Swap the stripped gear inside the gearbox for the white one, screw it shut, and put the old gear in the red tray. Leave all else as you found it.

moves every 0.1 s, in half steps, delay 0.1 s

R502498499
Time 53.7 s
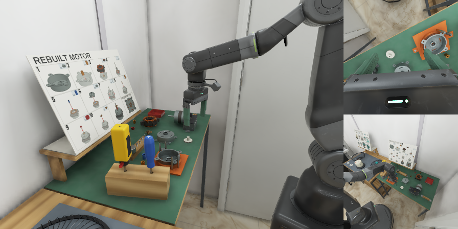C522 R524577425500600500436500423110e593479377

B502499505
B508495518
B516491534
B524487549
R500502503 B529484560
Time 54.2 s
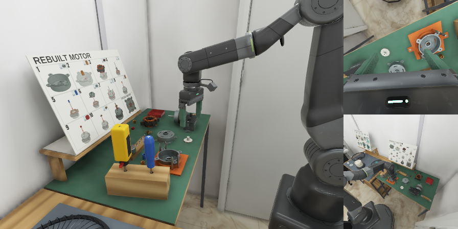C522 R517576422500600500442500419110e590479379

B531483567
B531483567
B529484562
B525487553
B518490540
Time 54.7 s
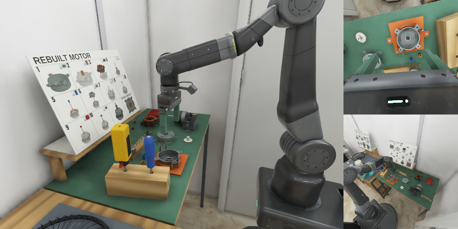C522 R497577410500600500462500407110e578479385

B510494523
hold
hold
hold
hold
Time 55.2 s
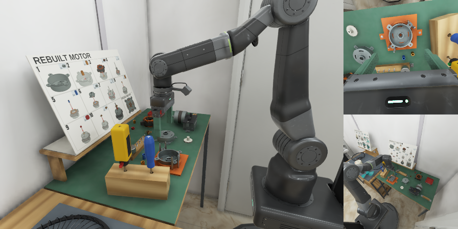C522 R492576406500600500468500405110e574479386

R496474495500500500460
R491446489500498500460
R485426479500496500460
R478416474500496500500
R473410468500494500500
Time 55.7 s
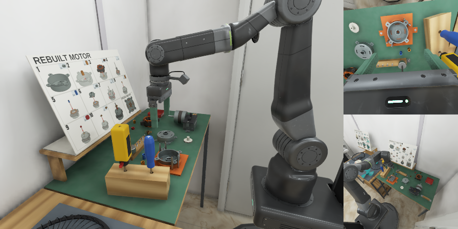C522 R489565403500600500469500405104e576479385

R469412463500494500473
R463418456500494500500
R456426448500492500500
R449446436500490500500
R447468427498488501500
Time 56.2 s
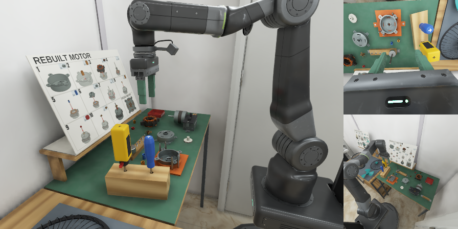C522 R479543391500600501476501403066e572480382

R447494424497488500500
R451512429500490500500
R462520443500492500500
R475518458498494501500
R489510481
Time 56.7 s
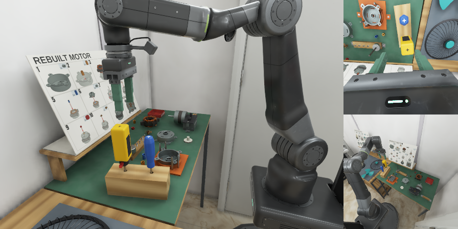C522 R466543374500600500485500401066e559485375

R498502494
hold
hold
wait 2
R504496502
R507496502
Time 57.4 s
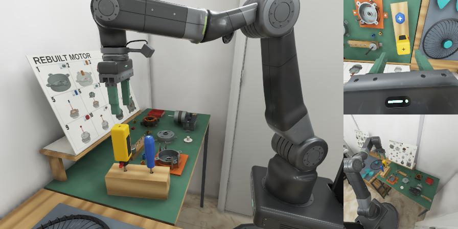C522 R465544372500600500485500401066e557486374

hold
hold
hold
R496522498500498500500
R491544495
R486560493500496500500
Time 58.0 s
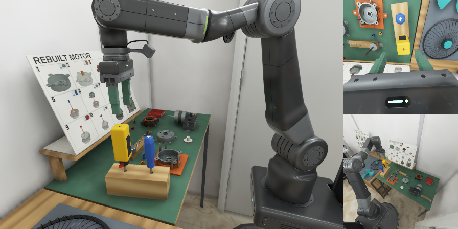C522 R465546372500600500486500401066e557486374

R489564493
R495568497
R502572499
R504572502
R504568502
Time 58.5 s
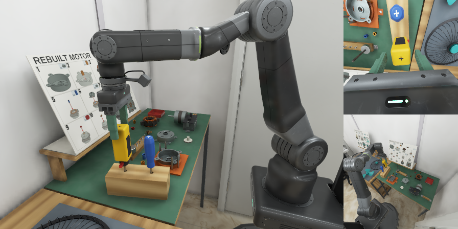C522 R462564370500600500488500401066e553489373

R501556502
R503542500
R503522500
hold
hold
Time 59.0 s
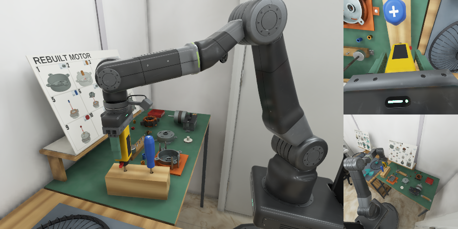C522 R462578370500600500488500401066e550490373

R501498502500500500460
R503498503500500500460
R504498502500500500460
R503496500
R503496500500500500460
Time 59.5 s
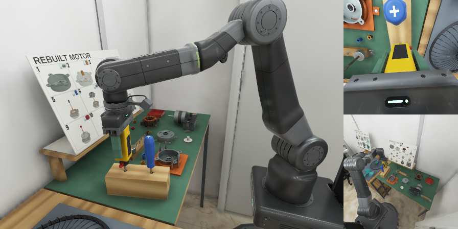C522 R462578371500600500488500401045e550490373

R503498500500500500490
R503498500500500500490
R503498500500500500490
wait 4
R501468502
R501436502
R503412500
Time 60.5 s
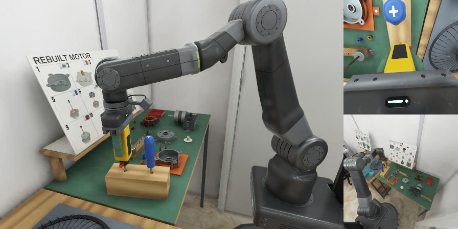C522 R462576370501600500488500401042e551490373

R505408503
R519416510500506500500
R537428519500514500500
R563442528500524500500
R586452537500532500500
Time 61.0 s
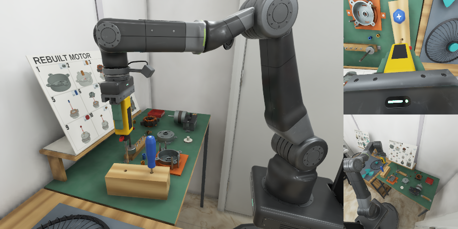C522 R466555372500600500483500401042e558486374

R598474546500536500500
R602494547500536500500
R602510547500536500500
R603514545500536500500
R602518547500534500500
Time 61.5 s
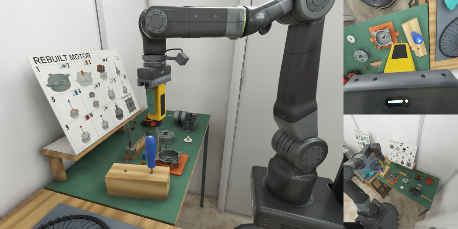C522 R491550383500600500452500412042e583477381

R601520546502534499500
R601520546502536499500
R601520546500536500500
R602520547500534500500
R599522547500534497500
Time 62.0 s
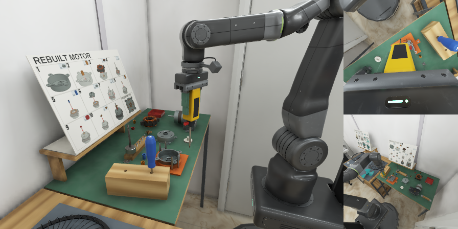C522 R518556395499600500426500432042e608475384

R589530553500536497500
R575540562500538500500
R558552572500538500500
R543562579502538499500
R530568582502536499500
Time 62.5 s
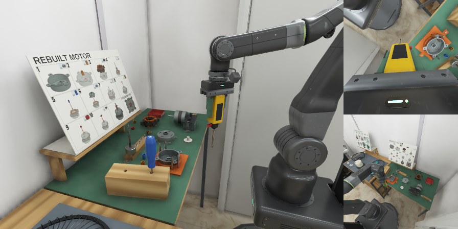C522 R541566411499600499408499461042e622476381

R524568584502534499500
R522570586502534499500
R522570586502536499500
R524570584502536499500
R524570584503534500500
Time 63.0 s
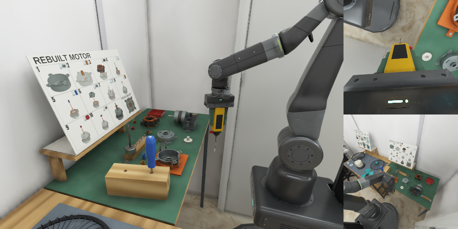C522 R548584430500600499400500490042e606475383

R522570586503534500500
R521566581502534499500
R518556568502528499500
R514542551502520499500
R506522529502512499500
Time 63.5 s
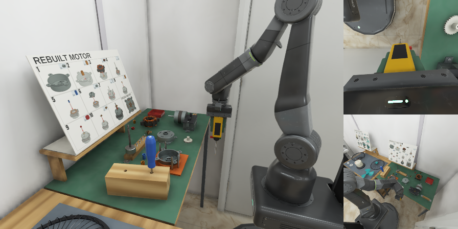C522 R554602452500600499403500523042e588477400

hold
hold
hold
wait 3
R499498498
hold
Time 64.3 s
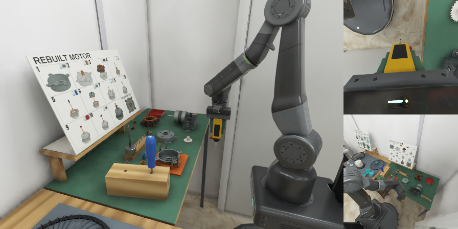C522 R556607457501600500405501530042e585479404

hold
hold
R484498503
R470498507501502502500
R465498508
R472498507
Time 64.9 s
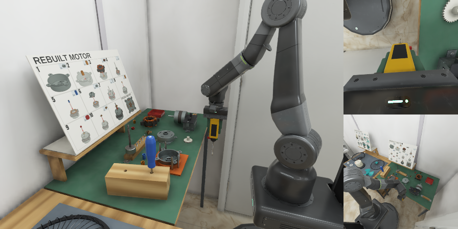C522 R551607458500600500405500531042e583479405

R480498504
R484496503
R487496503
R485496504
R491498502
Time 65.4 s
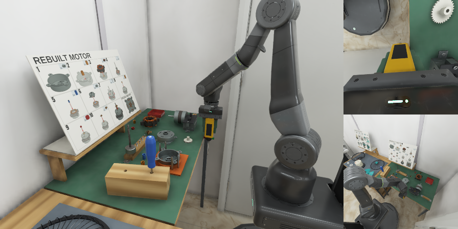C522 R546607460500600500405500531042e580480407

R497498500
hold
hold
R512482495
R524464491
R524442491
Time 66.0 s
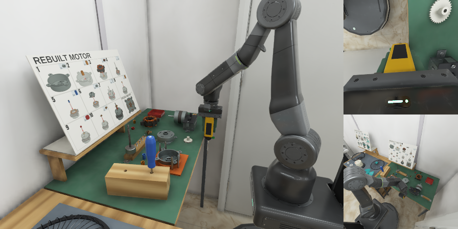C522 R547605460500600500405500531042e581480406

R510426497
R500412500
R497404503
R493402504
R486404509
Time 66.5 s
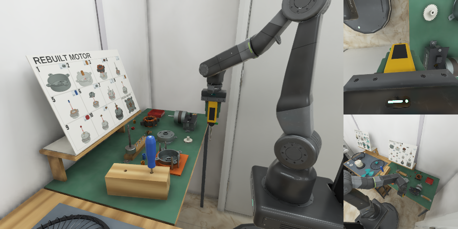C522 R549586459500600501405500530042e593476396

R474408516
R461414522
R446434532
R431454542
R422474547
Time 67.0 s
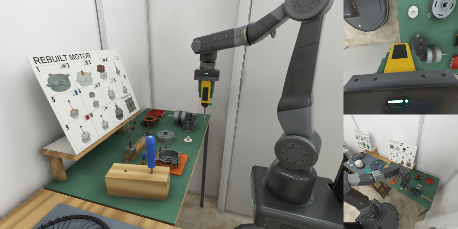C522 R539562466500600500405500530042e594476394

R422486547
R436494538
R455494527
R479494512
R494496502
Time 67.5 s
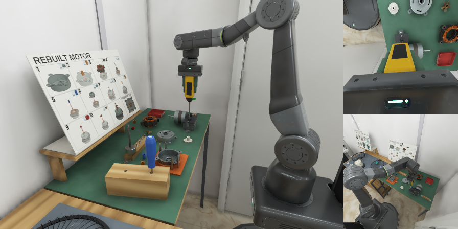C522 R522560477500600500405500531042e579480406

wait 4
R503496497
hold
hold
hold
R499506490
R499516483
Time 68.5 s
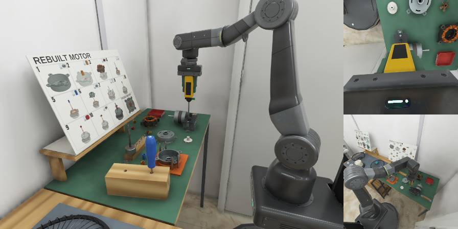C522 R522560477500600500405500531042e579480406

R500520484
R502518493
R503516497
R502514499
R502512499
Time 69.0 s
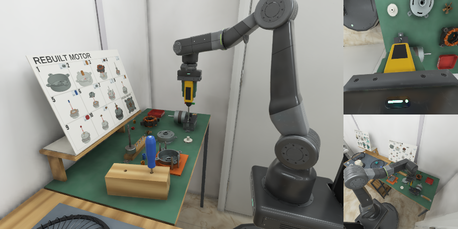C522 R521565474500600501405500531042e578480406

R500512497
hold
hold
R502514499
hold
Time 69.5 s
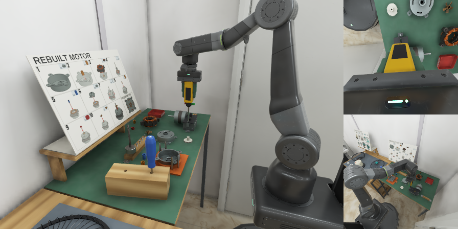C522 R521566474500600501405499531042e578480406

hold
hold
hold
hold
hold
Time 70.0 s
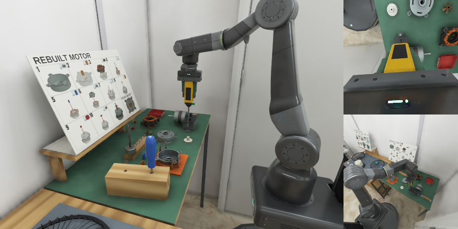C522 R521566474499600501405499531042e578480406

hold
hold
hold
hold
hold
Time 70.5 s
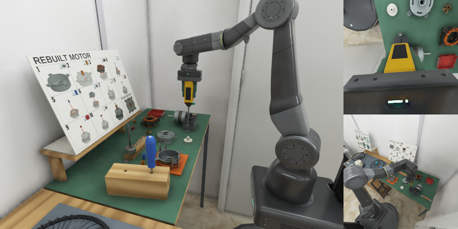C522 R521565474499600501405499531042e578480406

hold
hold
hold
hold
hold
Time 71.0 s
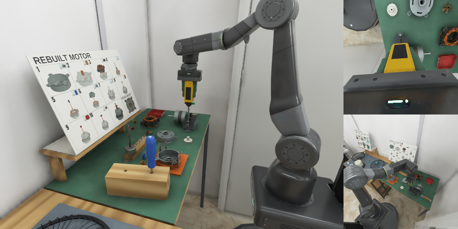C522 R521565474499600501405499531042e578480406

hold
hold
hold
hold
hold
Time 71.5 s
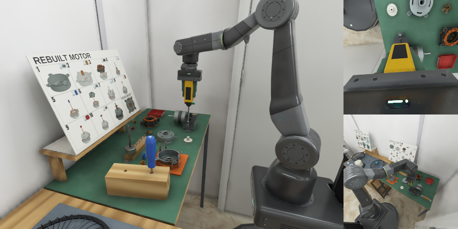C522 R521565474499600501405499531042e578480406

R502498499
R501478502
R506460516
R513456534
R519464557
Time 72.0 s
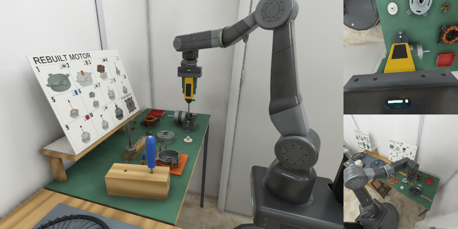C522 R522560477500600500405500531042e579480406

R523474574
R526496580
R526514578500500500500
R519526557
R513528534
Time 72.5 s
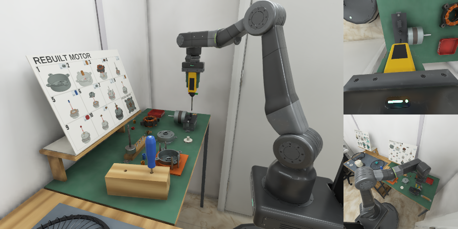C522 R528559497500600500405500531042e576484417

R506516513
hold
hold
hold
R500508497
R502516496
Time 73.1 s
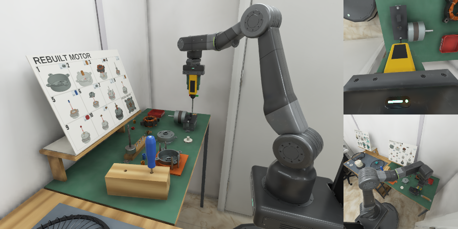C522 R529562500500600500405500531042e574486421

R502516496
R503512497
R502512499
R500514497
R500514497
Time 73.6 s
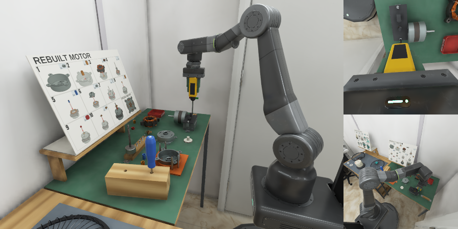C522 R529566500500600500405500531042e574486421

hold
hold
hold
hold
hold
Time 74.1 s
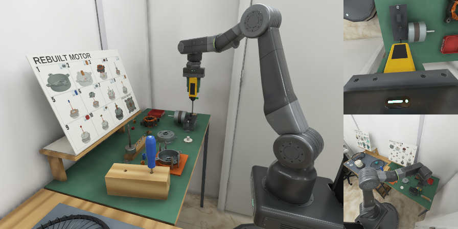C522 R529565500500600501405499531042e574486421

hold
hold
hold
hold
hold
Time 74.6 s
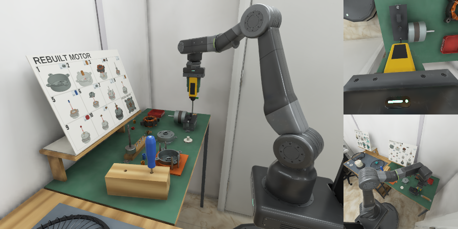C522 R529565500500600501405499531042e574486421

hold
hold
hold
hold
hold
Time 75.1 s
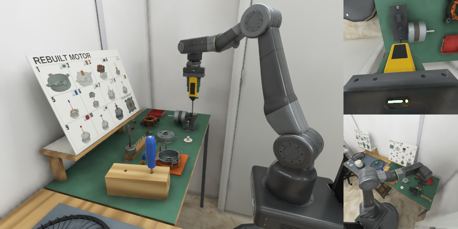C522 R529565500500600501405499531042e574486421

hold
hold
hold
hold
hold
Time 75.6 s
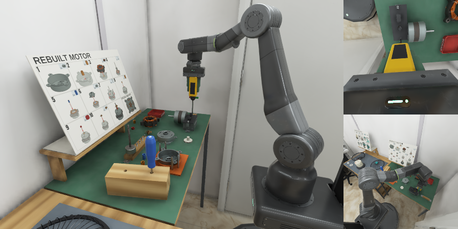C522 R529565500499600501405499531042e574486421

hold
hold
hold
hold
hold
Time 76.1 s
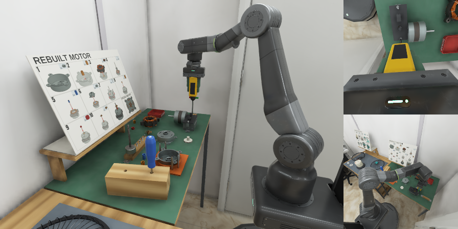C522 R530565500500600501405499531042e574486421

hold
hold
hold
R500504497
R499488496
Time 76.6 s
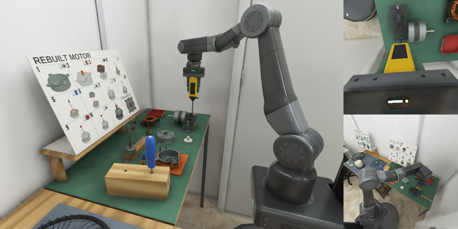C522 R529565500500600501405499531042e574486421

R493466482499494498500
R485446466500486500500
R474454441500476500500
R464472420500470500500
R455488409500466500500
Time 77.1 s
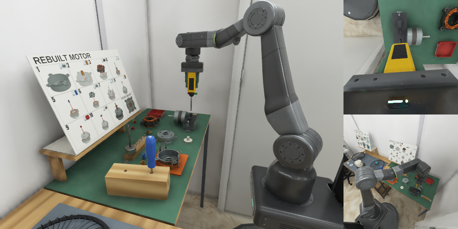C522 R526557493500600500402500521042e575484416

R454494405500464500500
R456498404498464501500
R456498404498464501500
R454498405500464500500
R453498404500464500500
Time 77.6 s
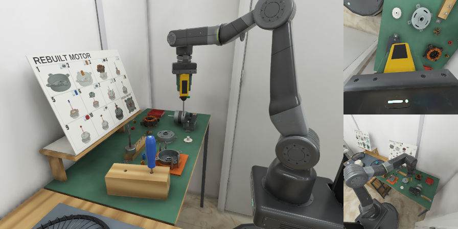C522 R513556469500600500401500488042e577480404

R453498404498464501500
R454498405498464501500
R454498405500464500500
R454500405500464500500
R454500405498464501500
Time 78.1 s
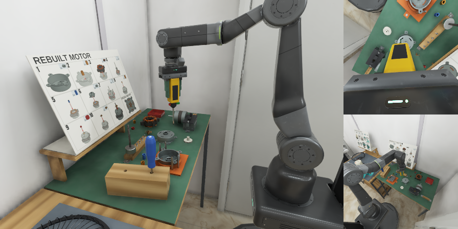C522 R500557443500600501411501455042e577479395

R456498407498464501500
R456498407498464501500
R454498405500464500500
R454500405500464500500
R454500405498464501500
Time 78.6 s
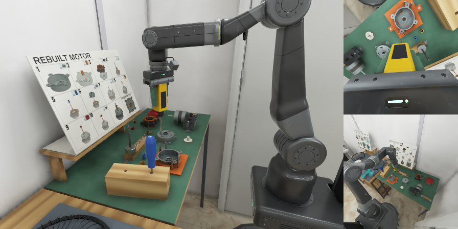C522 R487557418500600501431501428042e573480389

R456498407498464501500
R454498408500464500500
R454500408500464500500
R454498408498464501500
R456498407498464501500
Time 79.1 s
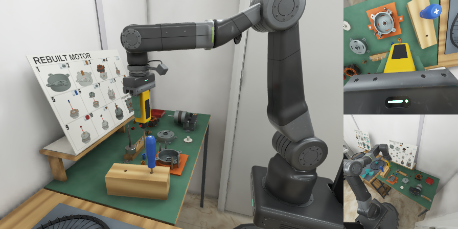C522 R473558393500600501459501409042e564483382

R458498410498466501500
R464498426500472500500
R475498448500478500500
R488498473
R498496491498496501500
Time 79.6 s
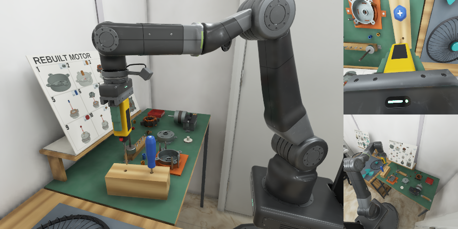C522 R463558372500600501486501401042e555488374

hold
hold
hold
hold
R504496505
hold
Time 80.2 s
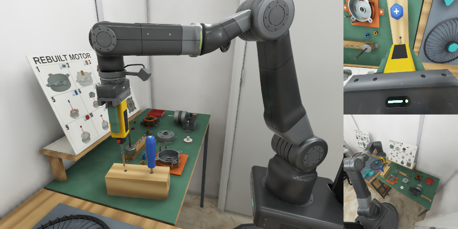C522 R462558370500600500488500401042e554488373

hold
hold
R504510502
R506522500
R504526499
R503526500
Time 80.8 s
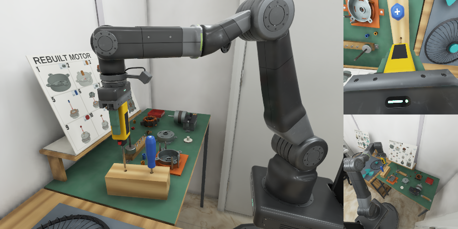C522 R462561371500600500488500401042e554488373

R503538500
R501548502
R504548502
R504542502
R503530500
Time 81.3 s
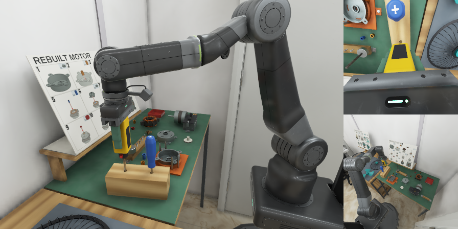C522 R462572371500600500488500401042e552489373

R503520500
R503508503
hold
hold
R503496500
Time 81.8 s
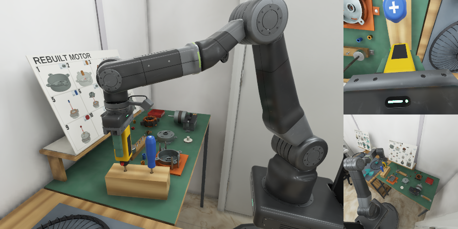C522 R462578371500600500488500401042e551490373

hold
hold
R503498500500500500512
hold
hold
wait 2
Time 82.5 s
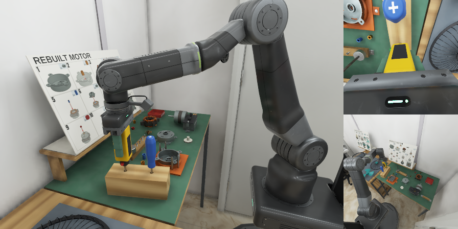C522 R462578370500600500488500401045e551490372

hold
hold
hold
R503478503
R503454503
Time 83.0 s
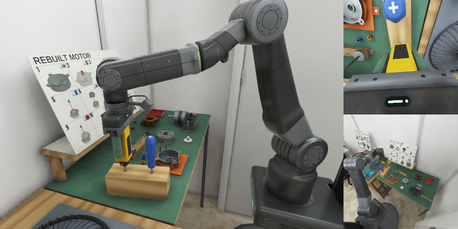C522 R462578370500600500488500401054e551490372

R503436500
R503428500
R501426502
R503430503
R510444515500496497500
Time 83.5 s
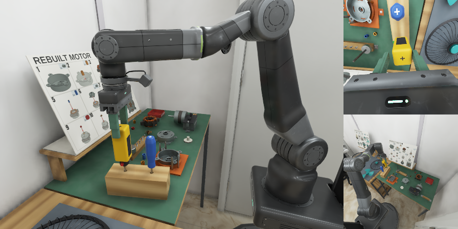C522 R462560371500600500488500401054e554488373

R521458535499488496500
R534480560500480494500
R547498581501474492500
R551514593502468490500
R552520597504466492500
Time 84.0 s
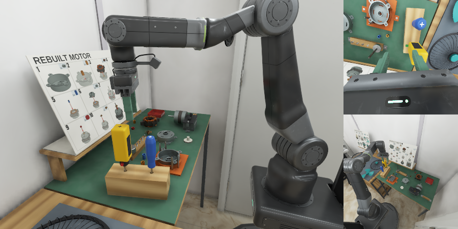C522 R470554385505600501504501400054e559485378

R555526597505466491500
R555530597508466491500
R554532596508466491500
R554532596508466491500
R554532596508468491500
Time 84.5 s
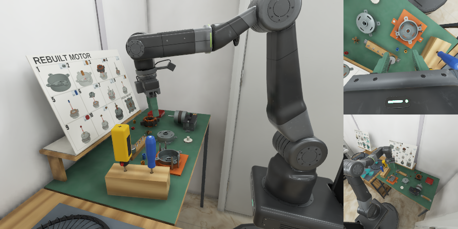C522 R483561408511599507533503406054e565482385

R554532596508468491500
R554532596509466492500
R554532596509466492500
R552530597509466492500
R552530597508466491500
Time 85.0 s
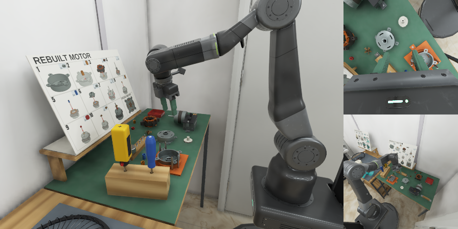C522 R498570434515597518561505421054e569481391

R551532595508466491500
R551534595509466492500
R551532595509466492500
R551532595509466492500
R550532597509466492500
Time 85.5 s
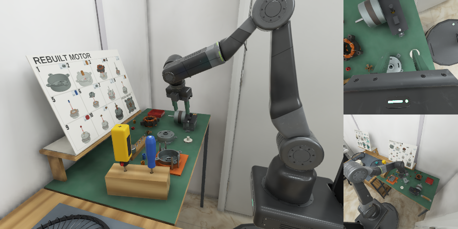C522 R513580462515594530585503447054e571481398

R549530592509468492500
R540524576508474494500
R529518557506480495500
R516510531503488497500
hold
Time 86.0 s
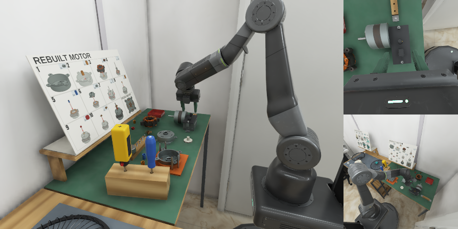C522 R524587482513592538595500469054e571483406

hold
hold
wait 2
R500498497
R499498496
hold
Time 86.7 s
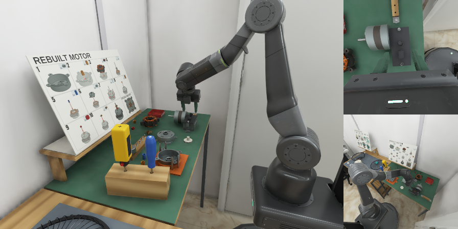C522 R524587482513591539595500469054e571483406

hold
hold
R502508499500500500474
R500518500
R501524502
R501524502
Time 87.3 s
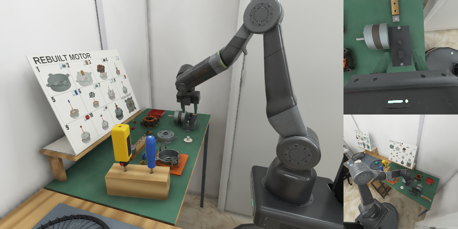C522 R524590482513591539595500469054e570483407

R502530499
R502534499
R502530499503500500500
R502524499
R500512497500500500500
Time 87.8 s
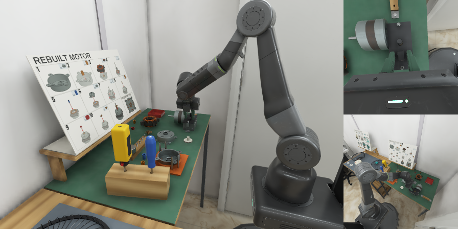C522 R524598483513591539595500469028e566485410

hold
hold
hold
R502498499500500500472
hold
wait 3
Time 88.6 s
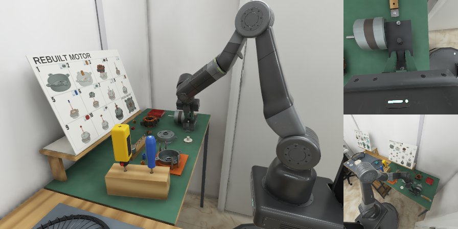C522 R524599483513591539595499469015e565486410

R502500499
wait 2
R502494499503500500500
R502490499504500499500
R502490499504500499500
R502492499504500499500
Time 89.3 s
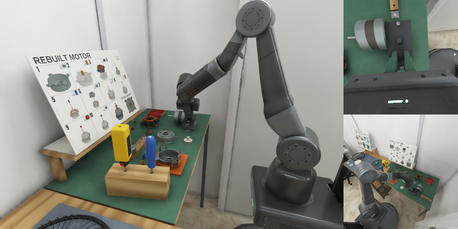C522 R524598483513590541595500469015e566486410

R502492499
hold
R500494500
hold
R502496499
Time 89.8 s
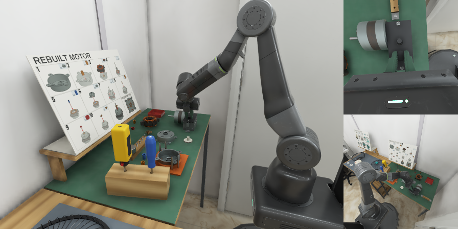C522 R524596483514590542595500469015e566485409

hold
hold
hold
R502492499494500502500
R502484499490500503500
R502474499
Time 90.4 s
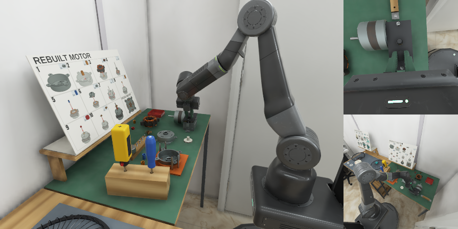C522 R524595483513591539595500469015e567485409

R502466499
R502458499
R503452500
R510458512
R522470529
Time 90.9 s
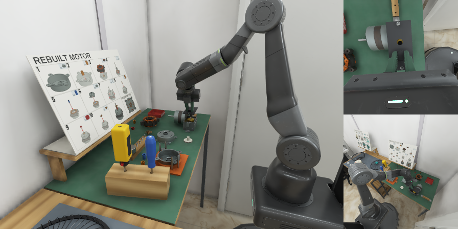C522 R524585483512592538595500469015e571483407

R538492552
R552512571
R561524585500500500500
R563524588
R558526582
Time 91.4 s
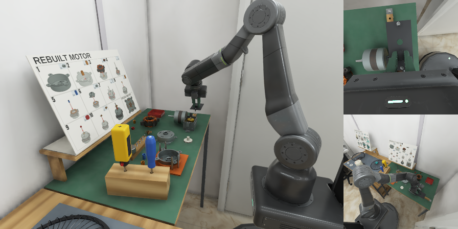C522 R535586498512592537595500469015e574484413

R552532571
R534552547
R518570521
R507576505
R502568499
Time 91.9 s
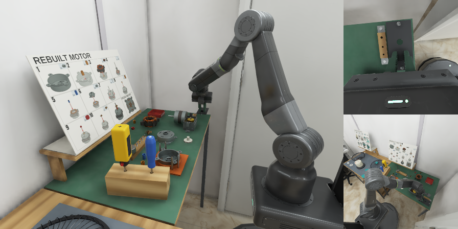C522 R546601514512592537595500469015e572489426

R500548497
R500526497
R500510497
hold
hold
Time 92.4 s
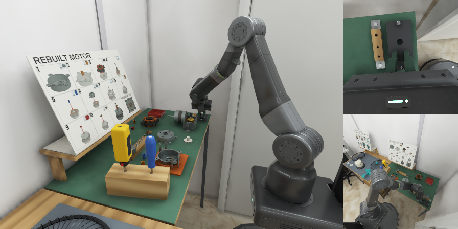C522 R546610514513591538595500469015e568493432

R502502496498500501511
hold
hold
hold
hold
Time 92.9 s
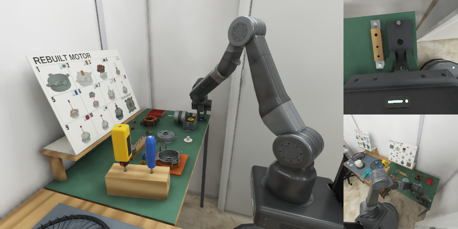C522 R546610514512592538595500469026e568493432

hold
hold
hold
R500476497
R499452496
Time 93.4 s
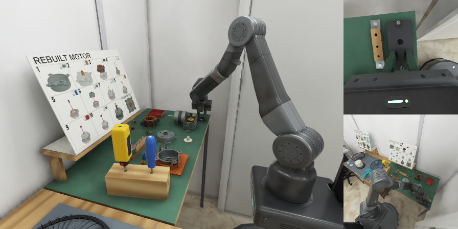C522 R546610514512592538595500469026e568493432

R490430485500500500497
R478428471
R462440451
R449460436502500499500
R442474428
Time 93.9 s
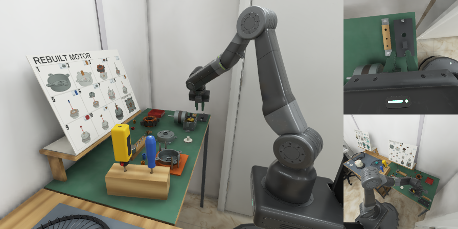C522 R541595508512592538595500469023e572487422

R442480428502500499500
R453490438503502500500
R465500451
R480518473500500500500
R491534489
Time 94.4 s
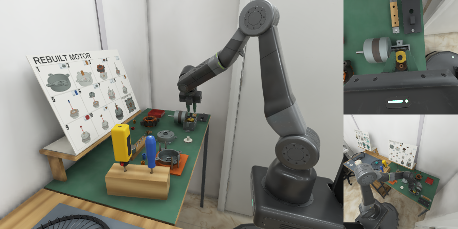C522 R527591491513591540595500469023e569485412

R499538496
R500528497
R502514499
R502504499
hold
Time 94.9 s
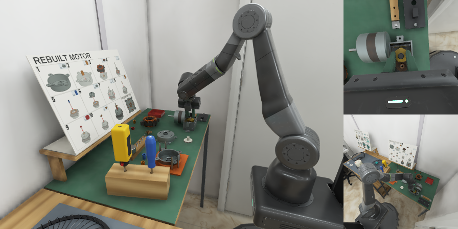C522 R526599490513591540595500469023e565487414

hold
R502498499500500500477
hold
hold
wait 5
R502482499
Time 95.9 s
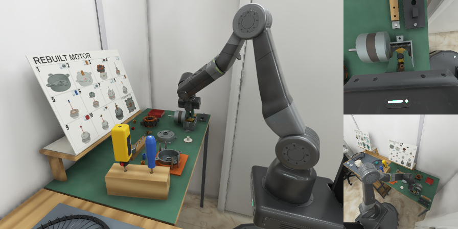C522 R526599490513591540595500469012e565487414

R502464499
R500456497
R501456502
R504456515
R510460534
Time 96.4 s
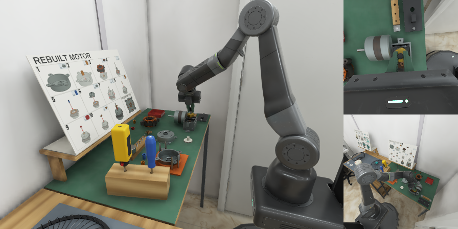C522 R526589491513591540595500469012e569485411

R517474561
R522490586502500499500
R525500599
R527502600
R522512586
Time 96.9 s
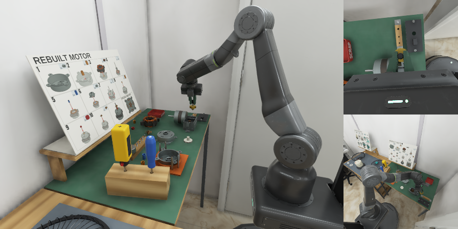C522 R531585511514591539595499469012e569487420

R518528566
R511542535503498500500
R505546512
R500530497
hold
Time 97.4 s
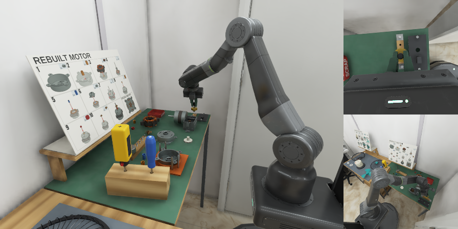C522 R535595524513591540595499470012e566494431

hold
hold
R506502513
R510506528
R511508535
R509510529
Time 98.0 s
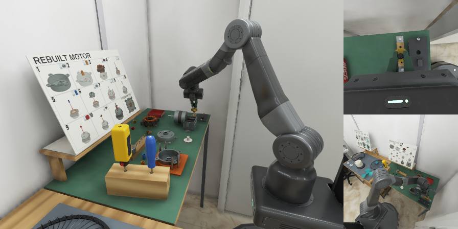C522 R536596527513591540595500470012e565496434

R505512519
R505516506
R503514500
R502512499
R502512499
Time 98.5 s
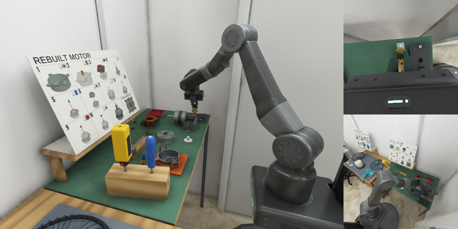C522 R537600531513591540595500470012e564499438

R500512497
hold
hold
hold
R502498499500500500512
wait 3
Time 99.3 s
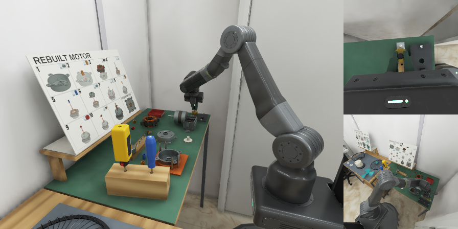C522 R537603531513591540595500470012e563499439

hold
hold
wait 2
R502474496
R500452494
R497446484
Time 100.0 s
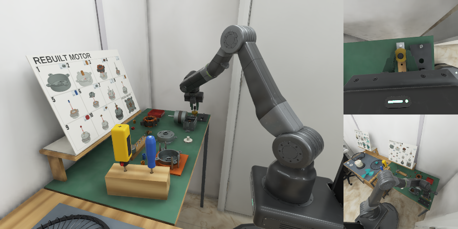C522 R537601531513591540595499470024e564499438

R494456471
R488472448
R482486426
R478492409
R479492403498502501500
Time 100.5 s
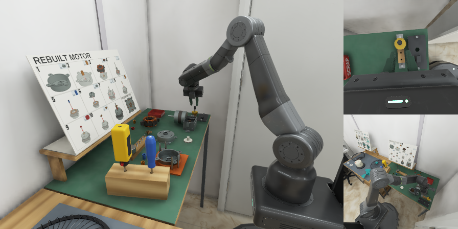C522 R535592523513590541595500470024e566492429

R477492401
R476494400
R476498400
R479504406
R482522426
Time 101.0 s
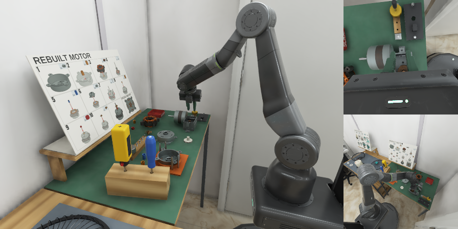C522 R527590495513591540595500469024e568486414

R488538448
R494548471
R499546490
R502540499
R502528499
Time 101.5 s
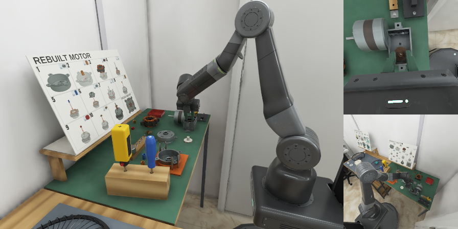C522 R524600483513591540595500469024e564486411

R500514497
R502504499
R502500499
hold
R502498499500500500476
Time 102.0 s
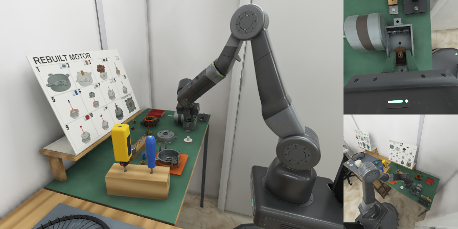C522 R524604483513591540595500469024e562488413

hold
hold
hold
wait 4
R502486499
R502472499
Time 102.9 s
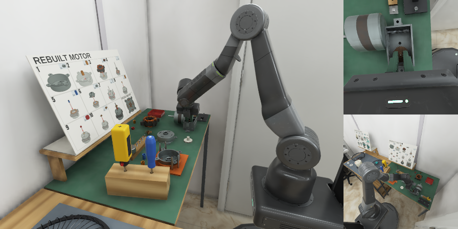C522 R524604483513591540595500469011e562488413

R502462499
R500458500
R495452504
R487446513
R467454533500498500500
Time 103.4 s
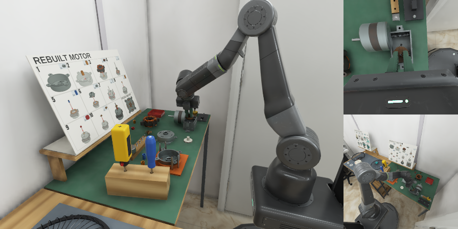C522 R523593484513591540595500469011e567485409

R447470552
R434488568500498500500
R428496576501496502500
R426500577
R427500574503496500500
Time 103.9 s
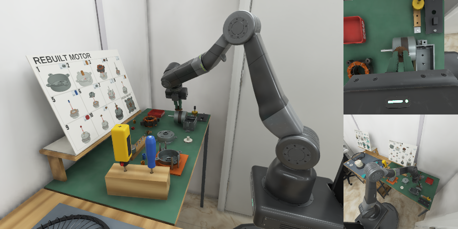C522 R507588501512591540596500471011e558491417

R427502574
R425506576501496502500
R425510576
R427512574
R430512569501496502500
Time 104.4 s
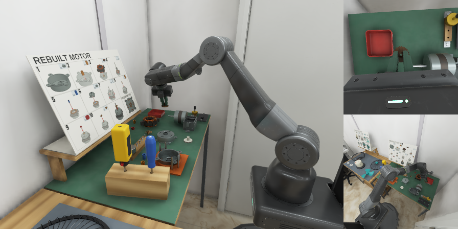C522 R487590522511591540596500473011e542509432

R439516561
R458526543
R477534525
R489522509
hold
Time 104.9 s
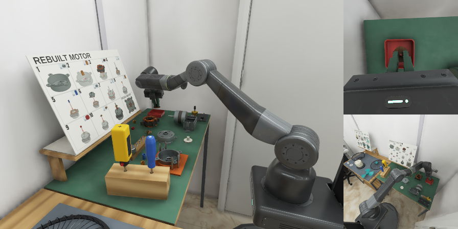C522 R475597534510591540597500475011e531530443

hold
hold
R499518498
R496536498
R496546498
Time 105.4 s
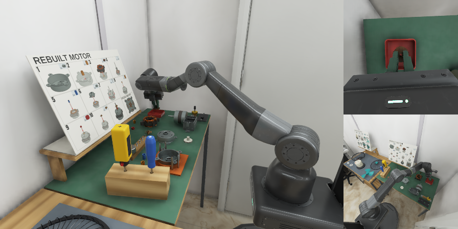C522 R475600534510591541597500475011e530531443

R497542497
R500534497
R500520497
R503506497
R503500497
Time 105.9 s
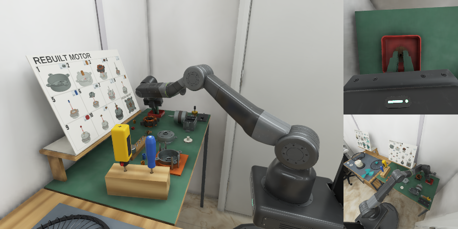C522 R474609534510591541597501475011e529535444

hold
hold
R502500499500498500511
hold
hold
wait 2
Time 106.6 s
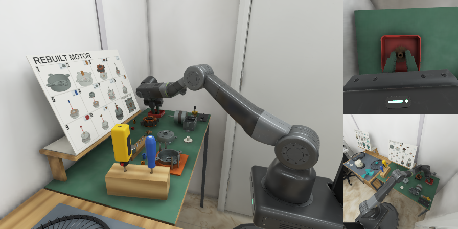C522 R474610534510591541597500476022e529535444

hold
R500470497502500499504
R504444492
R512426474
R524430454500498500500
R536450431500496500500
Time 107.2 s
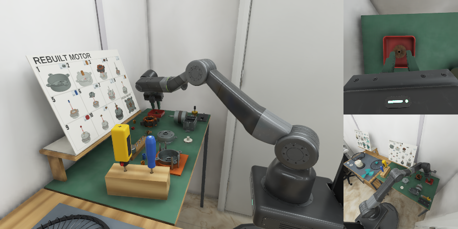C522 R476598531510591541597500476026e531529442

R545476413500494500500
R547488403500494500500
R548492402500494500500
R548494402499494498500
R550494404499494498500
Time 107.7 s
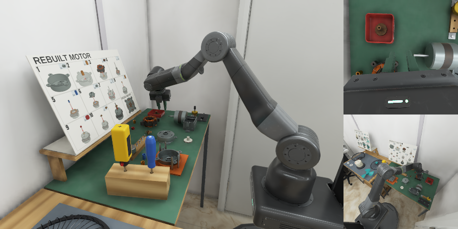C522 R487593507508590542598500482026e543505426

R547494403499494498500
R550496404500494500500
R550498404500494500500
R550500404497494500500
R548504405497492500500
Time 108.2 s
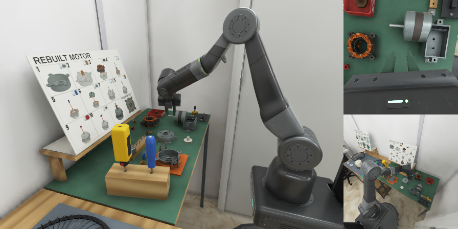C522 R500592481505590543599500487026e556490410

R548504405500492500500
R547504403500494500500
R548504405499494498500
R548504408499494498500
R545504413
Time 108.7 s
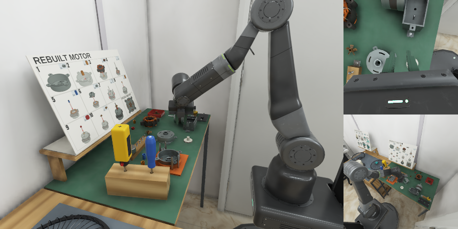C522 R511594458503590543600500493026e569482397

R536508431498496501500
R527512451
R514508476499498498500
R504502492
hold
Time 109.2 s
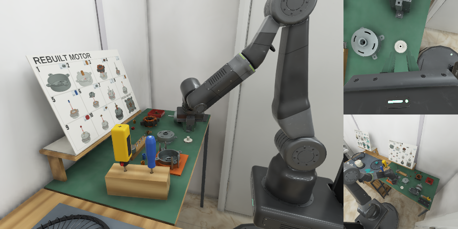C522 R519596442501590543600500497026e577479390

hold
hold
hold
R500500500
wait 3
R502512512
R501526523
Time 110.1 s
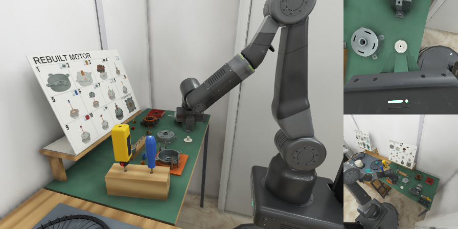C522 R519596442502591543600500497026e577479390

R500536528
R501538526
R503540516
R502538506
R501530502
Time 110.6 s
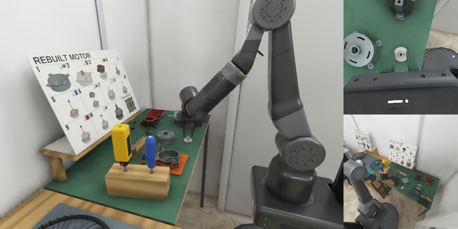C522 R519606448502591542600499497026e569482395

R501522502
R502512499
R502504499
hold
R502498499498500501500
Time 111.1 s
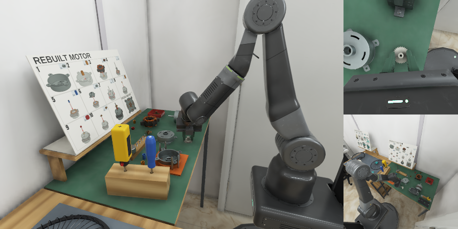C522 R519610448502591542600499497026e564484397

hold
hold
R500500500500500500474
hold
hold
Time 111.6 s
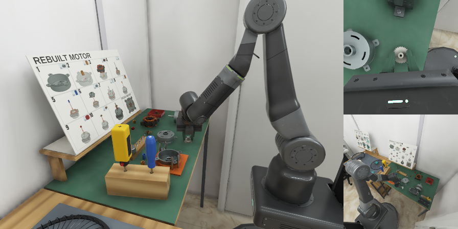C522 R519610448501591542600500497026e564483397

hold
hold
hold
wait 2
R503474500
R501448502
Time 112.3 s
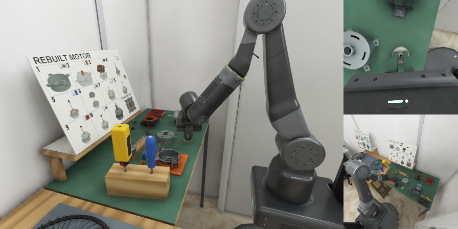C522 R519610448502591542600500497011e564483397

R503430510500502500500
R505426525500506500500
R507442552500512500500
R510464578502518499500
R513484593502522499500
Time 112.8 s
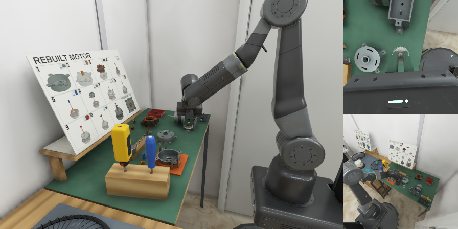C522 R520594454503591541600500493011e575479395

R514494598502524499500
R513500593503522500500
R511504582503518500500
R509514560503514500500
R505524537500510500500
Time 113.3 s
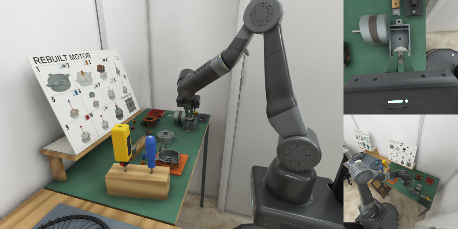C522 R524593480512591540596500472011e569483406

R503518516
R503506503
hold
R502498499
R502500499
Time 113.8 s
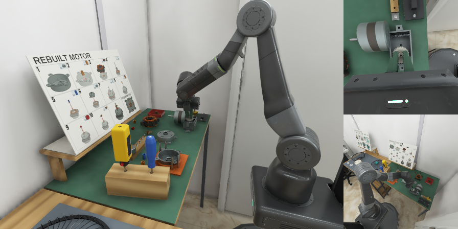C522 R524596484513591540595500469011e566485410

R500508497
R502514496
R500518497
R502518499
R502518499
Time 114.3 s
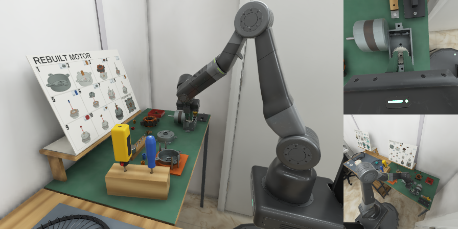C522 R524600483513591540595500469011e565486411

R502518499
R502516499
R502514499
R502508499
hold
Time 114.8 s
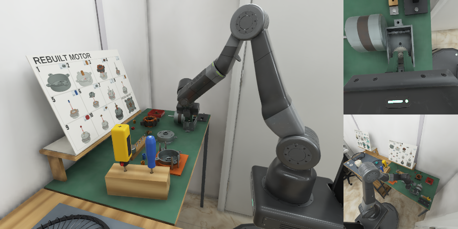C522 R524604483513591540595500469011e562488413

hold
hold
hold
hold
hold
R503500497500500500511
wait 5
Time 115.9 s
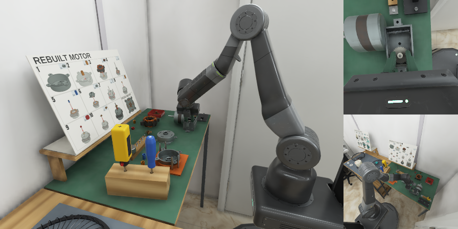C522 R524605483513591540595500469022e562488413

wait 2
R500476500
R501452502
R507438520
R512440542
R518458566
R521478581503500500500
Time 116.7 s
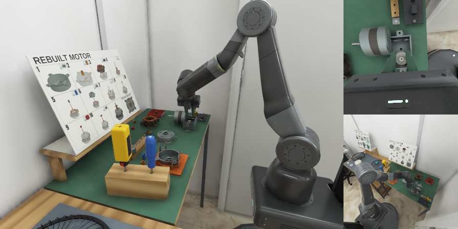C522 R525593488513591540595500469022e568485411

R525492592
R524498594
R524504594
R525506592
R524506587
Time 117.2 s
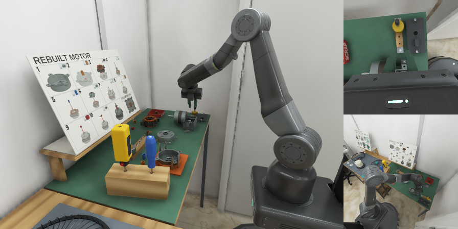C522 R532591512513591540595500469022e567490423

R523508580
R516516560
R510524536
R504530515
R503532503
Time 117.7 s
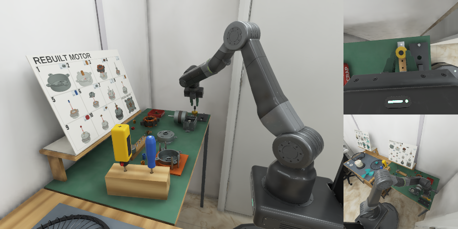C522 R536596531513591540595500469022e565497436

R502528499
R502518499
R502508499
R502502496
hold
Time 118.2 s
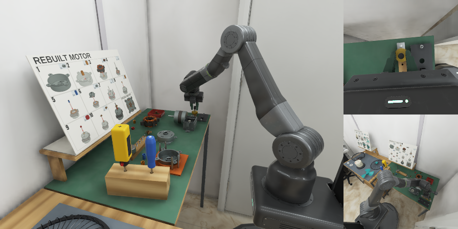C522 R537602532513590541595500469022e563499439

R500498497
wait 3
R500496497
hold
hold
R502498499
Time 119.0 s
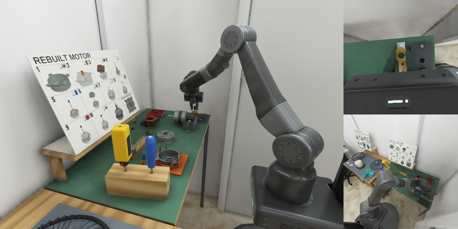C522 R537602531513590541595500469022e563499438

hold
R502498499500500500478
hold
hold
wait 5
R500476497
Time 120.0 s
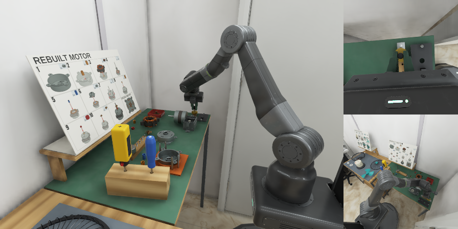C522 R537602532513590541595500469012e563499439

R500454497
R501438492
R499436483
R492442462
R486452439
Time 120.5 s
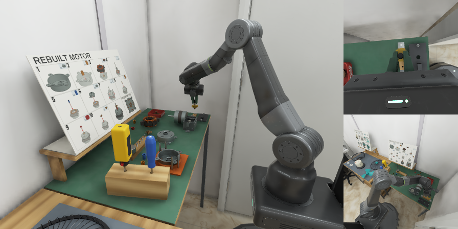C522 R536591530513590541595500469012e566495434

R482470419
R481488406
R479498400
R477498401
R480500407
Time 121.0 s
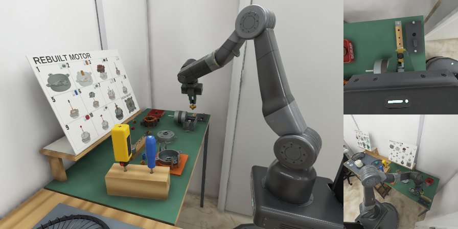C522 R530584506513590541595500469012e569487419

R483504415
R488518439
R495528465
R498522486
hold
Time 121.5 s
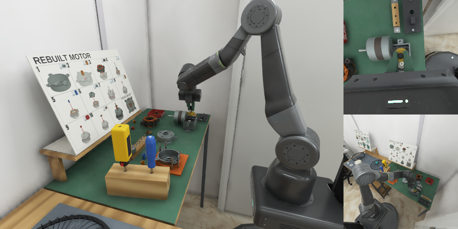C522 R527589490513590541595500469012e570484410

R502500499
hold
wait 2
R499510498
R499522498
R500526497
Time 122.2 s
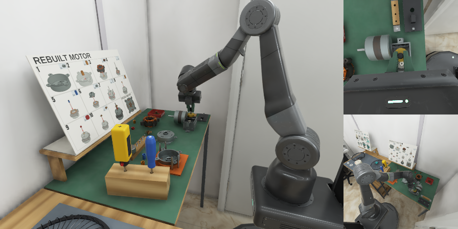C522 R526591490513590541595500469012e569484411

R502522499
R502516499
R502514499
R502514499
R502516499
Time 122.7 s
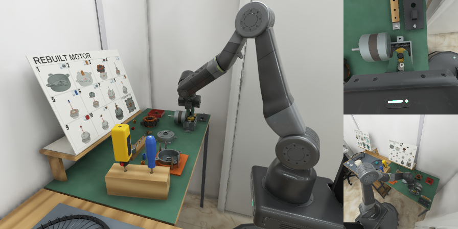C522 R526596490513590541595500469012e566486413

hold
hold
hold
R502500499500500500512
hold
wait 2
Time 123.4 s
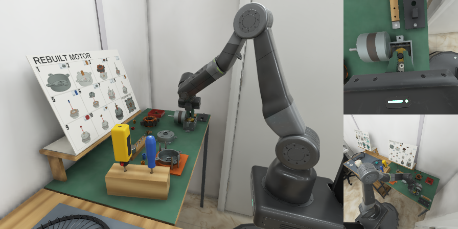C522 R526598490513590541595500469012e565487414

hold
hold
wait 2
R500472497
R503450500
R512450511
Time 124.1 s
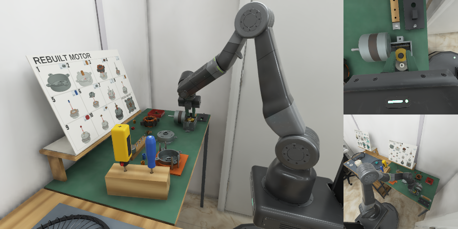C522 R526595490513590541595500469024e566486413

R526468528
R544492549497500500500
R558510569
R566520578
R566524575500498500500
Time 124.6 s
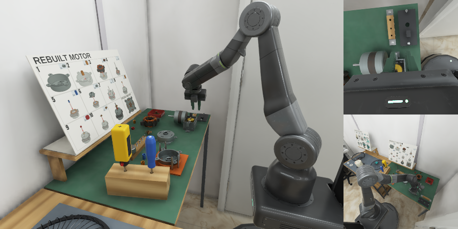C522 R537591503513591539595500469024e571485416

R552528559
R534532537500500500500
R516520516
hold
hold
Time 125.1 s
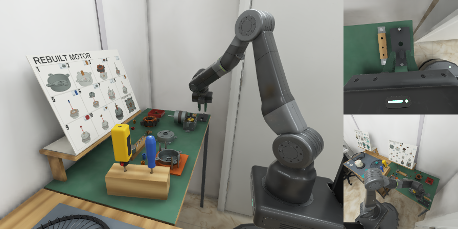C522 R546598514512591539595500470024e572489426

R500498497
hold
R500508497500500500504
R502524499
R502538499
R502544499
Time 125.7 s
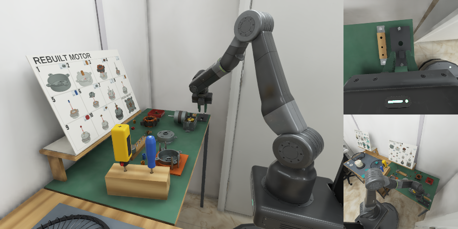C522 R546600514513591539595500470025e571490427

R500538497
R502528496
R500516497
R502506499
hold
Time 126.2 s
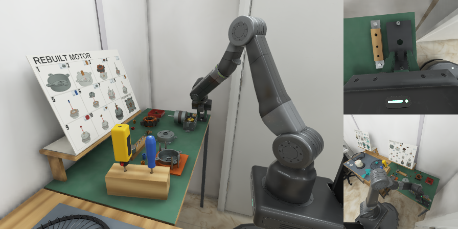C522 R546609514513591539595500470028e568493431

hold
hold
R500498497500500500472
hold
hold
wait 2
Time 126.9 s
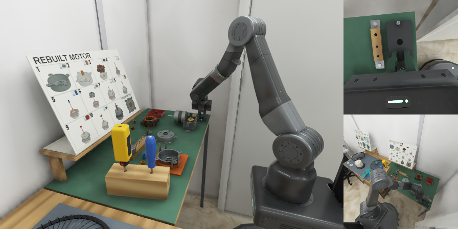C522 R546610514513591539595500470015e568493431

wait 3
R502472499
R500446497
R498426491
R490422482
R475432461
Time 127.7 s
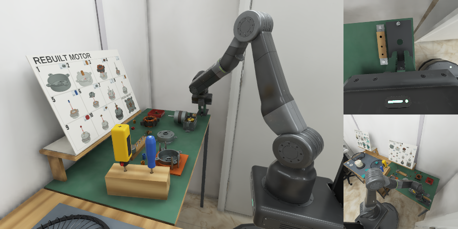C522 R546598513512591539595500470015e571490427

R459448438
R447466422
R442480415
R442488413
R446490420
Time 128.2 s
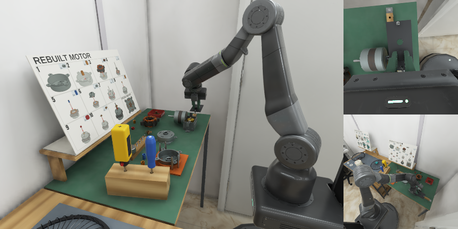C522 R533588495513591539595499470015e573484413

R456494435
R469500450498502501500
R483502473
hold
hold
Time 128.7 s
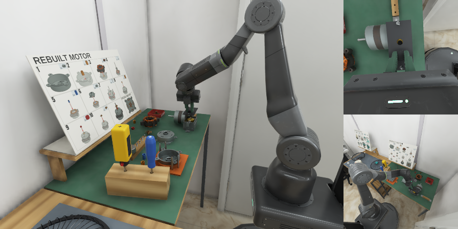C522 R524587482513591539595500469015e571483407

hold
hold
R502506499
R503516497
R502520499
R502520499
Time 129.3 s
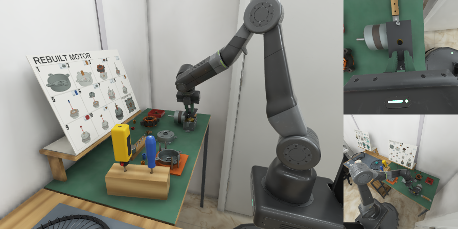C522 R524589482513591539595500469015e570483407

R502522499
R503522497
R502512499
R502502499
hold
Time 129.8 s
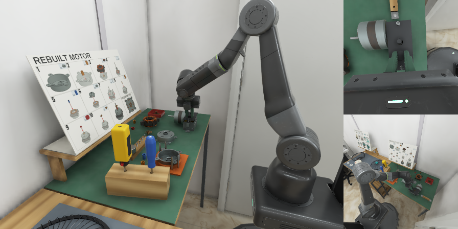C522 R524595482513591539595500469015e568485409

hold
hold
R502504499
R500508500
R500510500
R502508499
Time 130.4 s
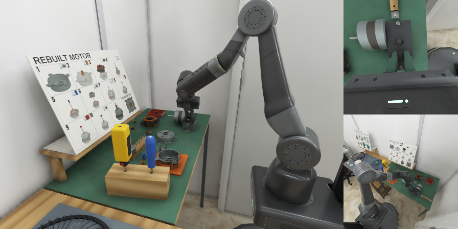C522 R524596483513591539595500469015e567485409

R502506499
R500506500
R500508500
R502510499
hold
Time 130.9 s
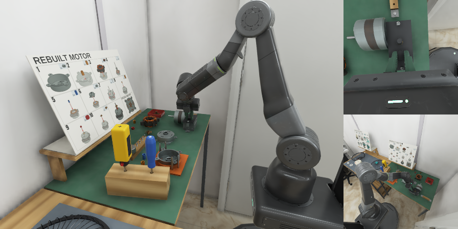C522 R524599483513591538595500469015e566486410

R502502499
hold
hold
R502502499500500500511
hold
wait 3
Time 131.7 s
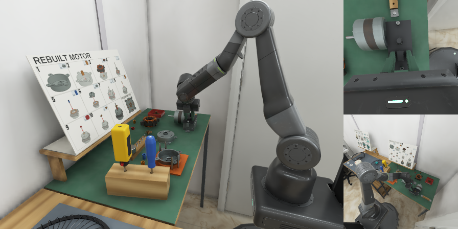C522 R524599483513591539595500469026e565486410

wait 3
R500490500
R500476497
R493460482500504503500
R485452463498512504500
R470452436497522505500
R459458417495528507500
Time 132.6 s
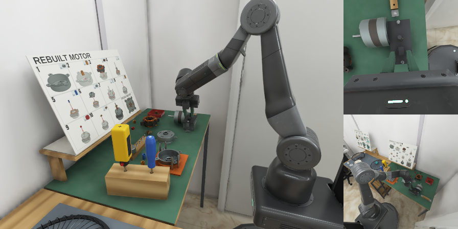C522 R522592479513592538594501466026e568484407

R453462406495532509500
R453462404493534511500
R452462402492534509500
R452462402492532509500
R452462402492534509500
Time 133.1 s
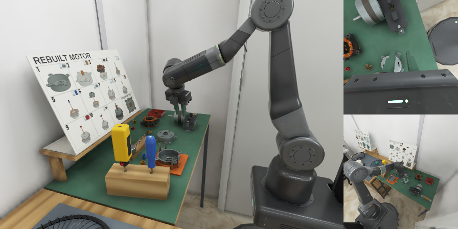C522 R509581455515594529580506440026e570481397

R452462402492534509500
R450462403492534509500
R450462403493534511500
R450462403493534511500
R452462402492534509500
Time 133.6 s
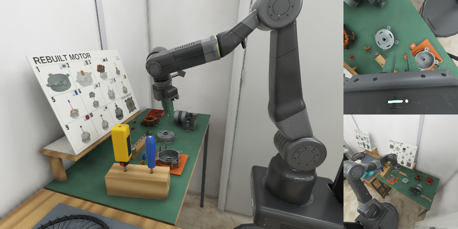C522 R496571429514597520557508418026e569481389

R450462403492534509500
R450462403492534509500
R450460403492534509500
R450462403492534509500
R450462403493532511500
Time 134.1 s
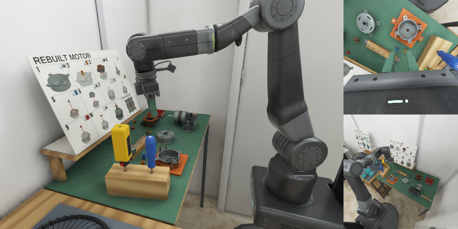C522 R482561403510599510528507404026e565482383

R449460405493532511500
R449460405492534509500
R451464408492532509500
R461470423494526508500
R471476443495520507500
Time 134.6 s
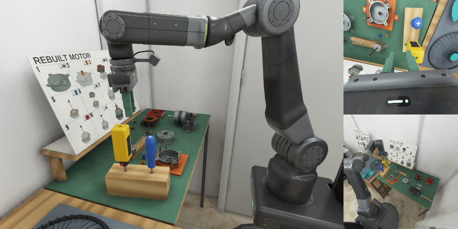C522 R467551378503600503498503400026e558486376

R486486470497512505500
hold
hold
R503498503
hold
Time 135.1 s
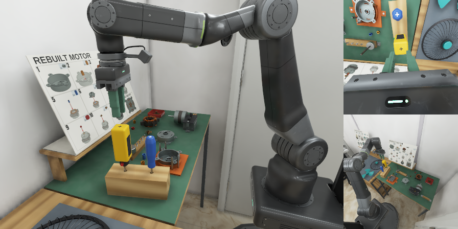C522 R463547370500600500488500401026e556487373

hold
R504498502
R505498503
hold
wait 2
R501510502500500500540
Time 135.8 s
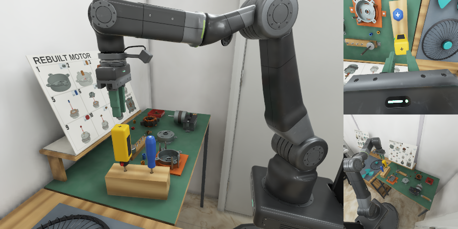C522 R463547370500600500488500401026e556487374

R500520503
R500526503
R501526502
R501536502
R501548502
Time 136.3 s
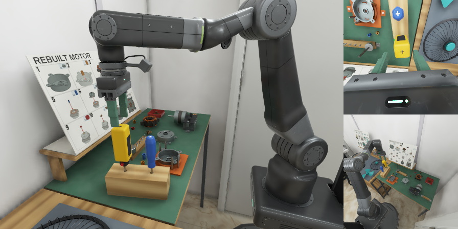C522 R463554371500600500488500401066e555487373

R501560502
R501564502
R501566502
R503562500500500500500
R503550500
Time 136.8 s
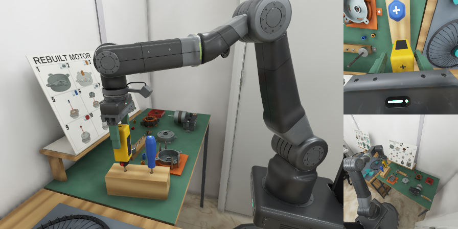C522 R462571371500600500488500401066e553489373

R503536500
R504518502
R503504500
hold
hold
R501498502500500500460
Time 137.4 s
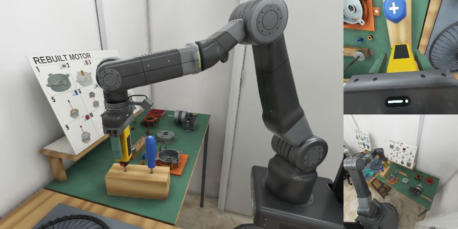C522 R463578371500600500488500401066e551490373

R503498503500500500460
R504498502500500500460
hold
R503498500500500500460
R501498502500500500490
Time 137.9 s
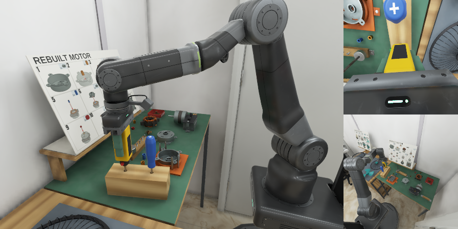C522 R463578371500600500488500401042e551490373

R501498502500500500490
R501498502500500500490
hold
hold
hold
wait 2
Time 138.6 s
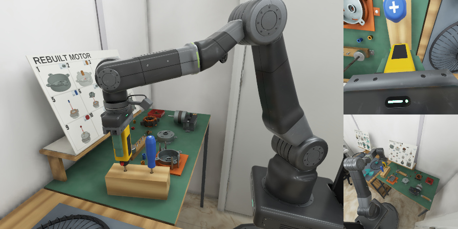C522 R462578371501600500488500401042e550490373

R503468500
R503436500
R504414502
R505410503500498500500
R518416509500494500500
R537428519500490500500
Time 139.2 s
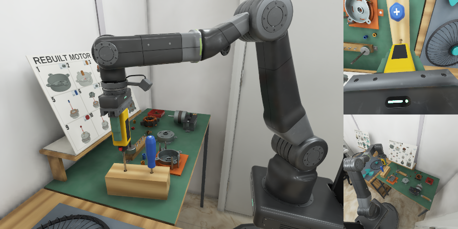C522 R463562371501600500488500401042e554488373

R563444531498482501500
R583456540498474501500
R597474547500472500500
R601494549502472499500
R601510549502472499500
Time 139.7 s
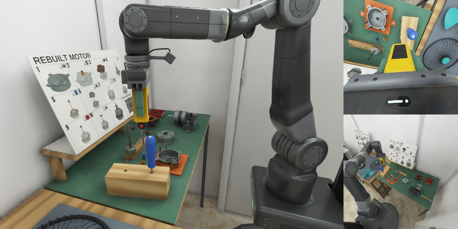C522 R480549379500600500507500400042e572480378

R601516549500472500500
R601518549500472500500
R602520547500472500500
R601520546502472499500
R599520547502472499500
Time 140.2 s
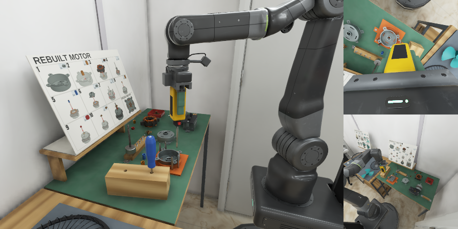C522 R507554391499600500533500405042e597475383

R598522548502472499500
R595526551500472500500
R587534557500470500500
R574542566502470499500
R554554574502472499500
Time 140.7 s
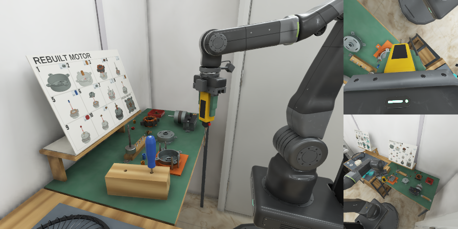C522 R533562405499600499557500418042e619476383

R536564580502472499500
R528568583502472499500
R524568584502472499500
R524568584502472499500
R524570584502472499500
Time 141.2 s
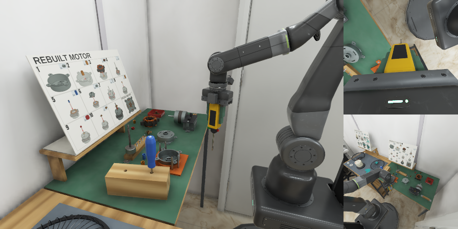C522 R544579425500600499577500436042e611475381

R524570584503472500500
R524570584503472500500
R522568583503472500500
R520564580502474499500
R508552569502478499500
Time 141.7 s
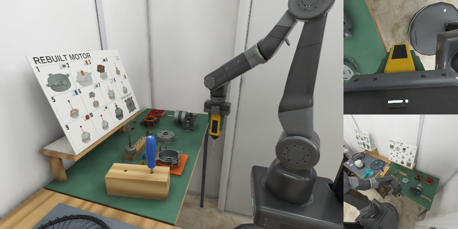C522 R551598448500600500591500458042e592476394

R495538554502484499500
R483520533
R474504516
R477498506
R483496504
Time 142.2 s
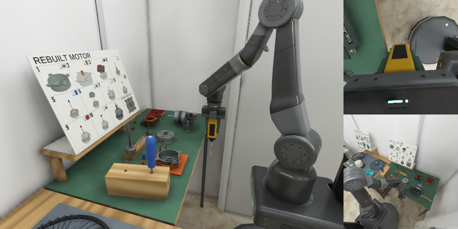C522 R550607459501600500595499469042e581480406

R487498503
R485498504
R490498503
R497496500
hold
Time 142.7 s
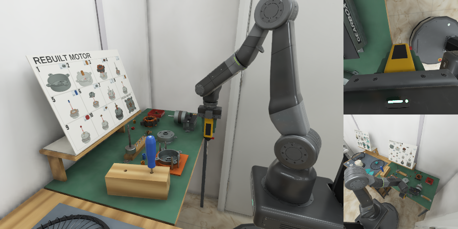C522 R546607461501600500595499469042e579481408

hold
R513478494
R526456491
R524430491
R510412497
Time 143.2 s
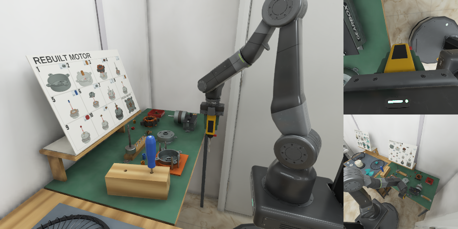C522 R549601460500600500595500469042e583479404

R498396501
R490390503
R481390508
R470394514
R450410524
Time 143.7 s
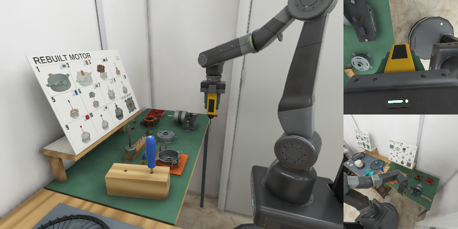C522 R547574461500600500595500469042e595476393

R429432533
R413462542
R408484546
R420496538
R441496526
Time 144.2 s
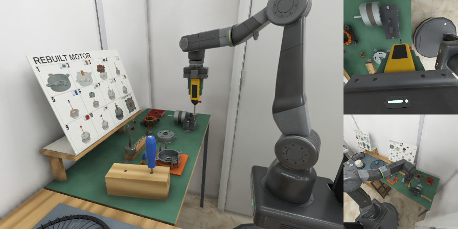C522 R526561472501600500595499469042e585478401

R469496513
hold
hold
R503496497501500502500
hold
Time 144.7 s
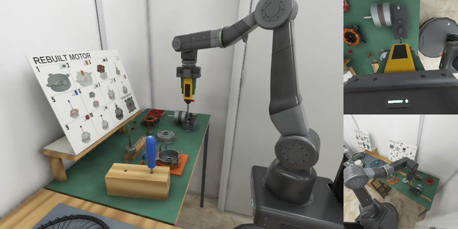C522 R520561474500600500595500469042e578480406

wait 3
R500496497
hold
hold
R502498496
hold
hold
R506504500
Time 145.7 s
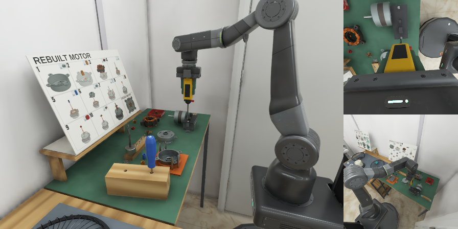C522 R520561474500600501595500469042e579480405

R508514501
R506518500
R504514499
R502512499
R502516499
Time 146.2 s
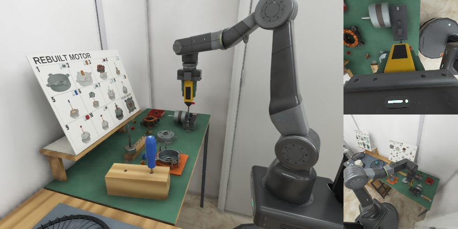C522 R521565475500600501595500469042e578480406

hold
hold
hold
hold
R500516497
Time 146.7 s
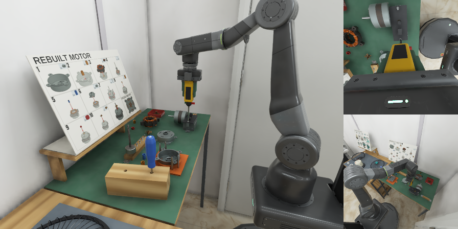C522 R521565475500600501595501469042e578480406

hold
hold
R500516500
hold
hold
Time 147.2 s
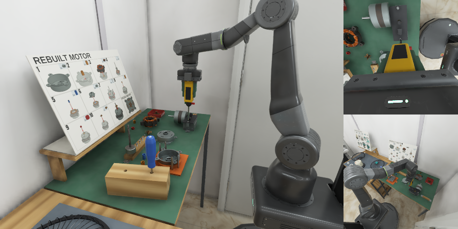C522 R521565474500600501595501469042e578480406

R502516499
hold
hold
hold
R499516498
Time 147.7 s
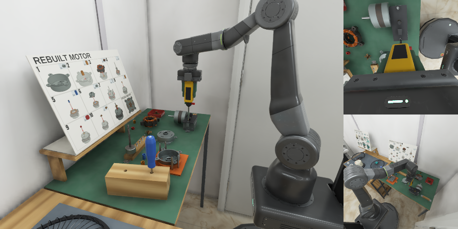C522 R521565475500600501595501469042e578480406

hold
hold
R502516499
hold
hold
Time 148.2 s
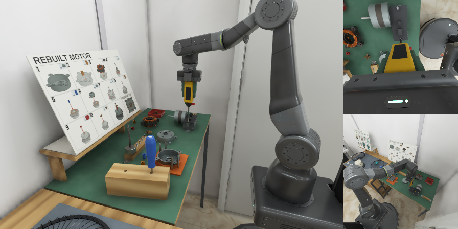C522 R521565474500600501595500469042e578481406

hold
hold
hold
hold
hold
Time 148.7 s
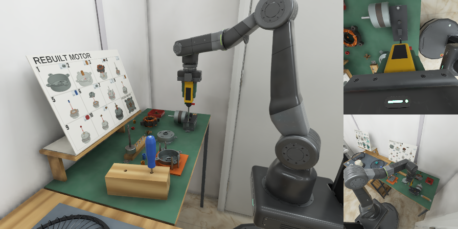C522 R521566475500600501595500470042e578481406

hold
hold
hold
hold
hold
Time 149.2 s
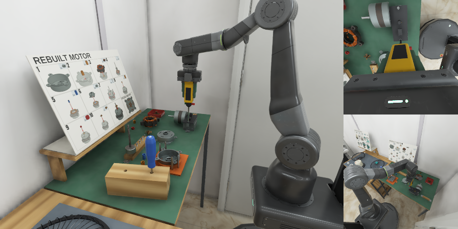C522 R521566475500600501596500471041e578481406

hold
hold
hold
hold
hold
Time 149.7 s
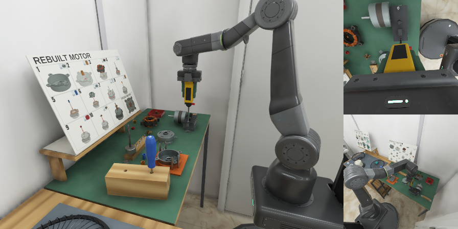C522 R521566475500600501596500471042e578481406

hold
hold
R500500497
R501486502
R505466512
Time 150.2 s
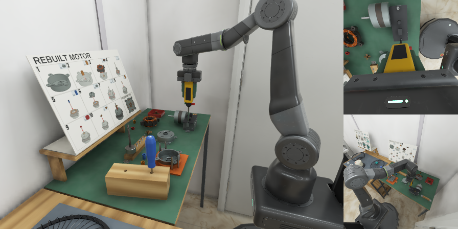C522 R521566475500600501595500469042e578481406

R510446528
R518454550
R524472569
R527492579
R527508579500500500500
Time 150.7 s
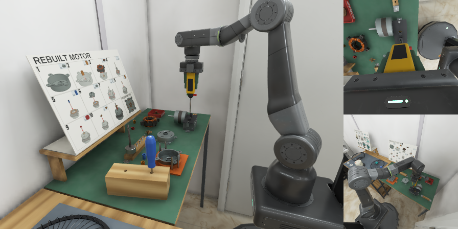C522 R525557487500600500595500469042e578482411

R523520564
R515522542
R508512519
hold
hold
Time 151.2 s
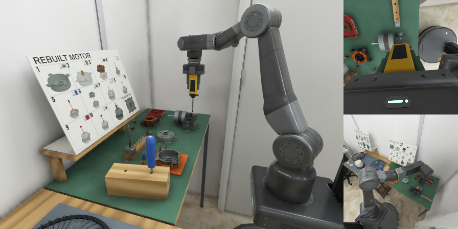C522 R530561500500600500595500469042e574486421

hold
hold
hold
hold
hold
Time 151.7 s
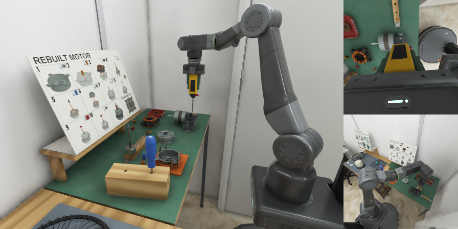C522 R530561500500600500595500469042e574486420

hold
R500506497
R502514499
R502516499
R503512497
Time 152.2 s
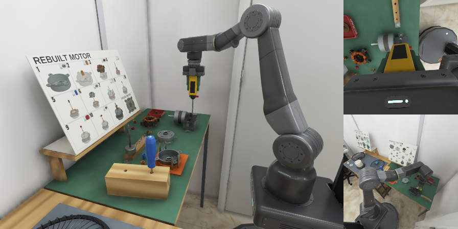C522 R529563500500600500595500469042e574486421

R502512496
R502512499
R502514499
hold
hold
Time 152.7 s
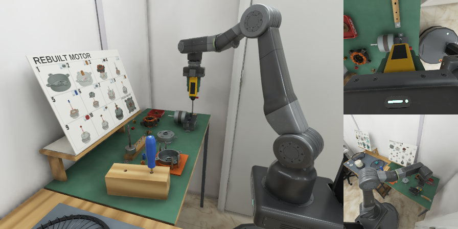C522 R530565500499600500595501469042e574486421

hold
hold
hold
hold
hold
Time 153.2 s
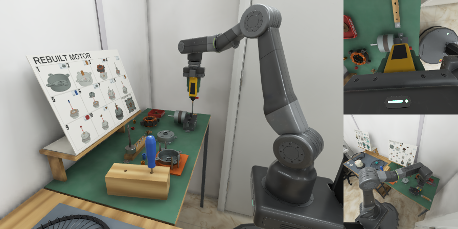C522 R530565500499600500595501469042e574486421

R500512497
hold
hold
hold
R502512499
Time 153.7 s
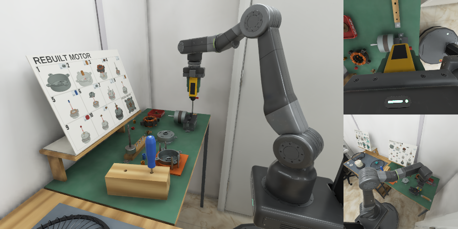C522 R530565500500600501595501469042e574486421

hold
hold
hold
R500512497
hold
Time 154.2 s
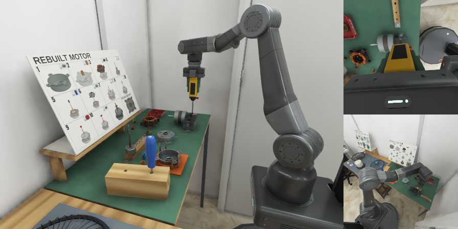C522 R530566500499600500595501469042e574486421

hold
R502512499
hold
hold
hold
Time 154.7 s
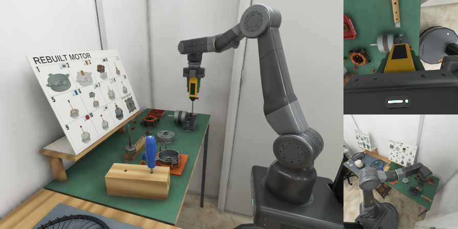C522 R530566500499600500595501469042e574486421

hold
hold
hold
hold
hold
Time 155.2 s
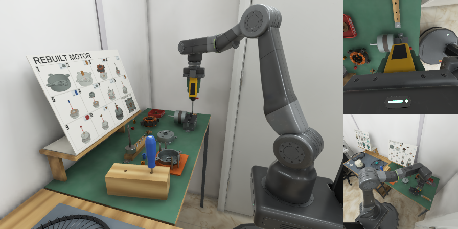C522 R530566500499600501596501470042e574486421

hold
hold
hold
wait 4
R502500499
R499486496
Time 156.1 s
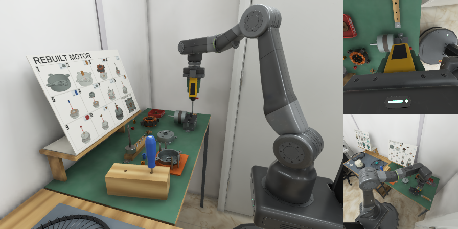C522 R530566500499600500596501471042e574486421

R493462482500510500500
R484440462500516500500
R468430428500526500500
R456438404500532503500
R451486401500530500500
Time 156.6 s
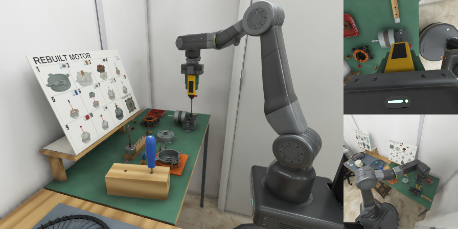C522 R526558493500600501592500461043e576484415

R449500399499530498500
R450500396497532500500
R451498395498532501500
R451498395500530500500
R451498395500530500500
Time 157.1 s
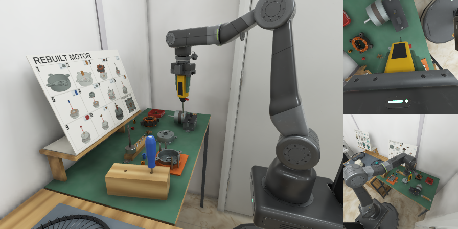C522 R512557466501600500577500436043e577480403

R452500396500532500500
R452500396498532501500
R451498398498530501500
R451498398500530500500
R451500398500530500500
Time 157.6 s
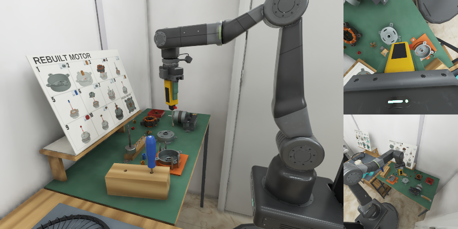C522 R498557438501600500555500416043e576479394

R450500396498530501500
R451498398498532501500
R452498396500532500500
R451500398500530500500
R451500398498530501500
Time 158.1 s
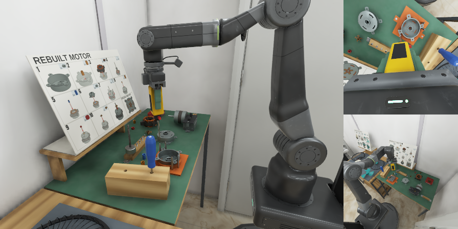C522 R485557414501600500531500405043e571480387

R451500398498530501500
R451498398498530501500
R451500398500532500500
R452498402500530500500
R460498418498524501500
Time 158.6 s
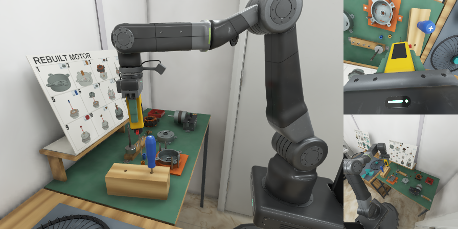C522 R471558386501600500503500400043e560485378

R473498439498518501500
R487498469498510501500
hold
hold
hold
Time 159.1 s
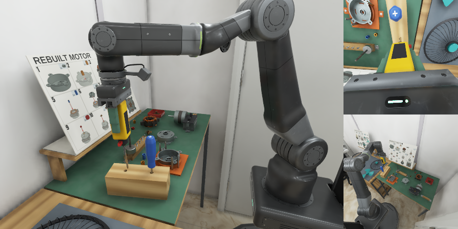C522 R463558370501600500486500401043e554488373

R503496500
hold
hold
R503496503
hold
hold
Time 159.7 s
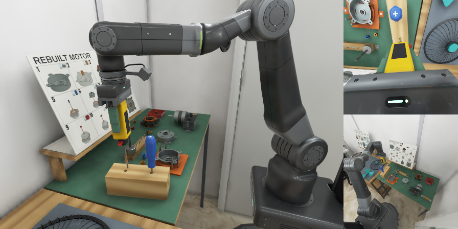C522 R463558370501600500486500401043e554488373

R504496502
hold
R501498502501502504500
R500500503502504509500
R500504503502504509500
R501510504
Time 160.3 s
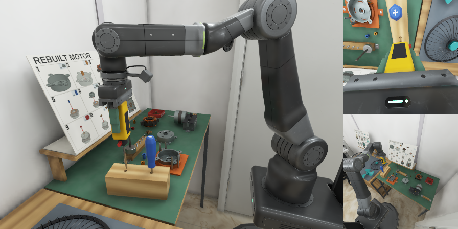C522 R462559370497600501484500401043e556487373

R503516503
R501518502
R503526500
R503542500
R504548502
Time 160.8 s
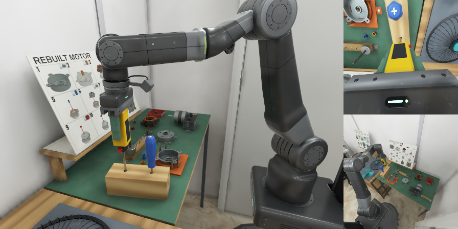C522 R462565371496600501484501401043e555487373

R504546502
R504538502
R504528502500500500500
R504514502
hold
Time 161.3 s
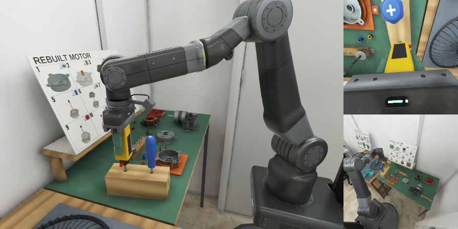C522 R462576371495600501484500401042e553489373

hold
R503498500500500500512
hold
hold
hold
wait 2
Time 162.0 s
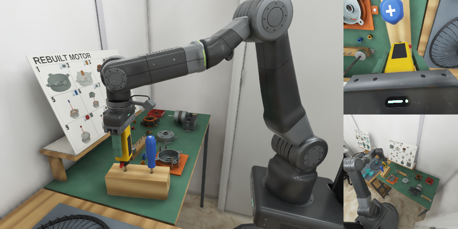C522 R462577370495600501484500401054e553489373

hold
hold
R503476503
R503450503
R503426500
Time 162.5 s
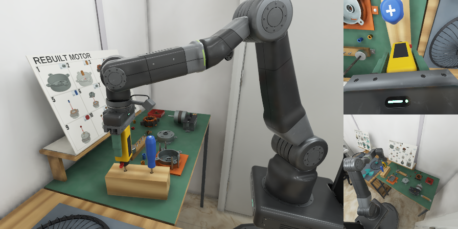C522 R462575371495600501484500401054e553489373

R503416500
R503412500
R507416502
R525430502499500508500
R544446505497500518500
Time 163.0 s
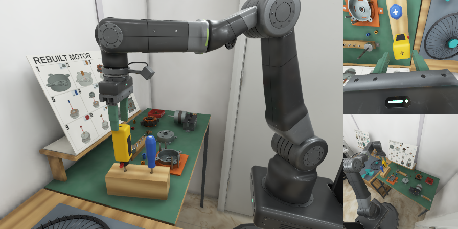C522 R463554371495600501484500401054e558486374

R563464507496500527500
R567482509496500529500
R560492507495500525500
R544494505497500518500
R524498504498498510500
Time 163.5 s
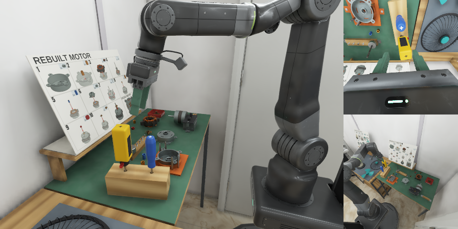C522 R477546372474596498484494401054e584477379

hold
R501500502500500500500
hold
hold
hold
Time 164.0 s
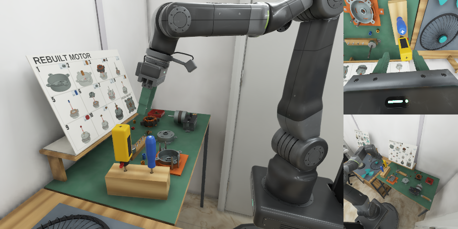C522 R480545372469595497485492401054e589476380

hold
hold
hold
hold
hold
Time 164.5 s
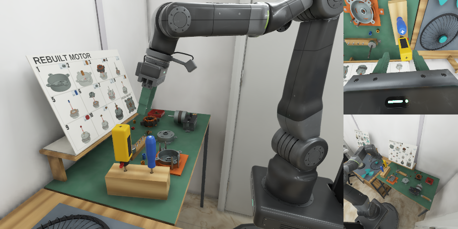C522 R480545372469595497485492401054e589476380

hold
hold
hold
hold
hold
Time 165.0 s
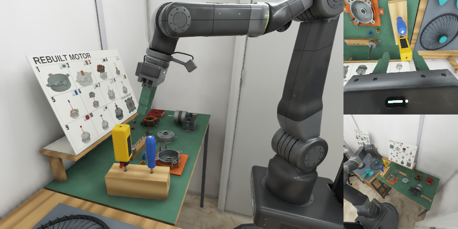C522 R480545372469595497485492401054e589476380

done
